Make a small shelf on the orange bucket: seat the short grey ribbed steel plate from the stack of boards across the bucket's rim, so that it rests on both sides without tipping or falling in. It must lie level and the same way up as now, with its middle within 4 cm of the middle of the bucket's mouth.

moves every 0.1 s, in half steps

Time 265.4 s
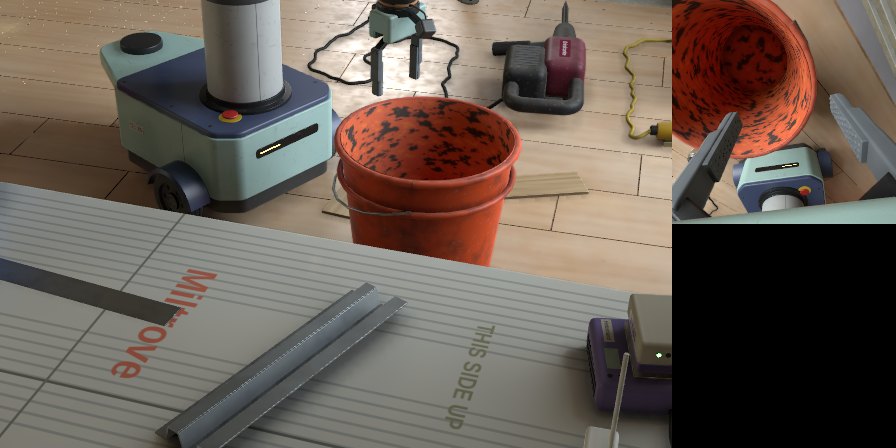C532 R524697672500600500428500431080e492548686

hold
R500504500
R500518500e500520500
R500538500e500538500
R500554502e500554500
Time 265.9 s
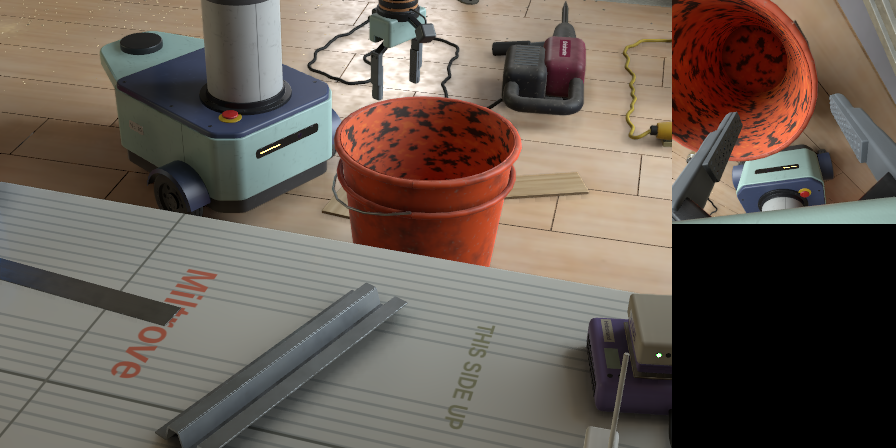C532 R524700672500600500428500431080e492552686

R500554500e500554500
R500548500e500550500
R500532500e498534500
Re500518500
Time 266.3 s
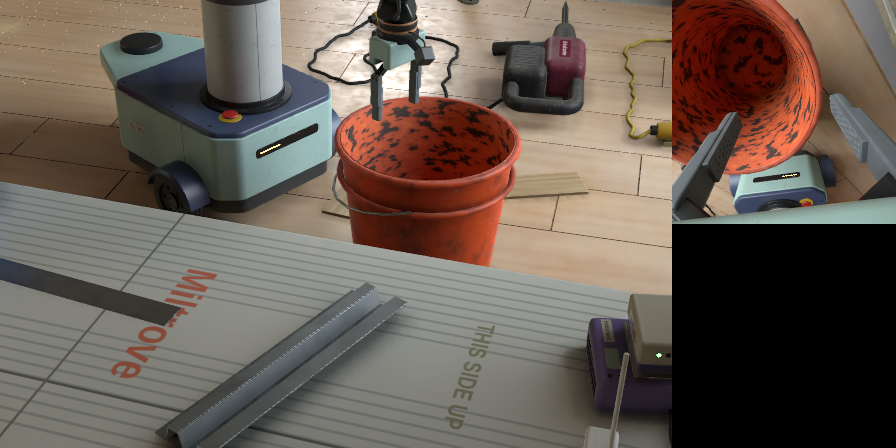C532 R524709672500600500428500431080e492561686

hold
hold
hold
hold
hold
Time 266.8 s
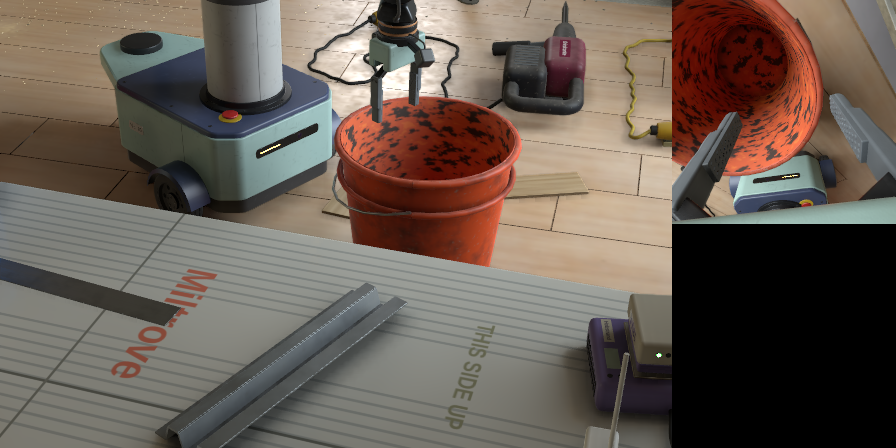C532 R524709672500600500428500431080e492561686

R491504491498502500500
R478508479496506498500
R458518461491510495500
R440526443487516492500
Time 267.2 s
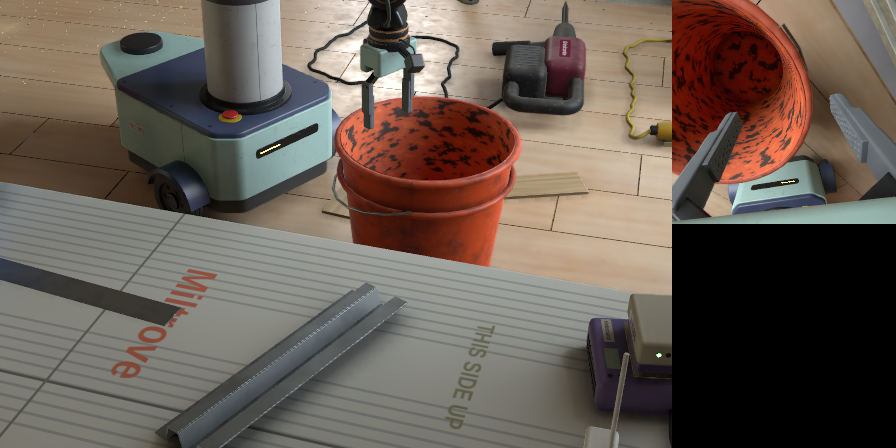C532 R519711668502600497425499433080e491561686

R424534427483520492500
R411540414481524492500
R403542409481526490500
R402542405479526490500
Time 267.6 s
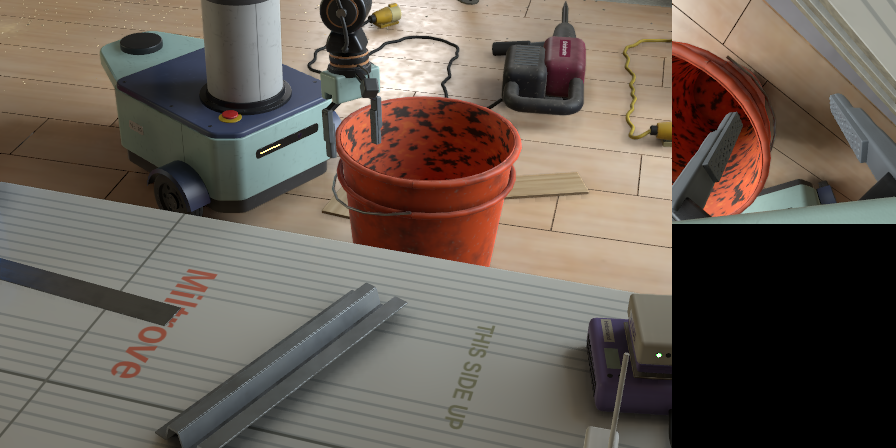C532 R504719653506599485416497445080e491567685

R400540404479526490500
R400540406479526490500
R400542406479526490500e474570497
R398542404479526490500
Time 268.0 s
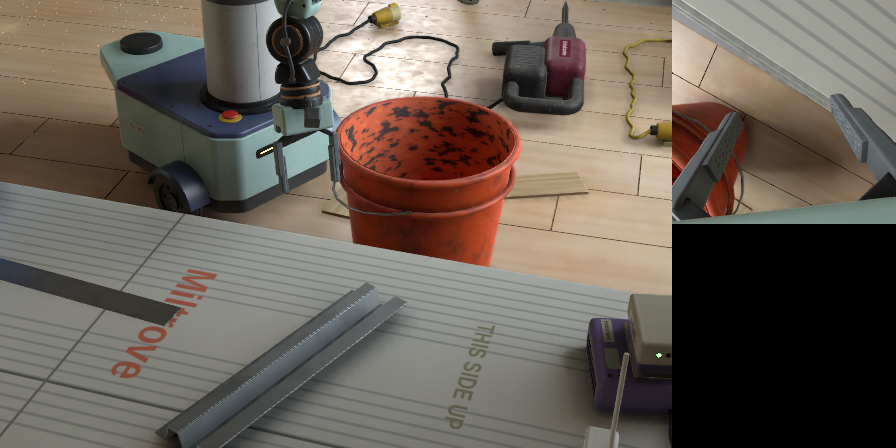C532 R486726636509596472408497460080e486577684

R402542405477526491500
R398540406477528489500
R401542409479526490500
R405540413481524490500
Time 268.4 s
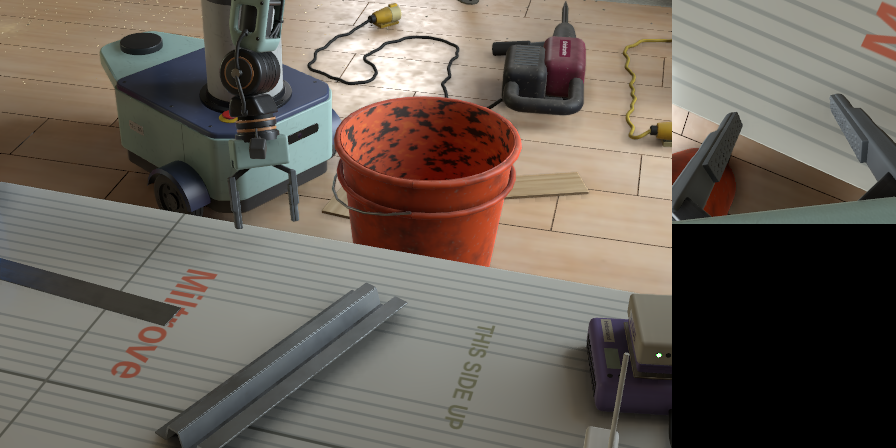C532 R468733620509591459403498476080e476591684

R420540427483520492500
R438540443487516494500
R462540464490512497500
R478538479
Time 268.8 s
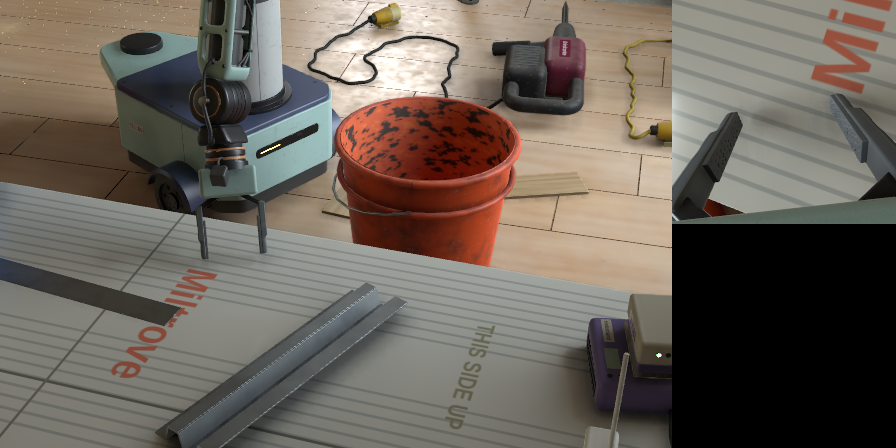C532 R458741610507587451401500485080e462605686

R495536493e484550520
R498530498
R500530500
R498532500
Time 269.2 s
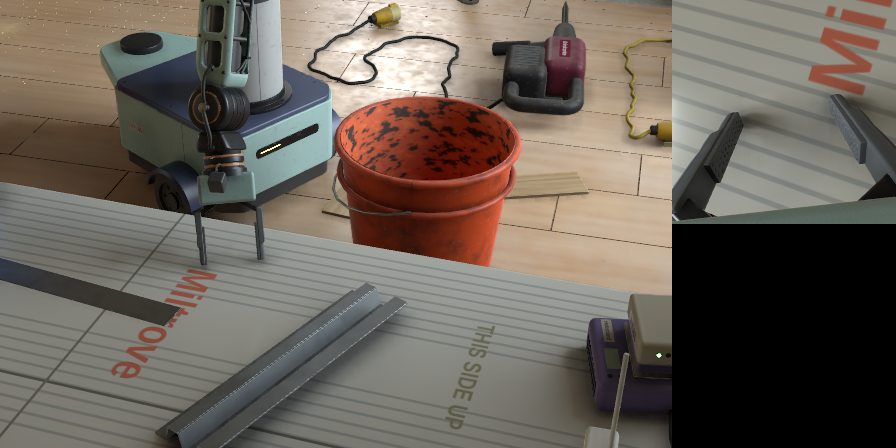C532 R457742609507587450401500486078e460609688

R498534502
R498534502
hold
hold
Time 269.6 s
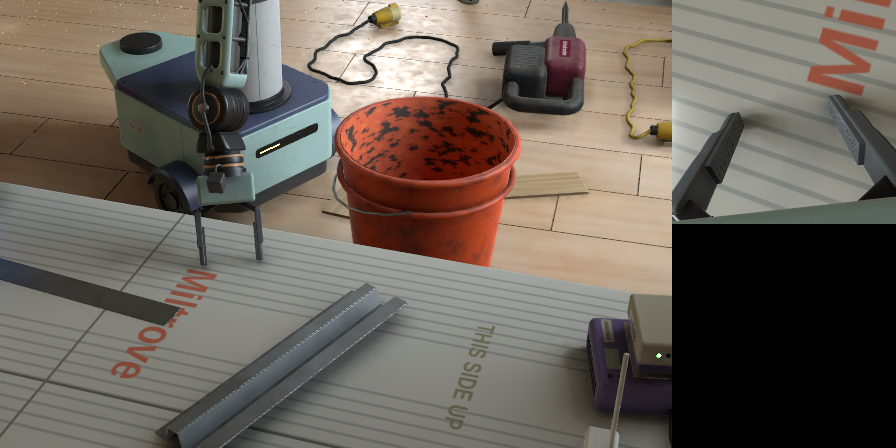C532 R457742609507587450401500486076e459610688

hold
R499532506
R498530514
R493530527
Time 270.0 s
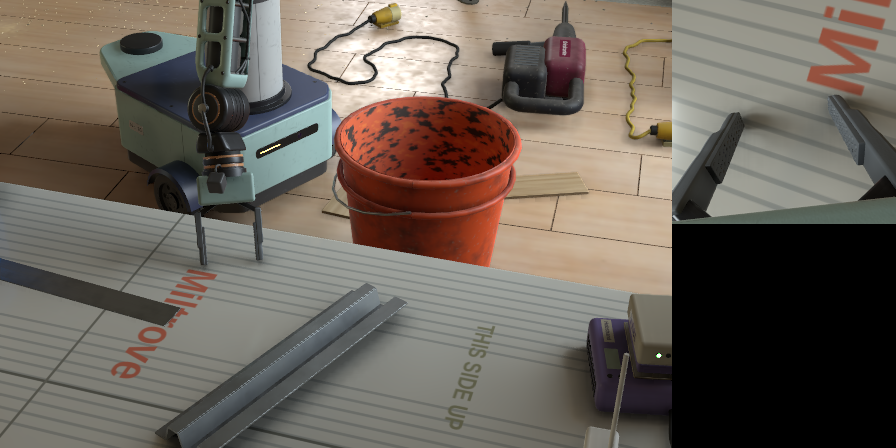C532 R457742609507586450401500486076e460610688

R487528545
R479528566
R470530585
R467530597510502501500
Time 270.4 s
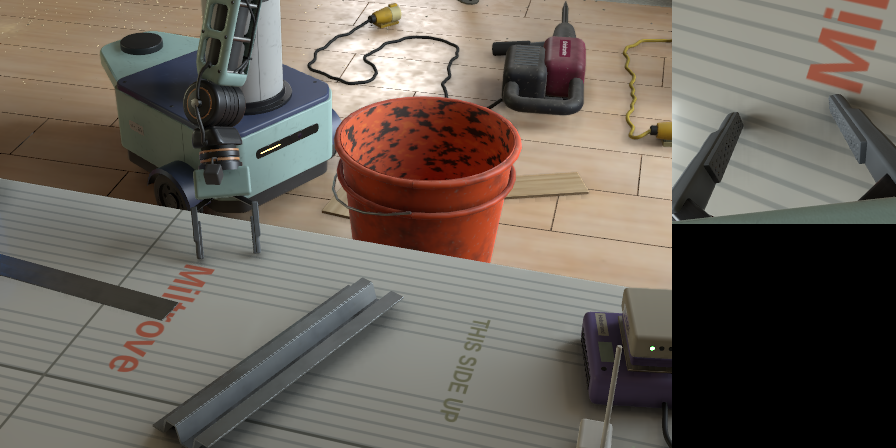C532 R455742615508584446401500485078e468609688

R467530597
R469530595
R470530589
R475530578
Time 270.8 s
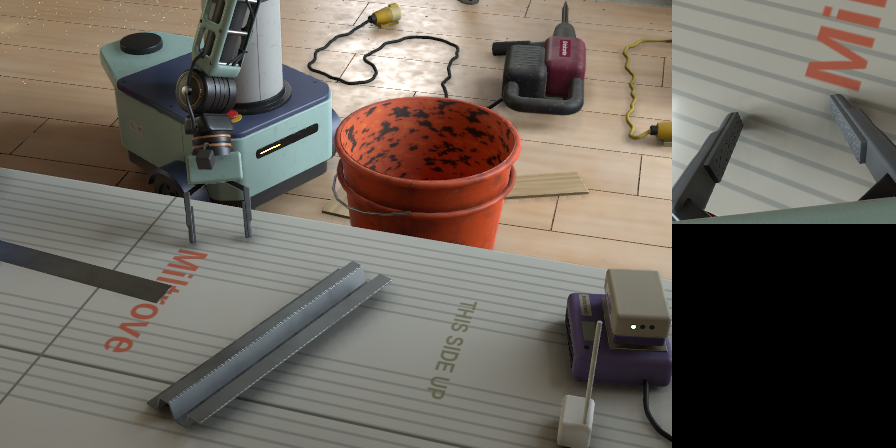C532 R451742626509584446401500484078e472606688

R479530562
R485530547
hold
hold
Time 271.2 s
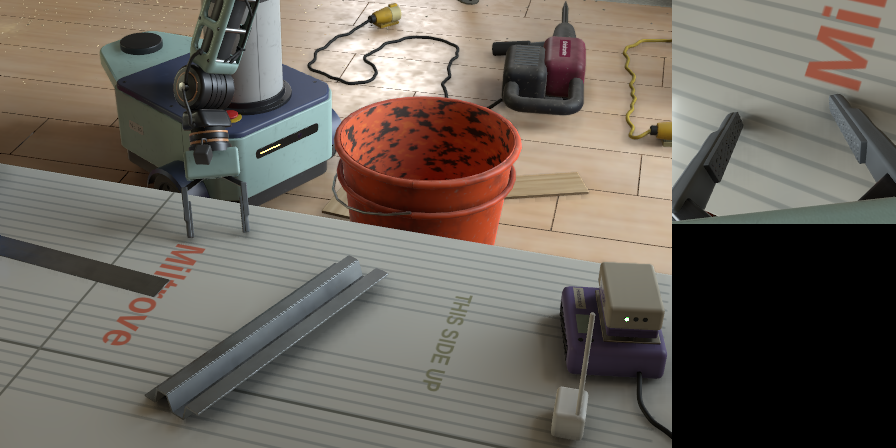C532 R450742629509583446401500484078e473606688

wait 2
R491524529
R491516527
R494502521
R499488512e501476490
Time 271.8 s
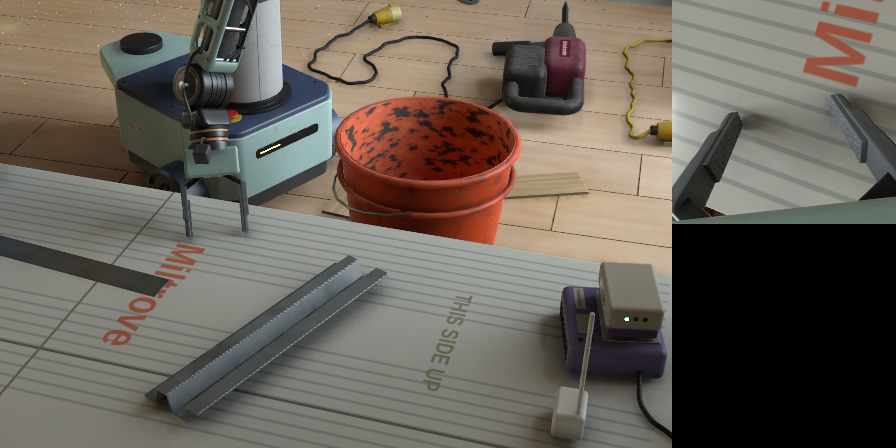C532 R450742630508585448401500485080e473605687

R509470495508498505500
R523452474501492510500
R538446464494484517500
R549448459491480523500
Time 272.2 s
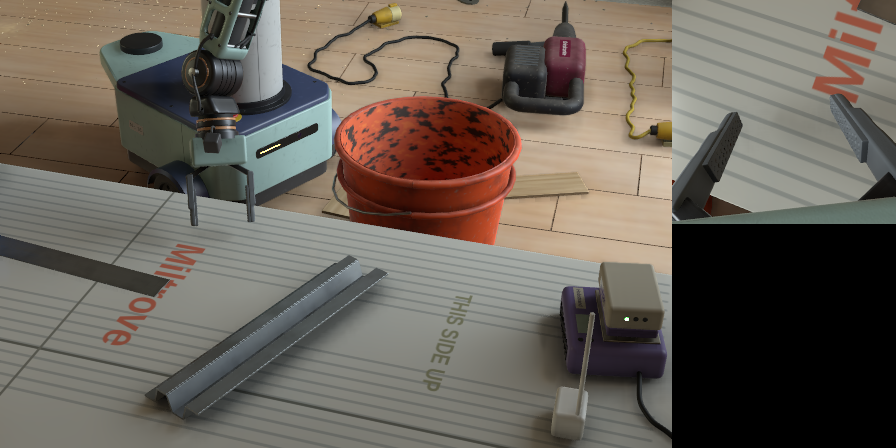C532 R454734626505585448402493479080e479599686

R560448452487474527500
R560448450487474529500
R562448451485472528500
R564446449485472528500
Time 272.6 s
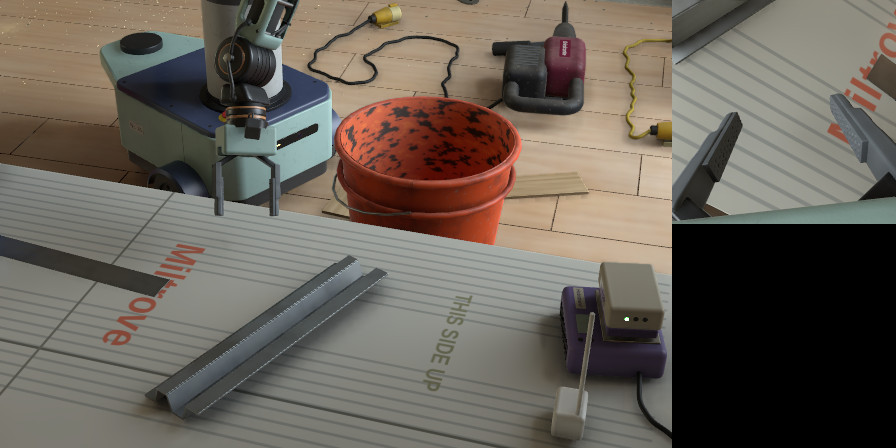C532 R464725618500581442410475465080e495596691

R564450451485472528500e583512545
R564458449485472530500e573522548
R562474451485472530500e561538551
R564488451485472528500e545552549
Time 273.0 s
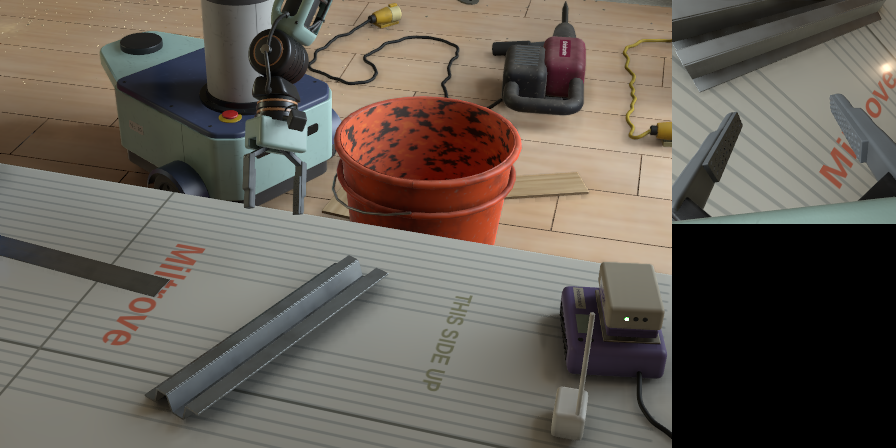C532 R476719608496575434424455453080e508599699

R564498451487472529500e533566550
R566504451487472529500e521572549
R566506451485472530500e509576547
R566510453485472528500e495578542
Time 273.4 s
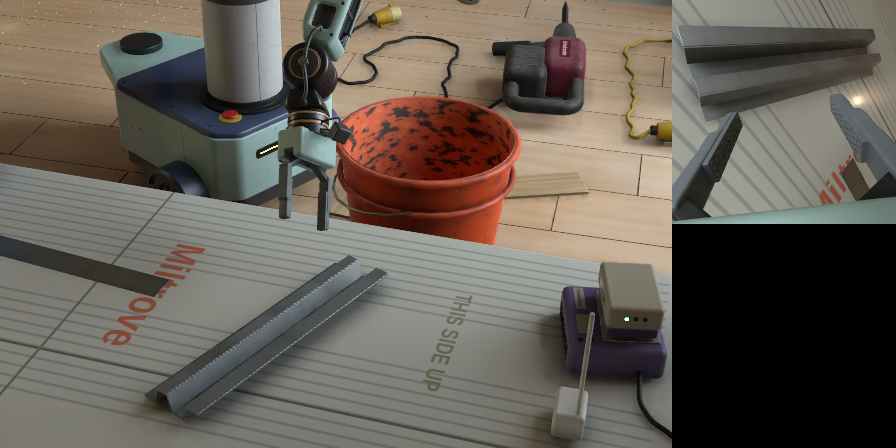C532 R487719599495569428442439446080e512611707

R559508454485474527500e484572534
R555508460487476525500e474556517
R546506467490480521500e472532501
R533504475492484515500e473514491
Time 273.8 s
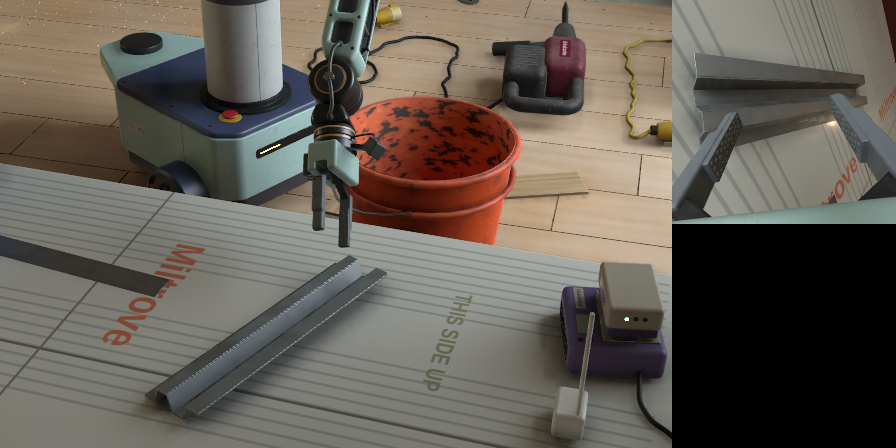C532 R497721592496563422460428443080e508621710

R520502486495490508500e481506490
Re491502493
hold
hold
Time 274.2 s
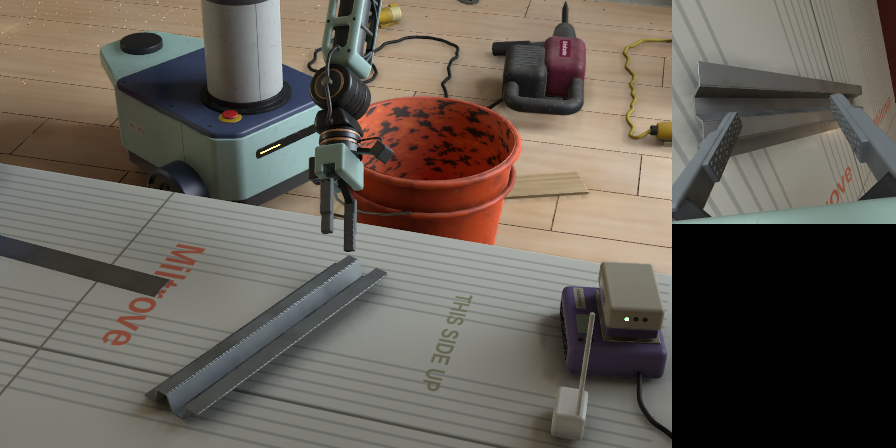C532 R499721591497562421463426443080e506621709

hold
R500508498e487502492
R500518498e473504485
R500528498e460508479
R498530500e454508477
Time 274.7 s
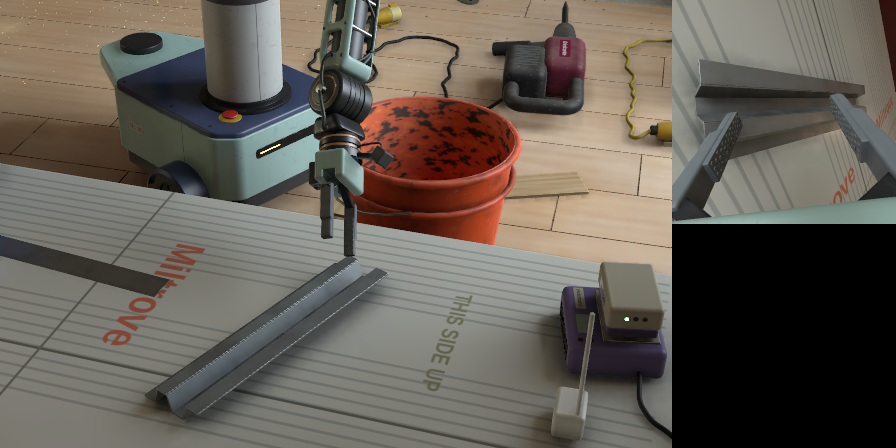C532 R499724591497562421463426443080e503622707

R500528500e452508477
R498522498e456506479
R496514502500500502500e472500485
R493510509e495494491
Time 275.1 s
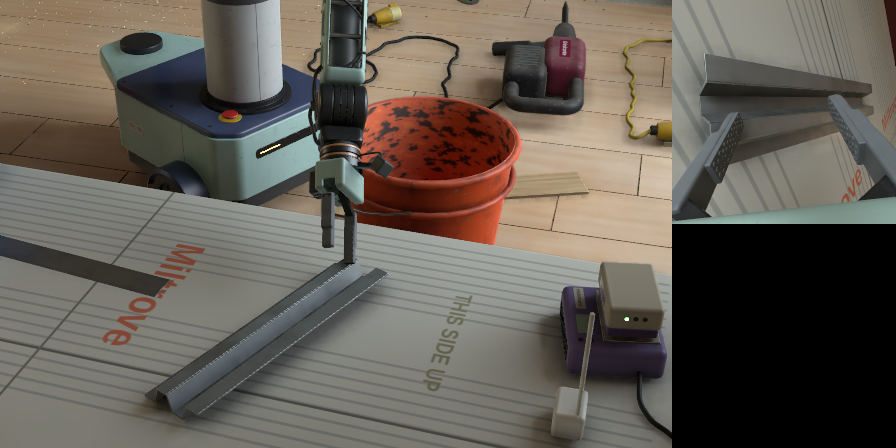C532 R499727591497562421463426443076e496622704

R483506528
R472508553
R459514582
R455512598
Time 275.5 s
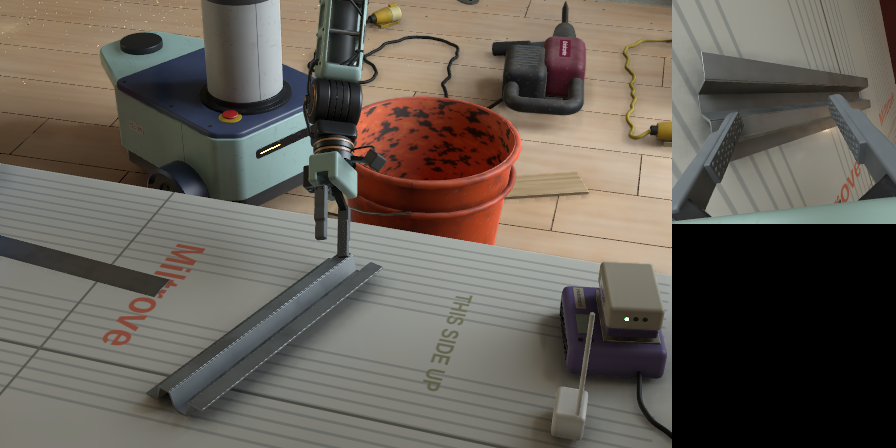C532 R496727597497560420463425445077e501615701

R450512609
R447512611
R443514610
R440514608
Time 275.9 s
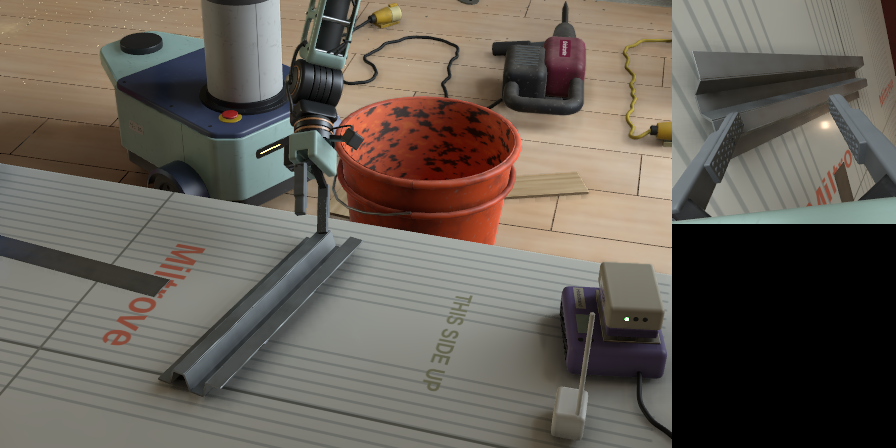C532 R487727614498560420463425445077e507606701

R438514608
R434512605
R432512605
R430512605
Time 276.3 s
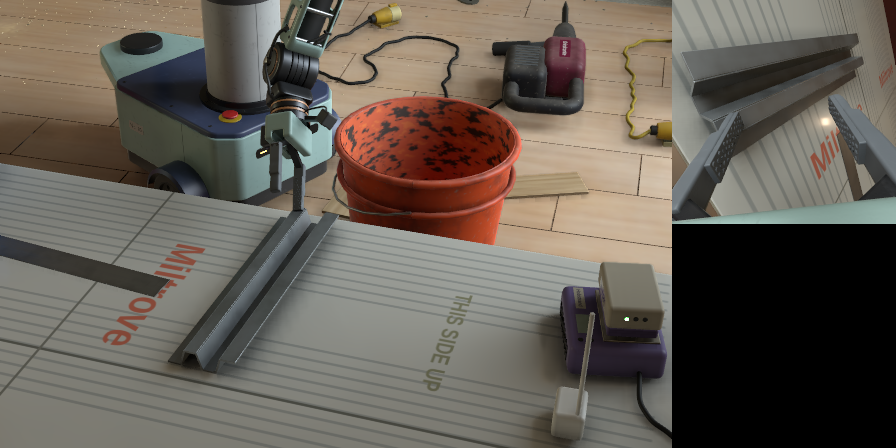C532 R477727631498560420463425445077e509604701

R428512603
R426512601
R425512598
R423512598e480528500
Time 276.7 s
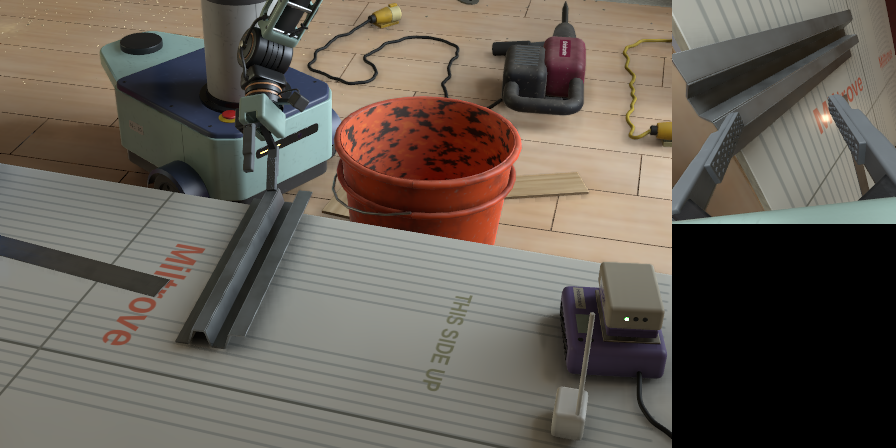C532 R465727648498560420463425445077e509607702

R421512596e478532502
R419512594
R426510586
R431510575
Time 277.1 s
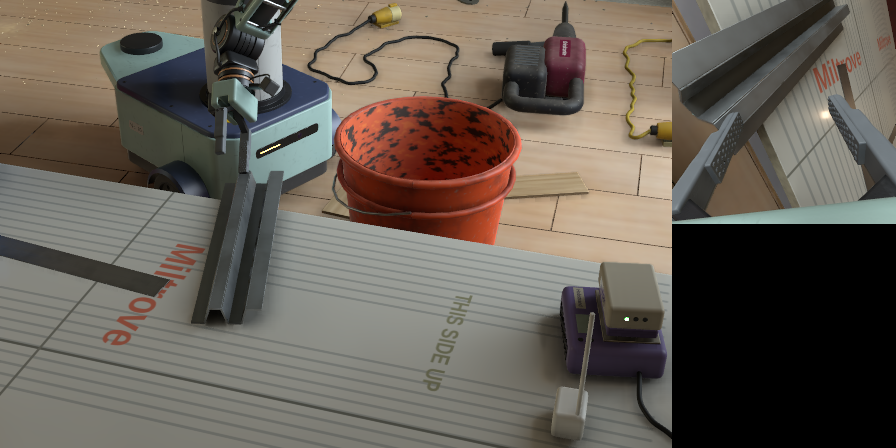C532 R453727663498560420463425445076e505612702

R447508559
R463506542
R481500524
R493492511
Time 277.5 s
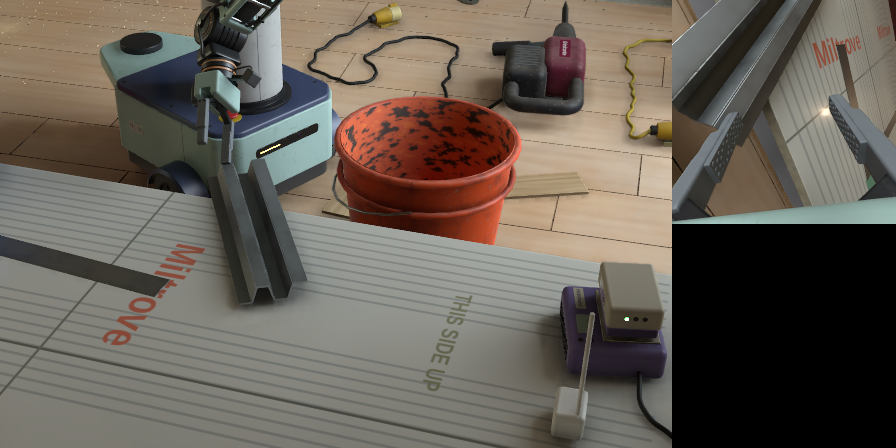C532 R445727670497560420463425445078e502616703

R497486506
R500480504
R500478500
hold
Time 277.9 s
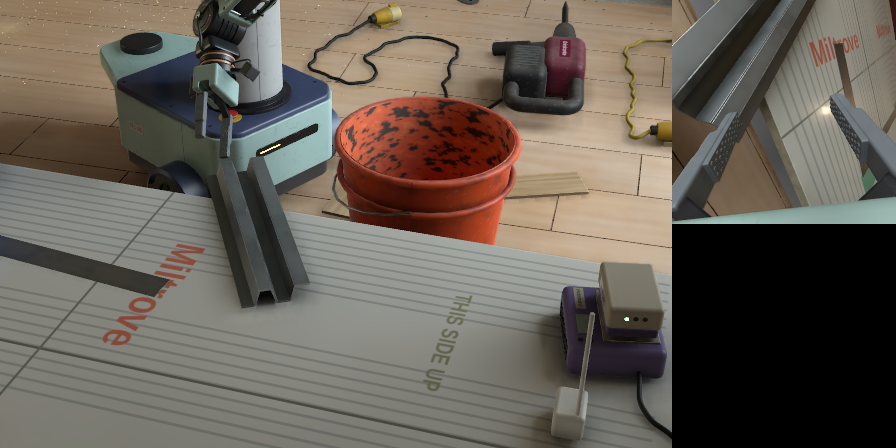C532 R445724671497561421464426444080e504613702

hold
hold
R507498495500504500500
R512496485500508500492
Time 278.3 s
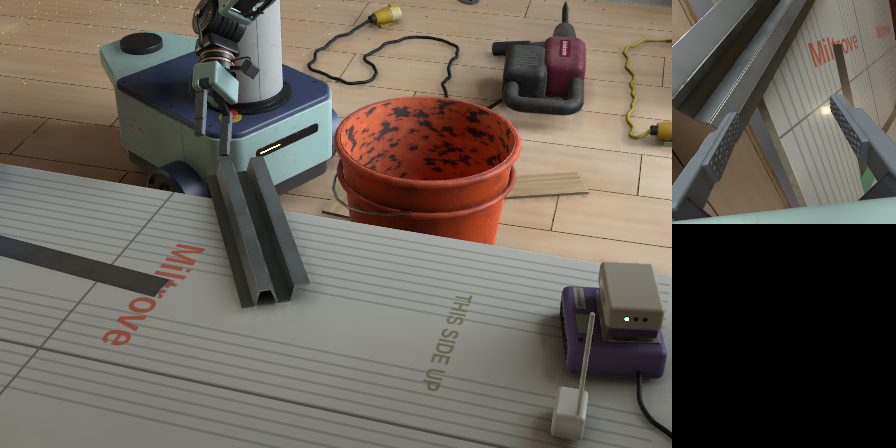C532 R445723670497561421464426444080e504612702

R525492471502518500500
R533488457502526500483
R545484443502536500500
R551484435502542502492
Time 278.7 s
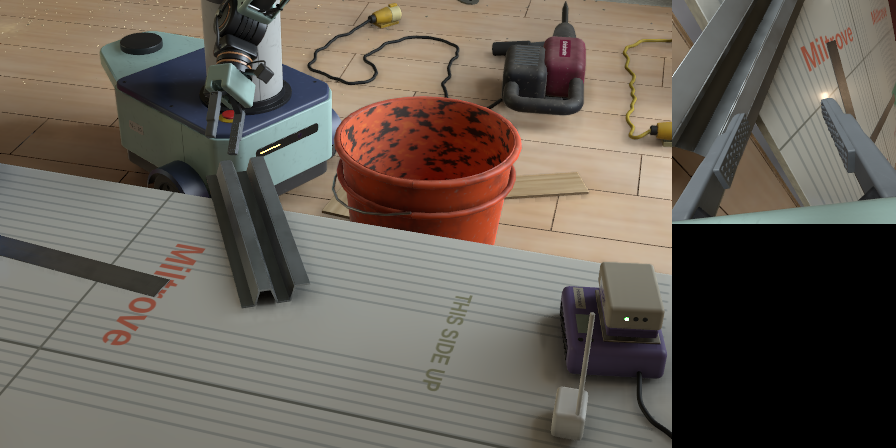C532 R450721664485562423456426449063e508604700

R556486432502544502500
R558494434502546502491e532448504
R556508434502546502500e525472509
R558522434502546500492e519496512
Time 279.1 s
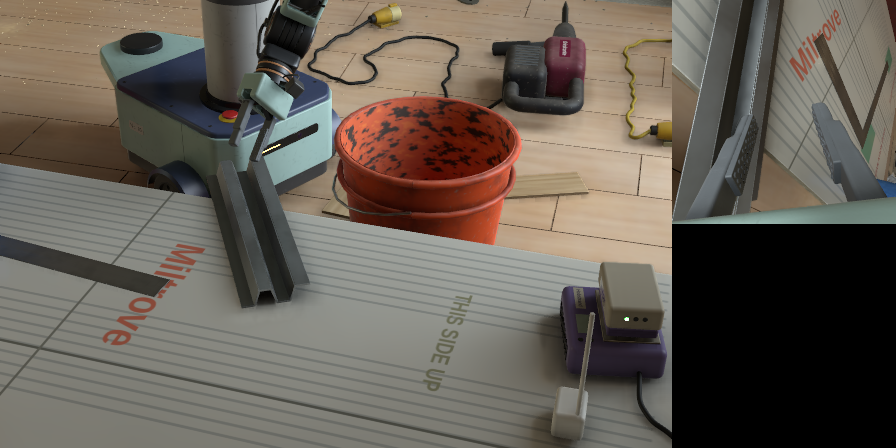C532 R460720651464562431445426462046e513594700

R561534436502544500500e492514499
R559542438502544500493e462530484
R555542444502540500500
R546538451502536500500
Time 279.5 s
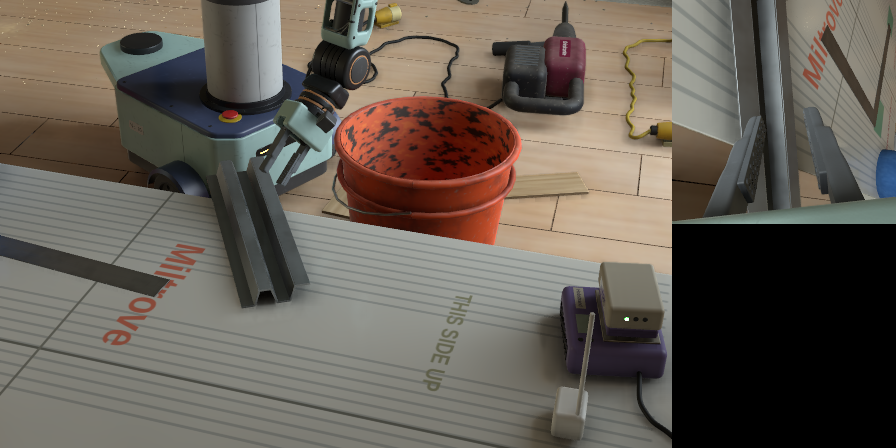C532 R471727640447563443437426478032e509598699

R534526466502526500500
R521518476502518500500
R509508489
R505502494500504500500
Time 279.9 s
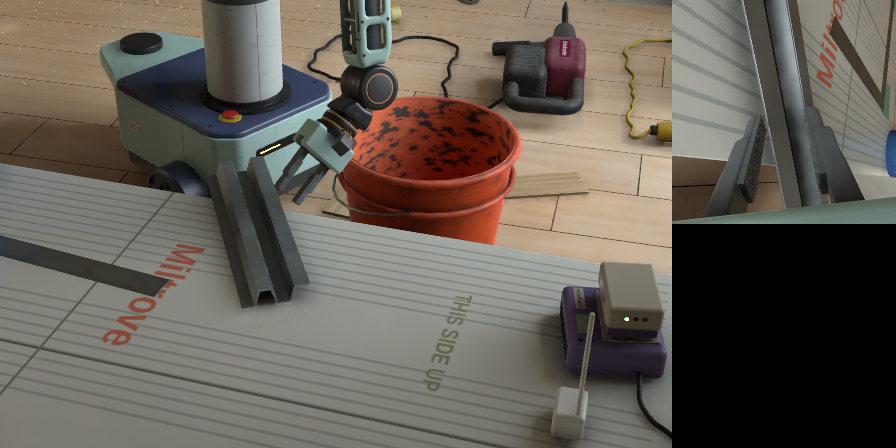C532 R476731635440563451434426486032e502605698

hold
R500500500
hold
hold
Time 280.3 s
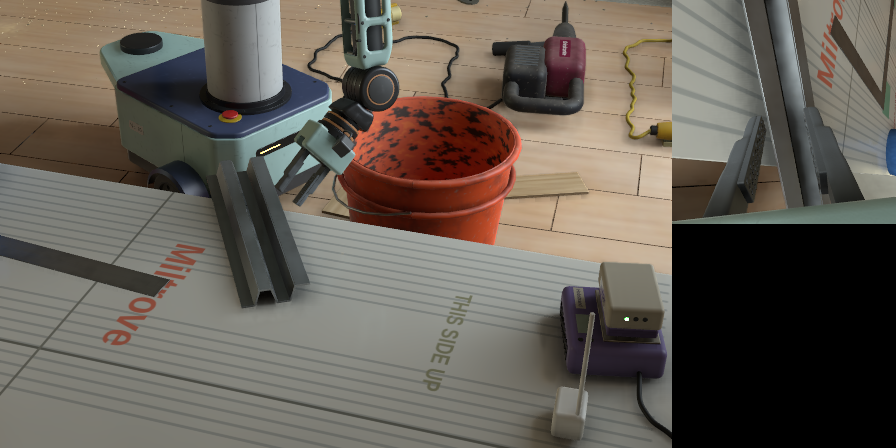C532 R476731635439563452434426486032e502606698

R496506498
R492514495
R487526492
R481530490
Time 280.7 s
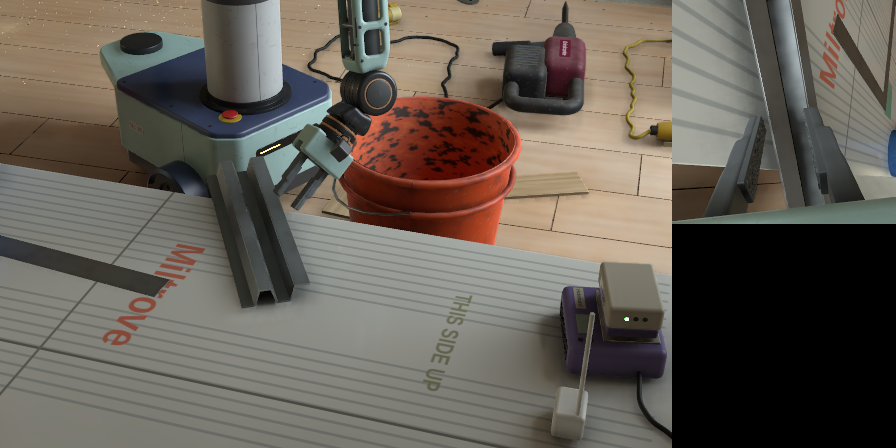C532 R475733634439563452434426486032e500608698

R477530489
R475526487
R475520489
R475516489
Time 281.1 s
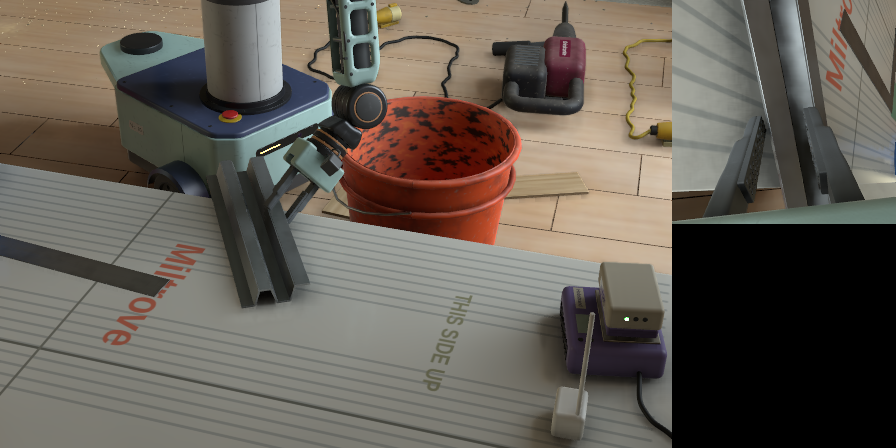C532 R471739632439563452434426486032e496615699

R481512492
R489508493
R494504497
hold
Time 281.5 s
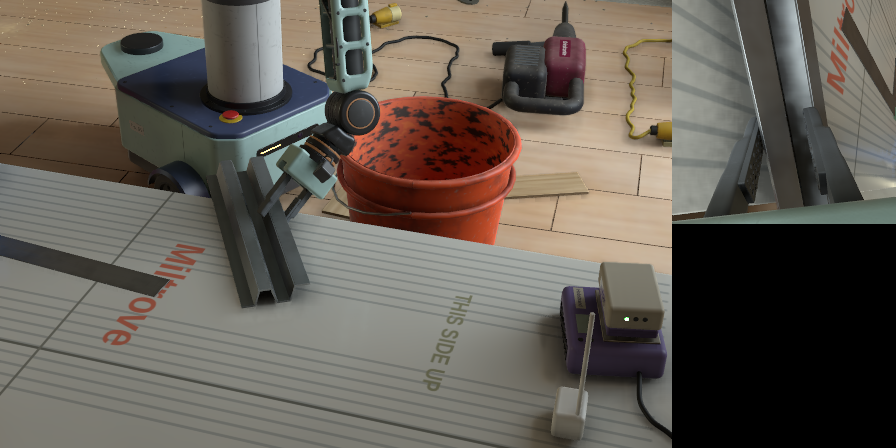C532 R468740630439563452434426486031e494617699

hold
R496502504500500500469
hold
hold
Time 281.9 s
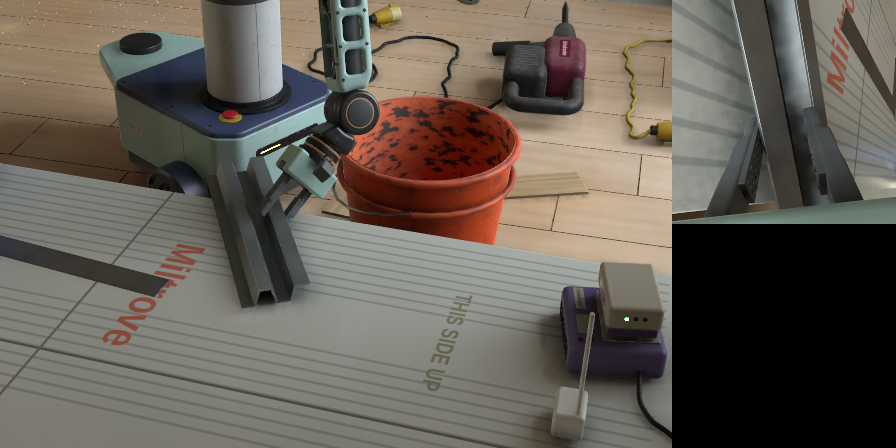C532 R468740631440563451434426486031e494617699

hold
hold
hold
hold
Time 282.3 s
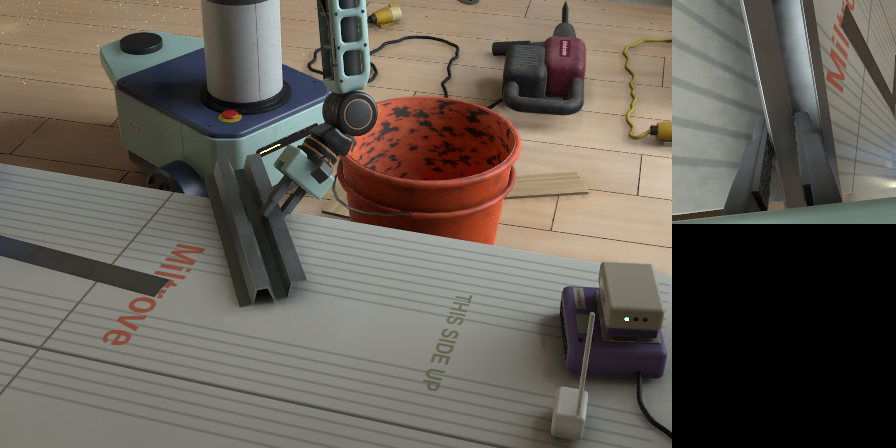C532 R467741631439563452435426486017e493617699

R502496498
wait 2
R502498498
R502498498
R500494498500500502500
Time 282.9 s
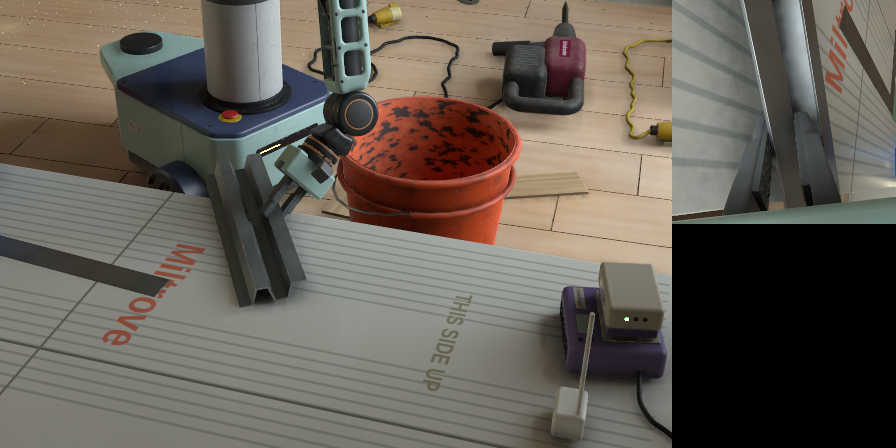C532 R467740631439562452435425486016e493618700

R500486498497500506500
R498468500496500516500
R496452502493500523500
R495438506493500527500
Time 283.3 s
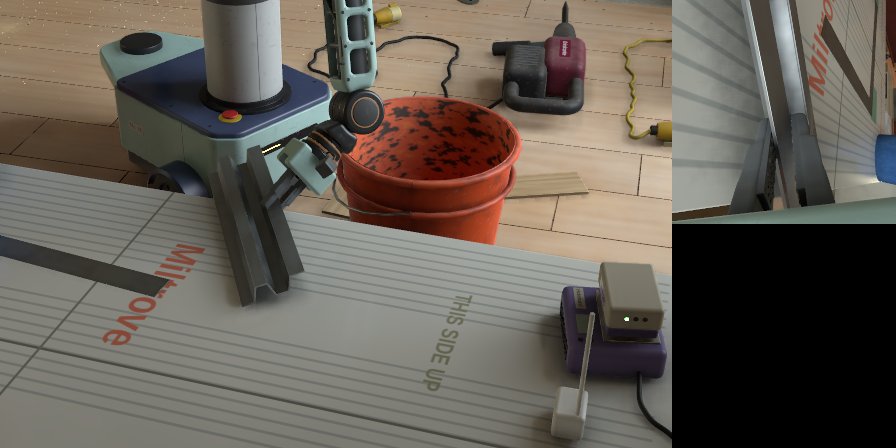C532 R467735631433554450443418488010e495617700

R495436508493500527500
R497442508495500524500
R499456508496500518500
hold
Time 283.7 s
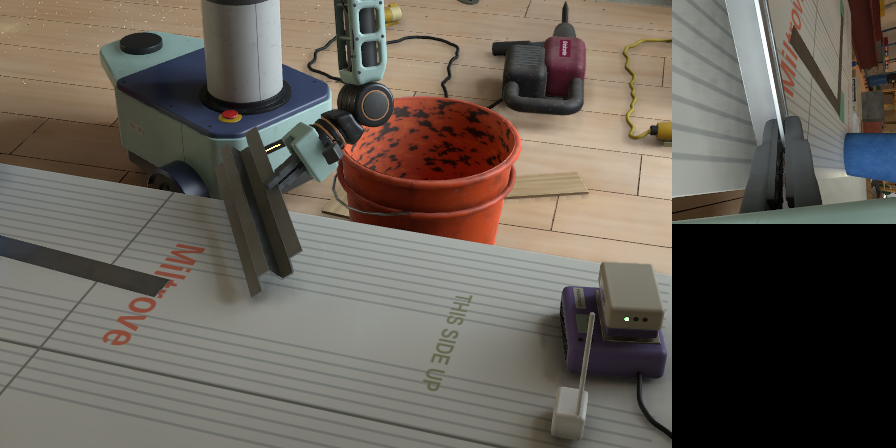C532 R466727632426544449454412490003e500614701

R498484500
R502490500
hold
hold
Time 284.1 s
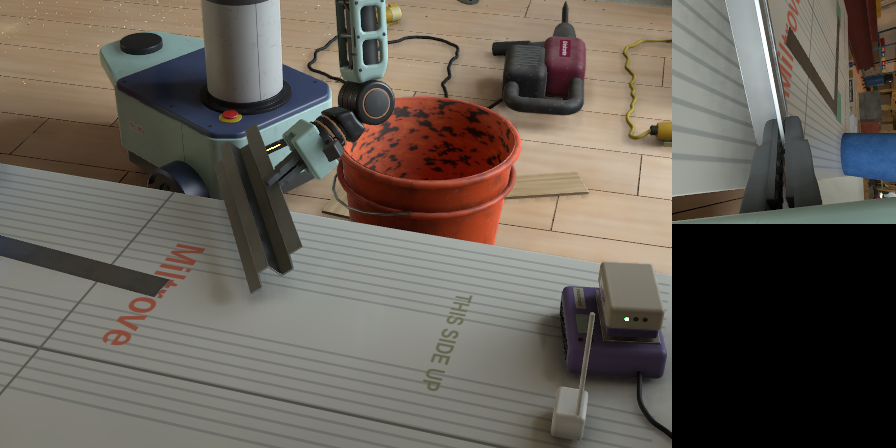C532 R466726632426544449455411490003e500613700

R509488507498498504500
R518480516497498506500e529486511
R539468532497494506500
R555458546499492508500
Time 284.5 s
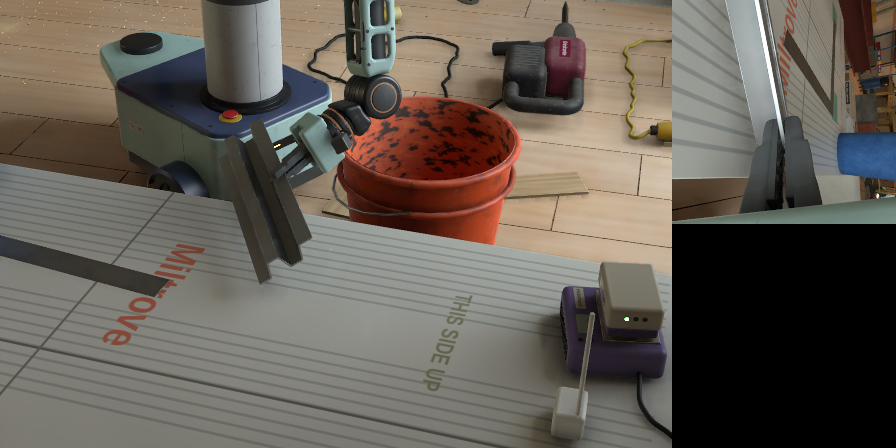C532 R470723635427542446456411490003e504611701

R574448562499488508500
R584444574499486508500
R592448581497484506500
R593460585497482506500
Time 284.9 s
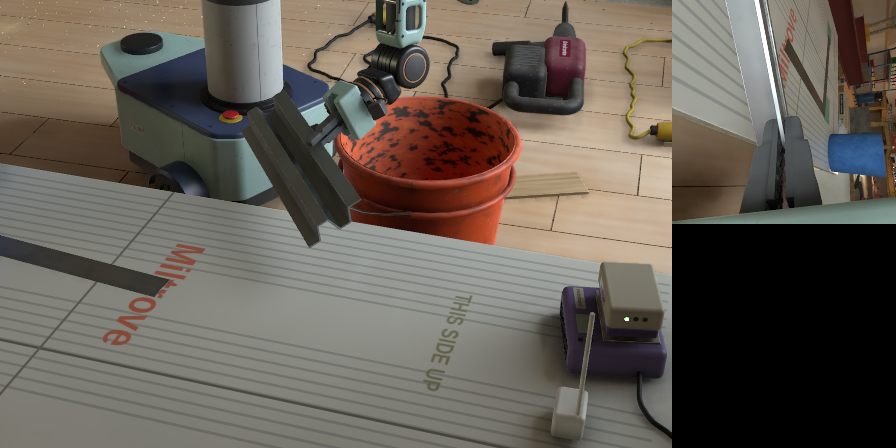C532 R485714648431540440460409486003e519600706

R593474587497480506500
R601488590500478504500e573486570
R605494588500478502500e568492574
R607496588500478502500e564496578
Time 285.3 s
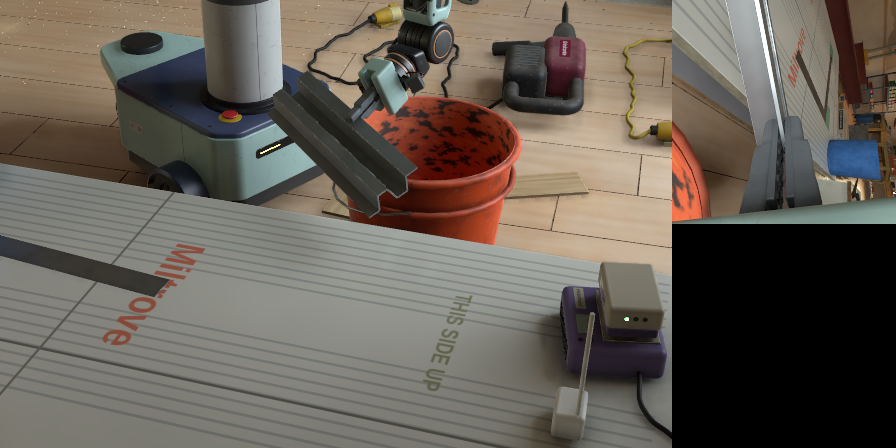C532 R503712663439539431463409481003e531596718

R605498590498478502500
R603498590498478502500
R601498588500478502500
R597498585500478502500
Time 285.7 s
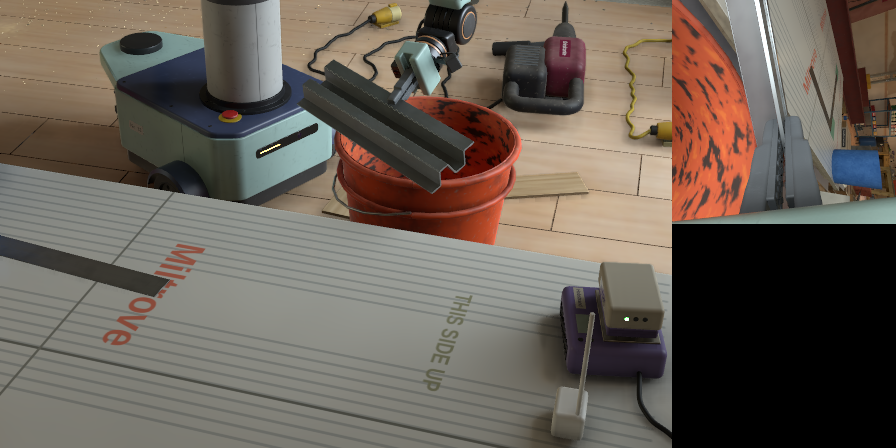C532 R522713679449539423466409476003e541596732

R591498583500478502500
R582498574498480502500
R566496558498486502500
R546496539498490502500
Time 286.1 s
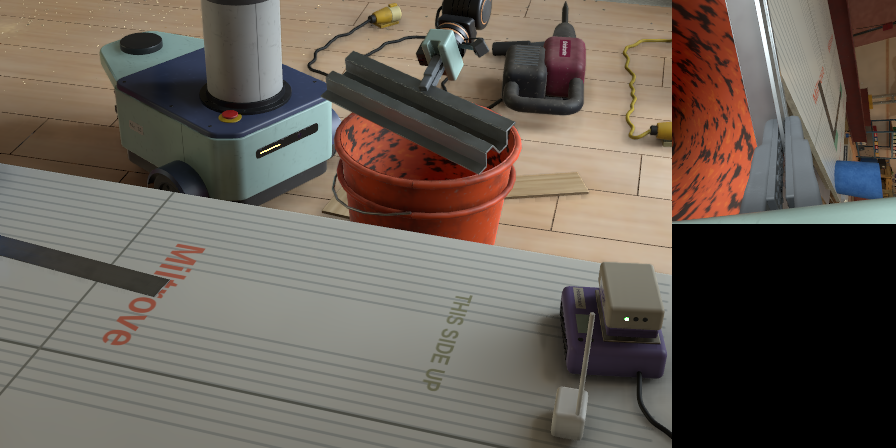C532 R536713692458539418469409473003e546596743

R522496521
R509496509
hold
hold
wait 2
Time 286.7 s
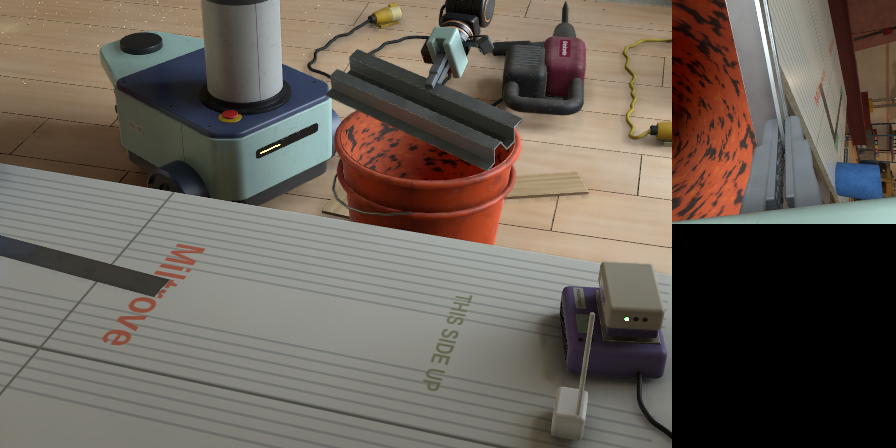C532 R538713693460539417470409472003e547597745

R500494500
R500492500
hold
hold
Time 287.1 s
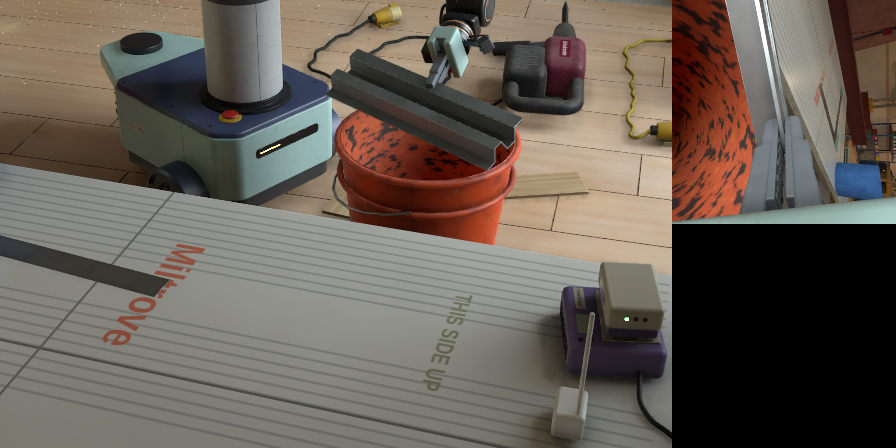C532 R538713693460539417470409472003e547596745

hold
hold
R500500500
R500506500
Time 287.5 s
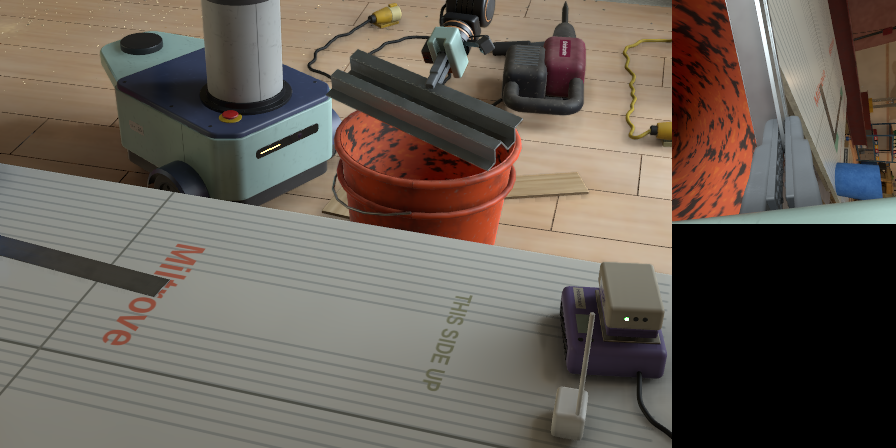C532 R538713693460539417470409472003e547597745

R502516502
R504524504
R505530507
R505530509
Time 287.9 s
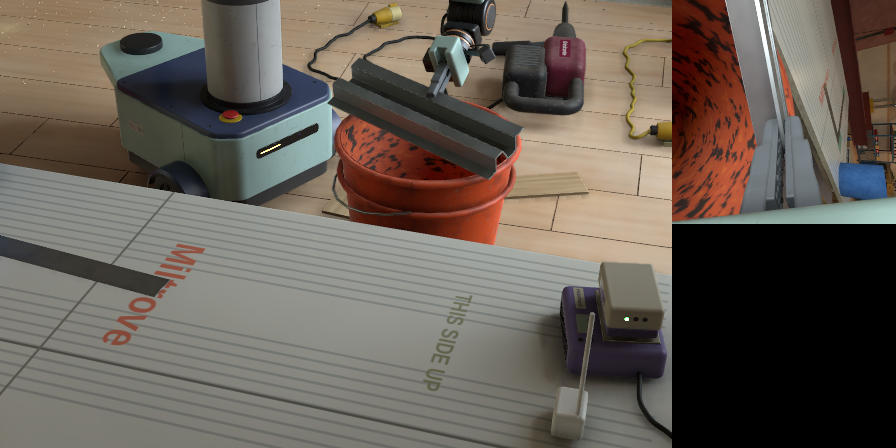C532 R539719694460539417470409472003e546602746

R507528507
R509526509498500502500
R511524509
R509528509
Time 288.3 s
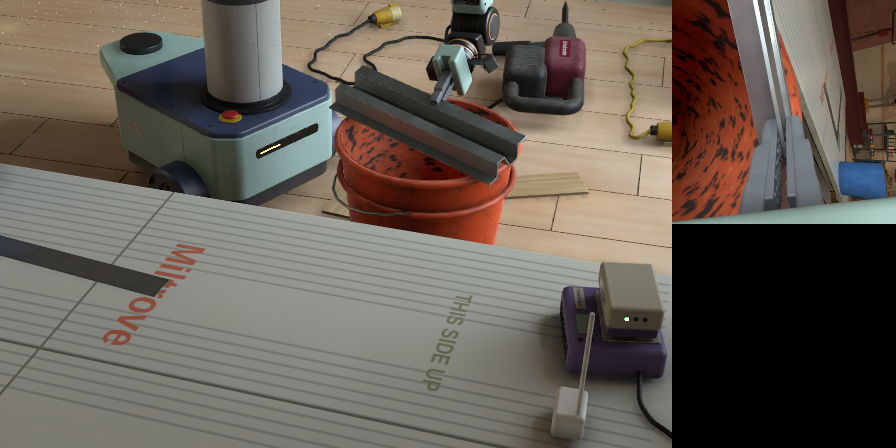C532 R541723695459536416472407475004e544609748

R507530507
R505532507
R505530509
R503528506
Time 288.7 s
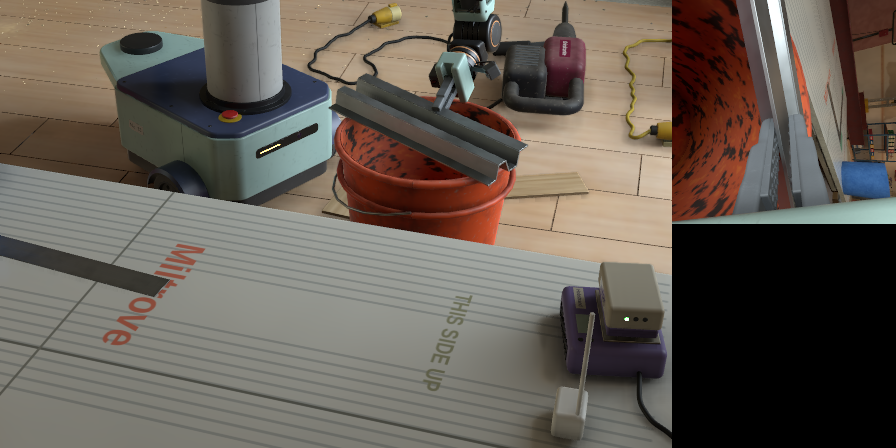C532 R542727697459535416472407475009e542614750

R502524504
R500518502
R500512502
hold
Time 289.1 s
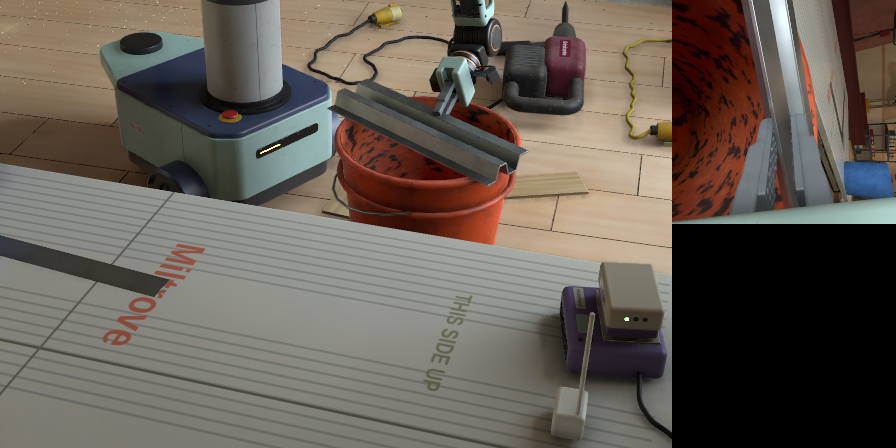C532 R543729697459535416472407475011e541617751

R498506500
hold
hold
R498508500505500494517
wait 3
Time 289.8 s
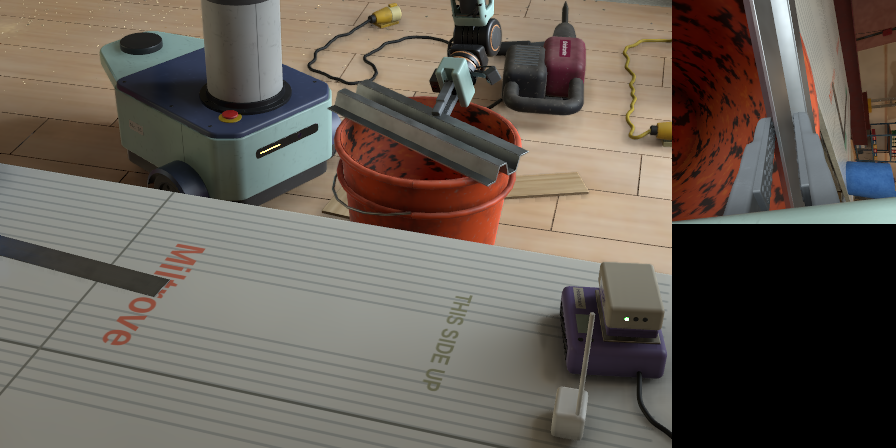C532 R543730697459537416471408474024e541617751

hold
R500498500
R500498502
R504496504
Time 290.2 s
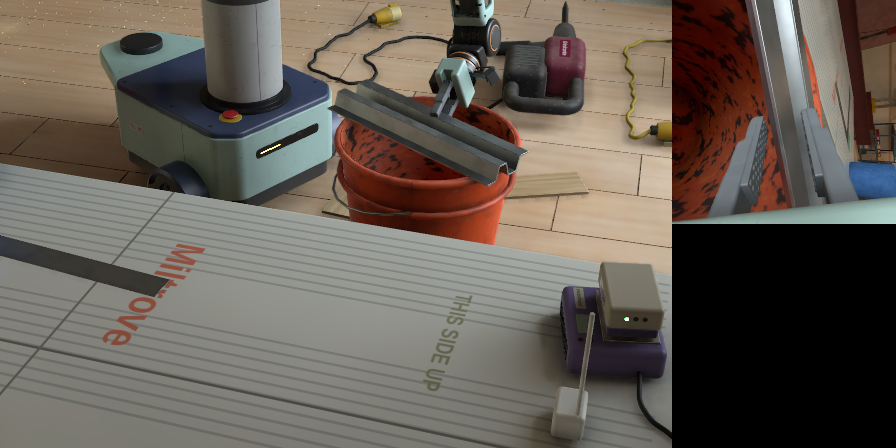C532 R543730697460538417470409473028e541616750

R511492511
R518484516
R526472523500500500508
R529458527
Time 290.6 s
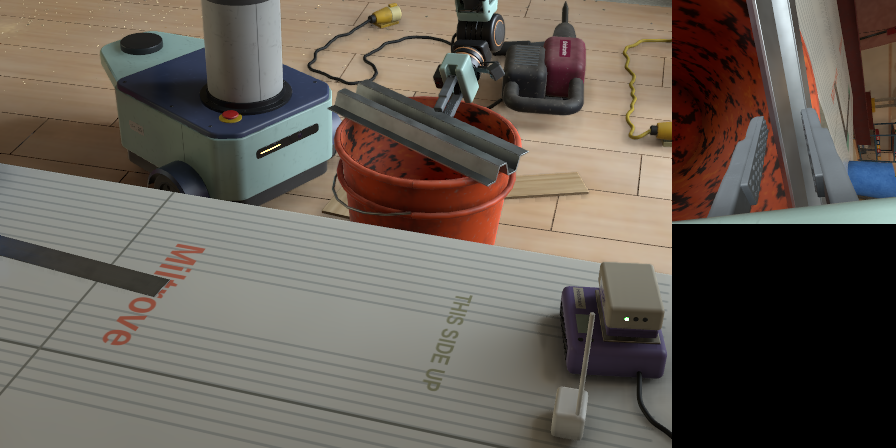C532 R545728699460538417470409473028e542614751

R533438532500500500526
R532418534
R533402532500500500535e541400511
R529396527
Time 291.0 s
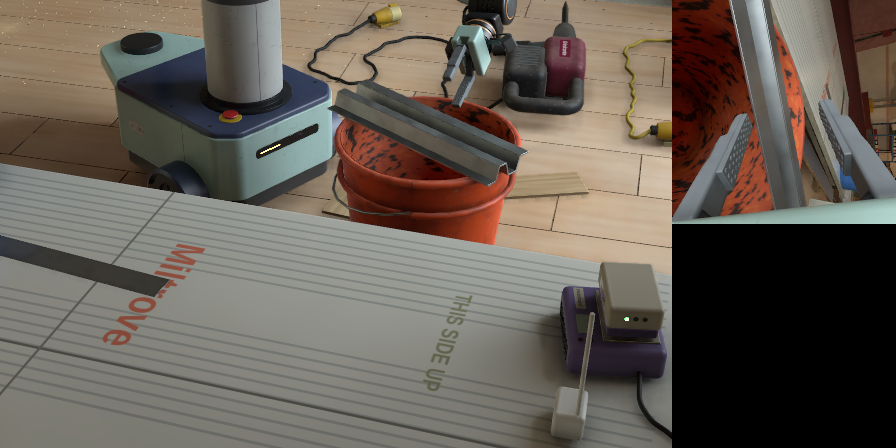C532 R551715705460538417470409472068e549601752

R524406523500500500512
R518426518
R511454511
R503476508
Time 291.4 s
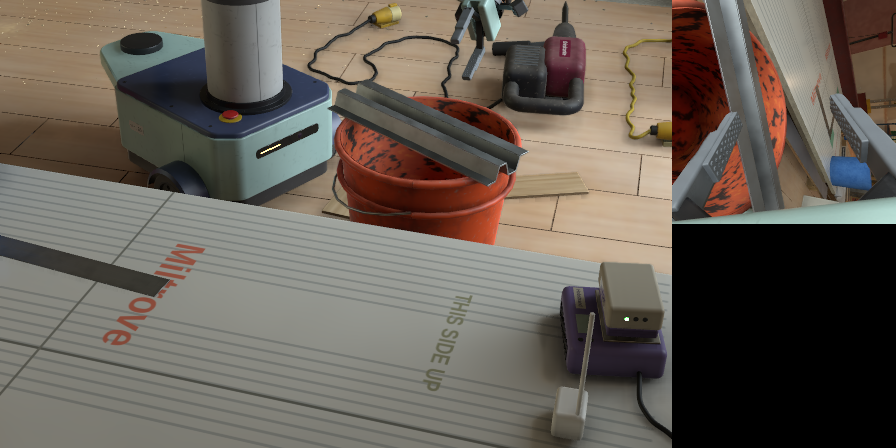C532 R555701709461539417470409472080e553587754

R500492500
R500498498
R501498494
hold
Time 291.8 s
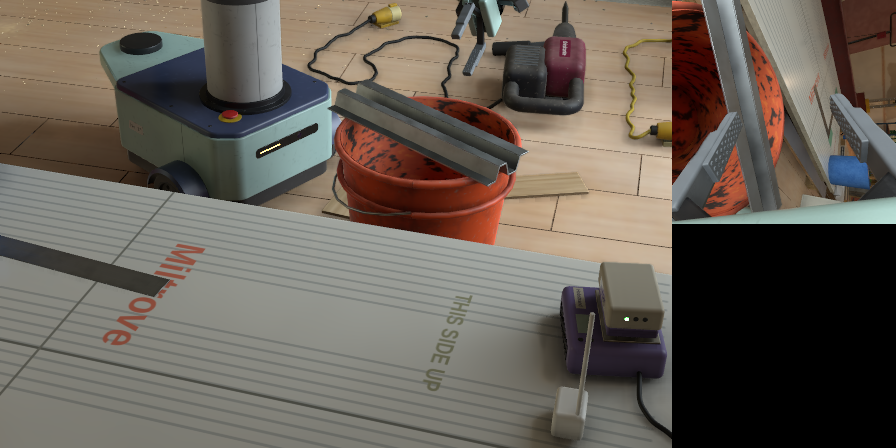C532 R555700709460538417470409472080e553586754

R495500493500502498500
R487502491502502496500
R468504478503502490500
R448506462506504485500
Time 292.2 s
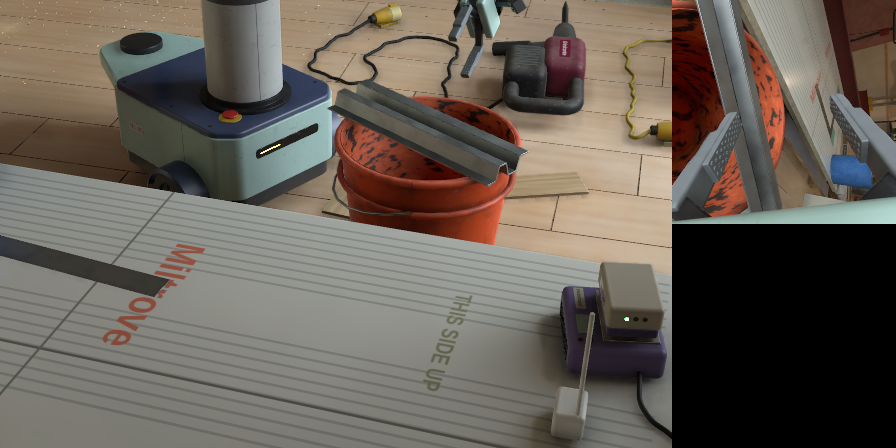C532 R553700707460540417468410472080e552585751

R428510446508506479500
R411514432511508475500
R402514425511508473500
R398514424513508471500
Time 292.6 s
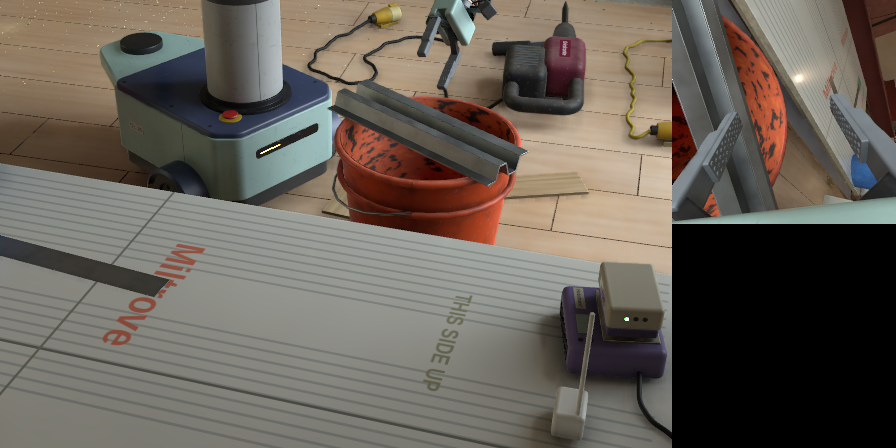C532 R539703696463550421454417469080e549579741

R398514422513508469500
R398514422513508469500
R400514422511508471500
R400512424511508471500
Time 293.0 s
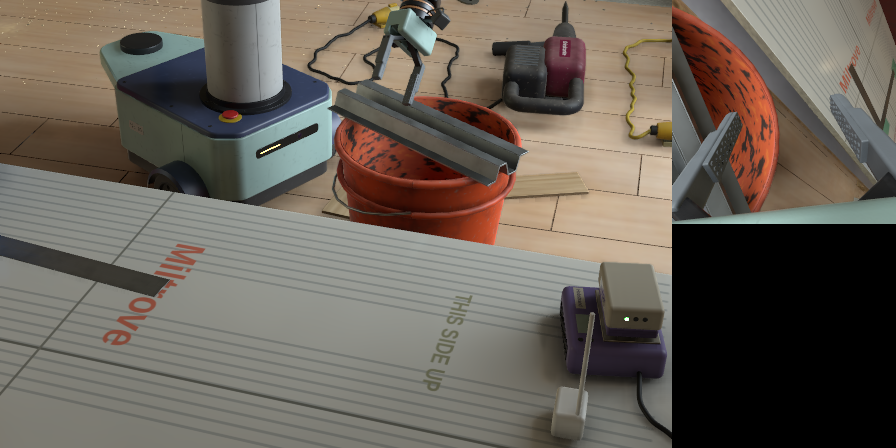C532 R520705682470562427438430465080e543573727

R400516424511508471500e427486399
R400518422513510469500
R402526423513508471500
R406536425511508471500
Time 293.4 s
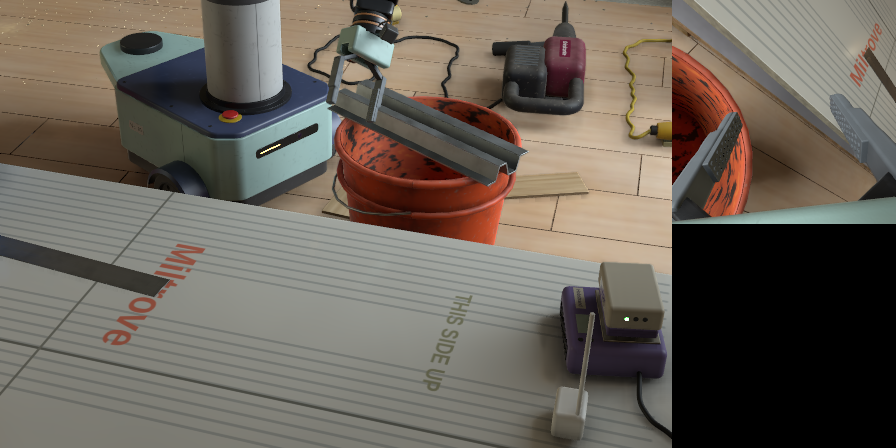C532 R503709668478572434424445465080e528571709

R407542427511508471500e371520395
R407546427511508471500e358518400
R407548427511506471500e345526408
R407548427511506473500e338526422
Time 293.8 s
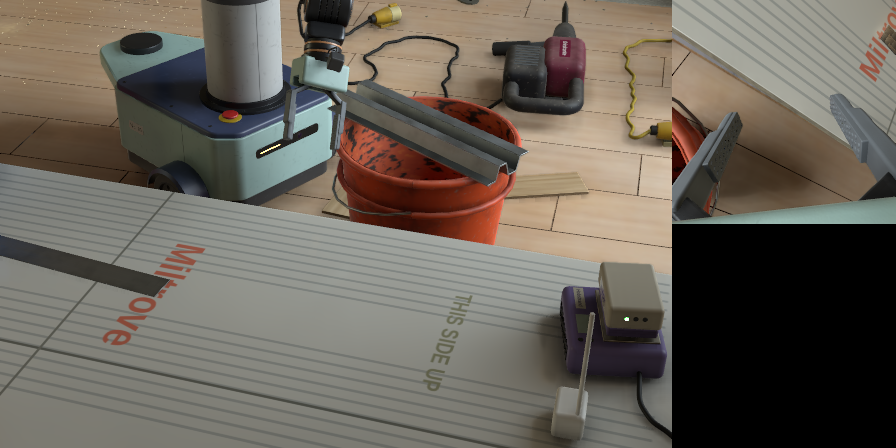C532 R486717655488579440414461466080e504575691

R407548427511506471500e332530435
R409550428511508471500e327530449
R409548430511508471500e319536462
R411548428511508471500
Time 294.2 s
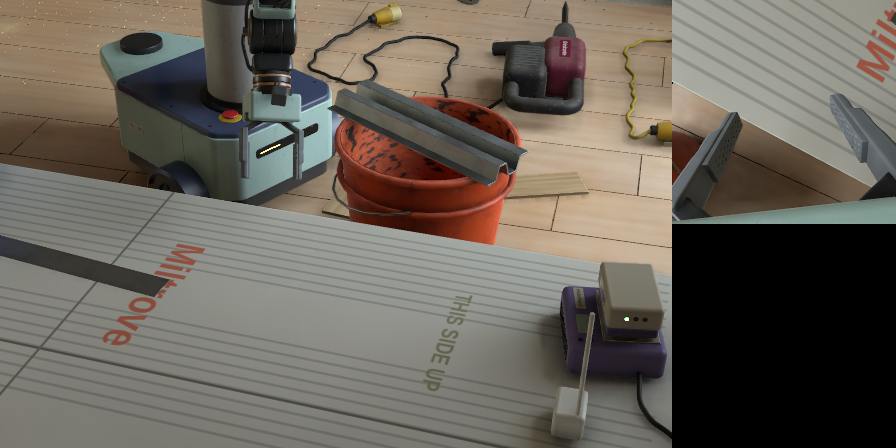C532 R470726642500584446408479468080e474581681

R413546432511506473500
R419544435509506475500
R432544446508504479500
R450542460506504485500
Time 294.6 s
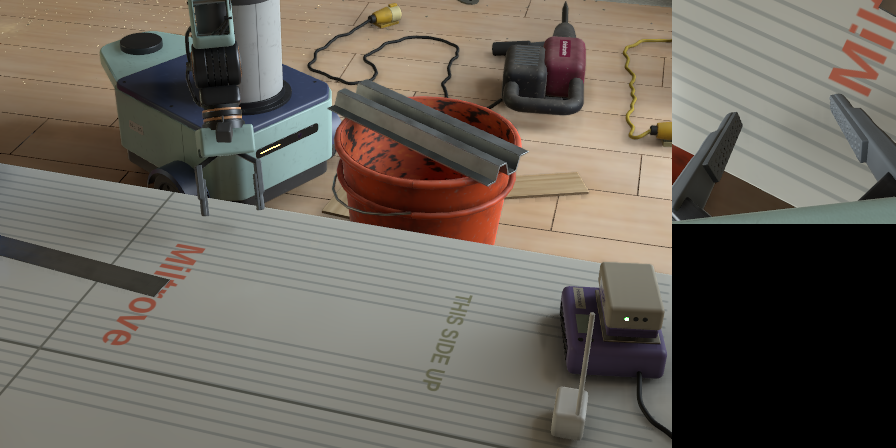C532 R455734631511586451404496471080e444590682

R471538475503502490500
R487538489
R496536496
R500532502
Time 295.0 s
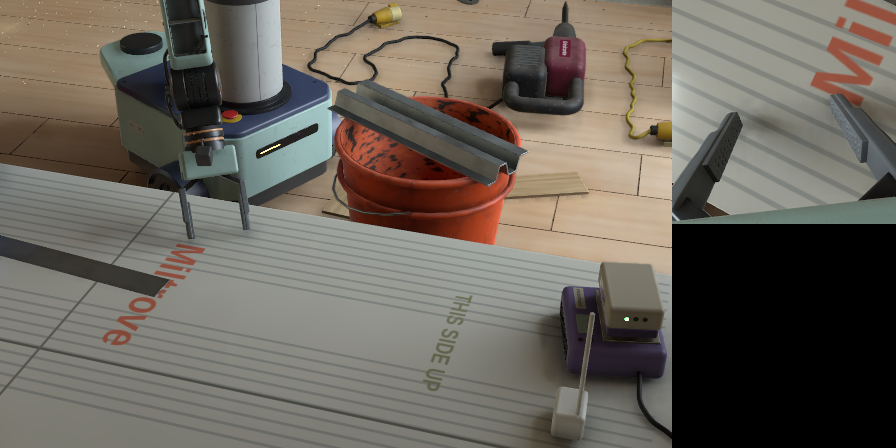C532 R451742628514587452404500472080e435600686

R502524500
R500502498
R500502500
hold
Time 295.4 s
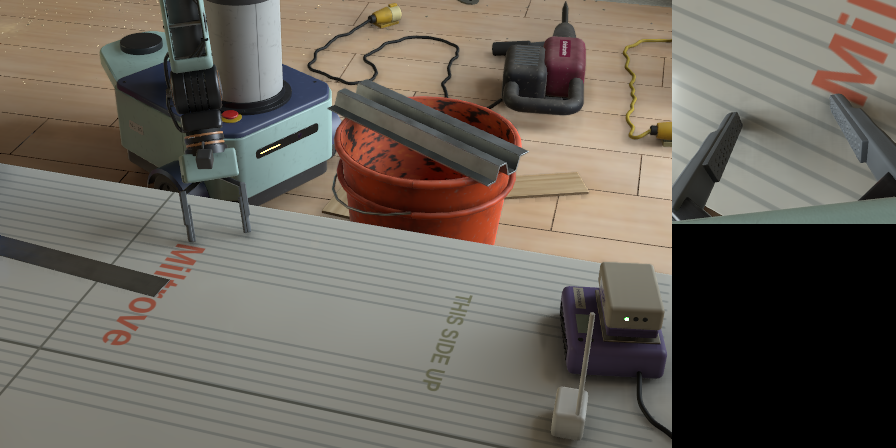C532 R451742628514586452404500472080e435600686

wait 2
R500502500
R500504498
R502510496
R503516490
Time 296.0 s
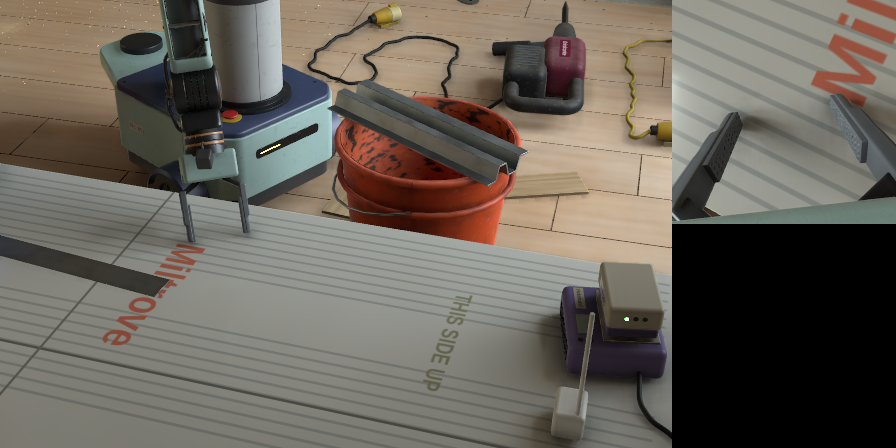C532 R451742627514586452404500472079e435601686

R508518479
R512520465
R520520448
R523520442
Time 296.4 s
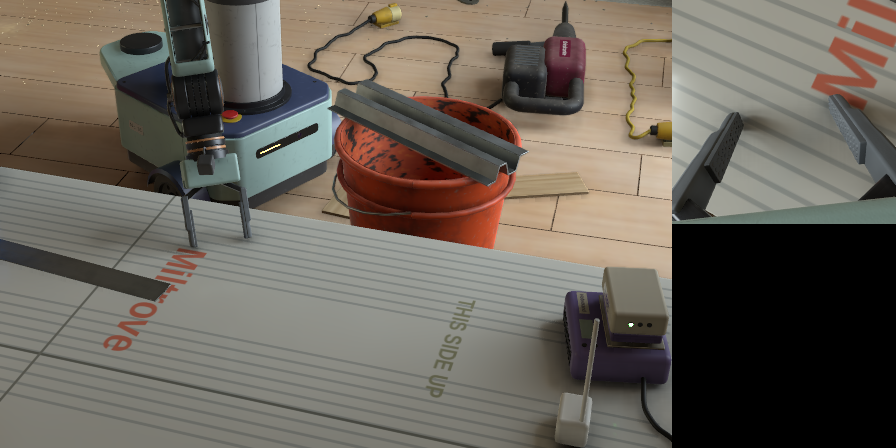C532 R452742622514587452404500472077e436603687

R525520440
R525520440
R527520441
R524520446
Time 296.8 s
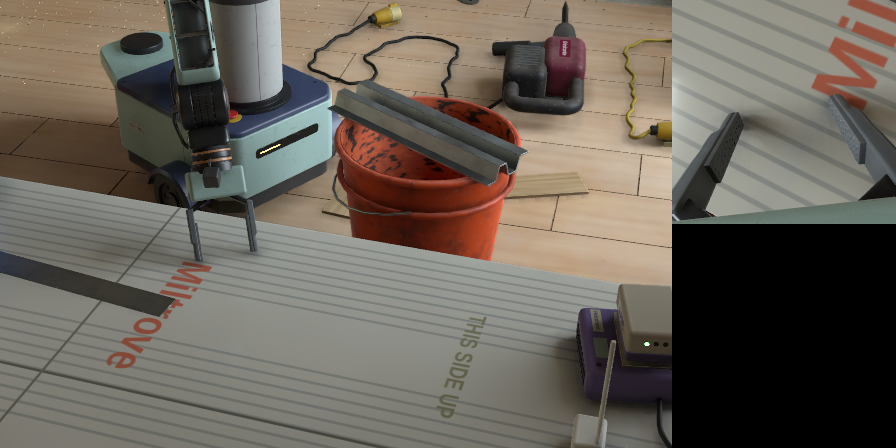C532 R455742613514587452404500472077e438608688

R519520456
R518520468
R514520481
hold
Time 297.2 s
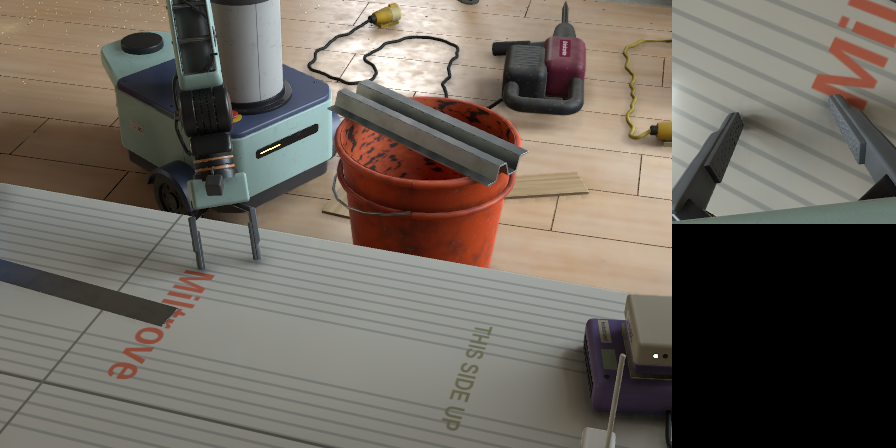C532 R456742608514587452404500472077e439613690

hold
hold
R510518497
R506518497
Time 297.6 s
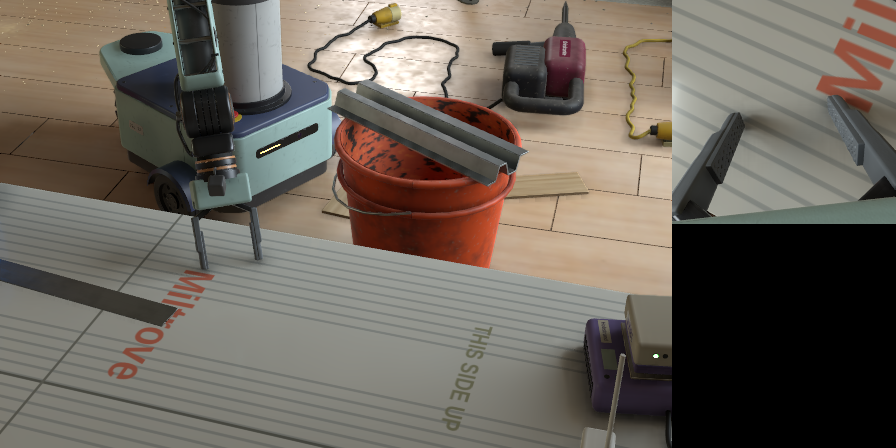C532 R457742608514587452404500472075e439613691

R504518496
R502512498
R502504498
R502492502
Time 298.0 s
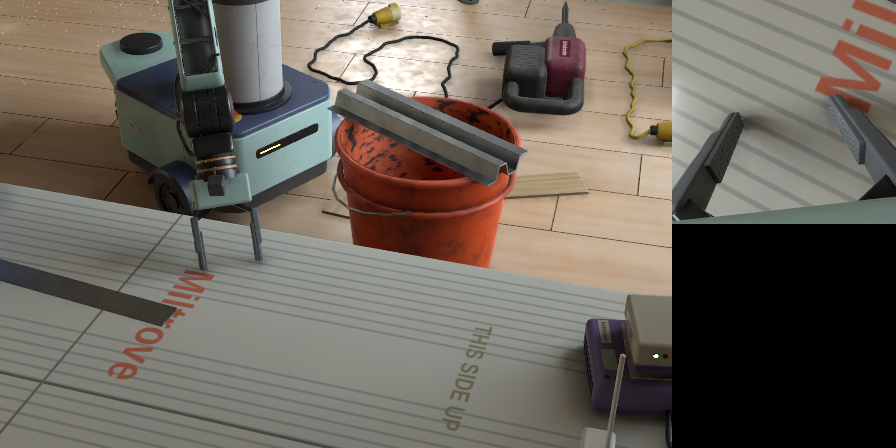C532 R457742608514587452404500472078e440613690

R501474506
R502450518
R501430528
R500422540
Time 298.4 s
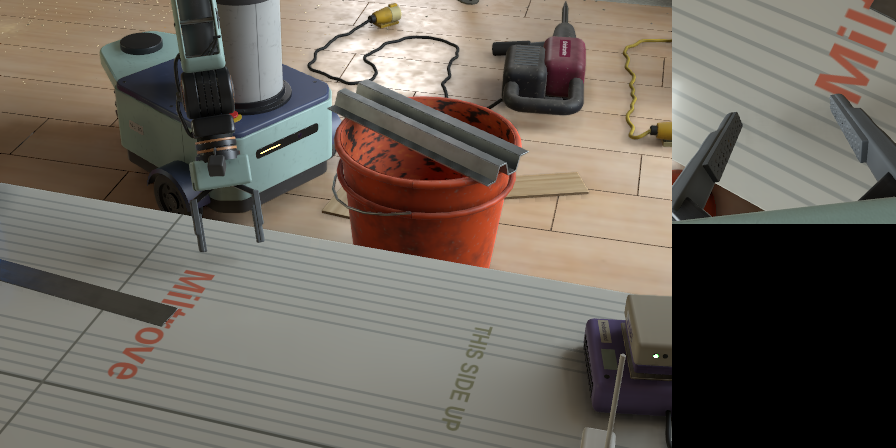C532 R458734611514586452404500472080e440601685

R497422544
R498436540
R499456528
R500478516
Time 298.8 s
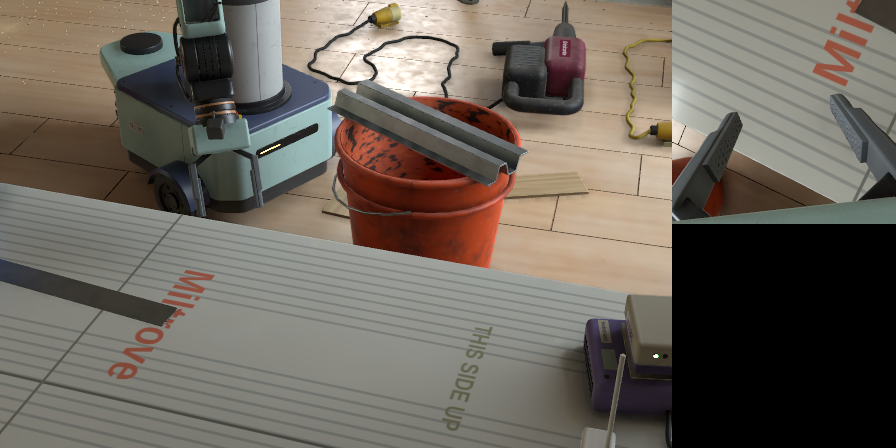C532 R457723617514586452404500472080e441584681

hold
hold
hold
hold
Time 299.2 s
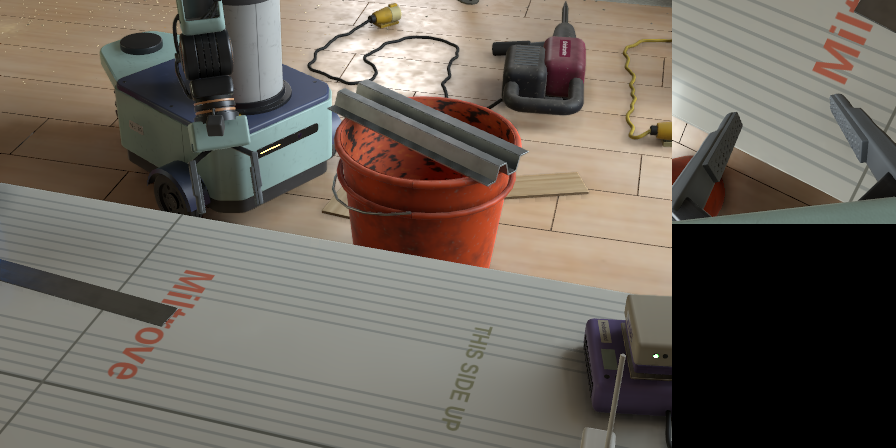C532 R457723618514586452404500472080e441582681

hold
hold
hold
hold
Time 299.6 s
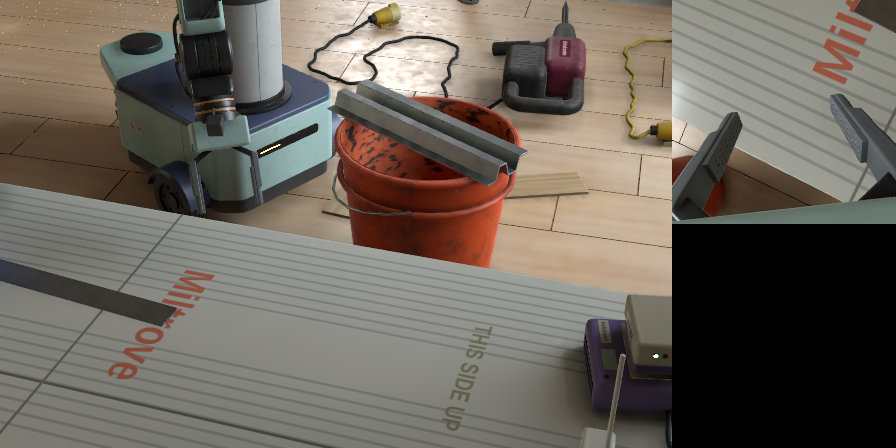C532 R457723618514586452404500472080e441582681

R500500500
done
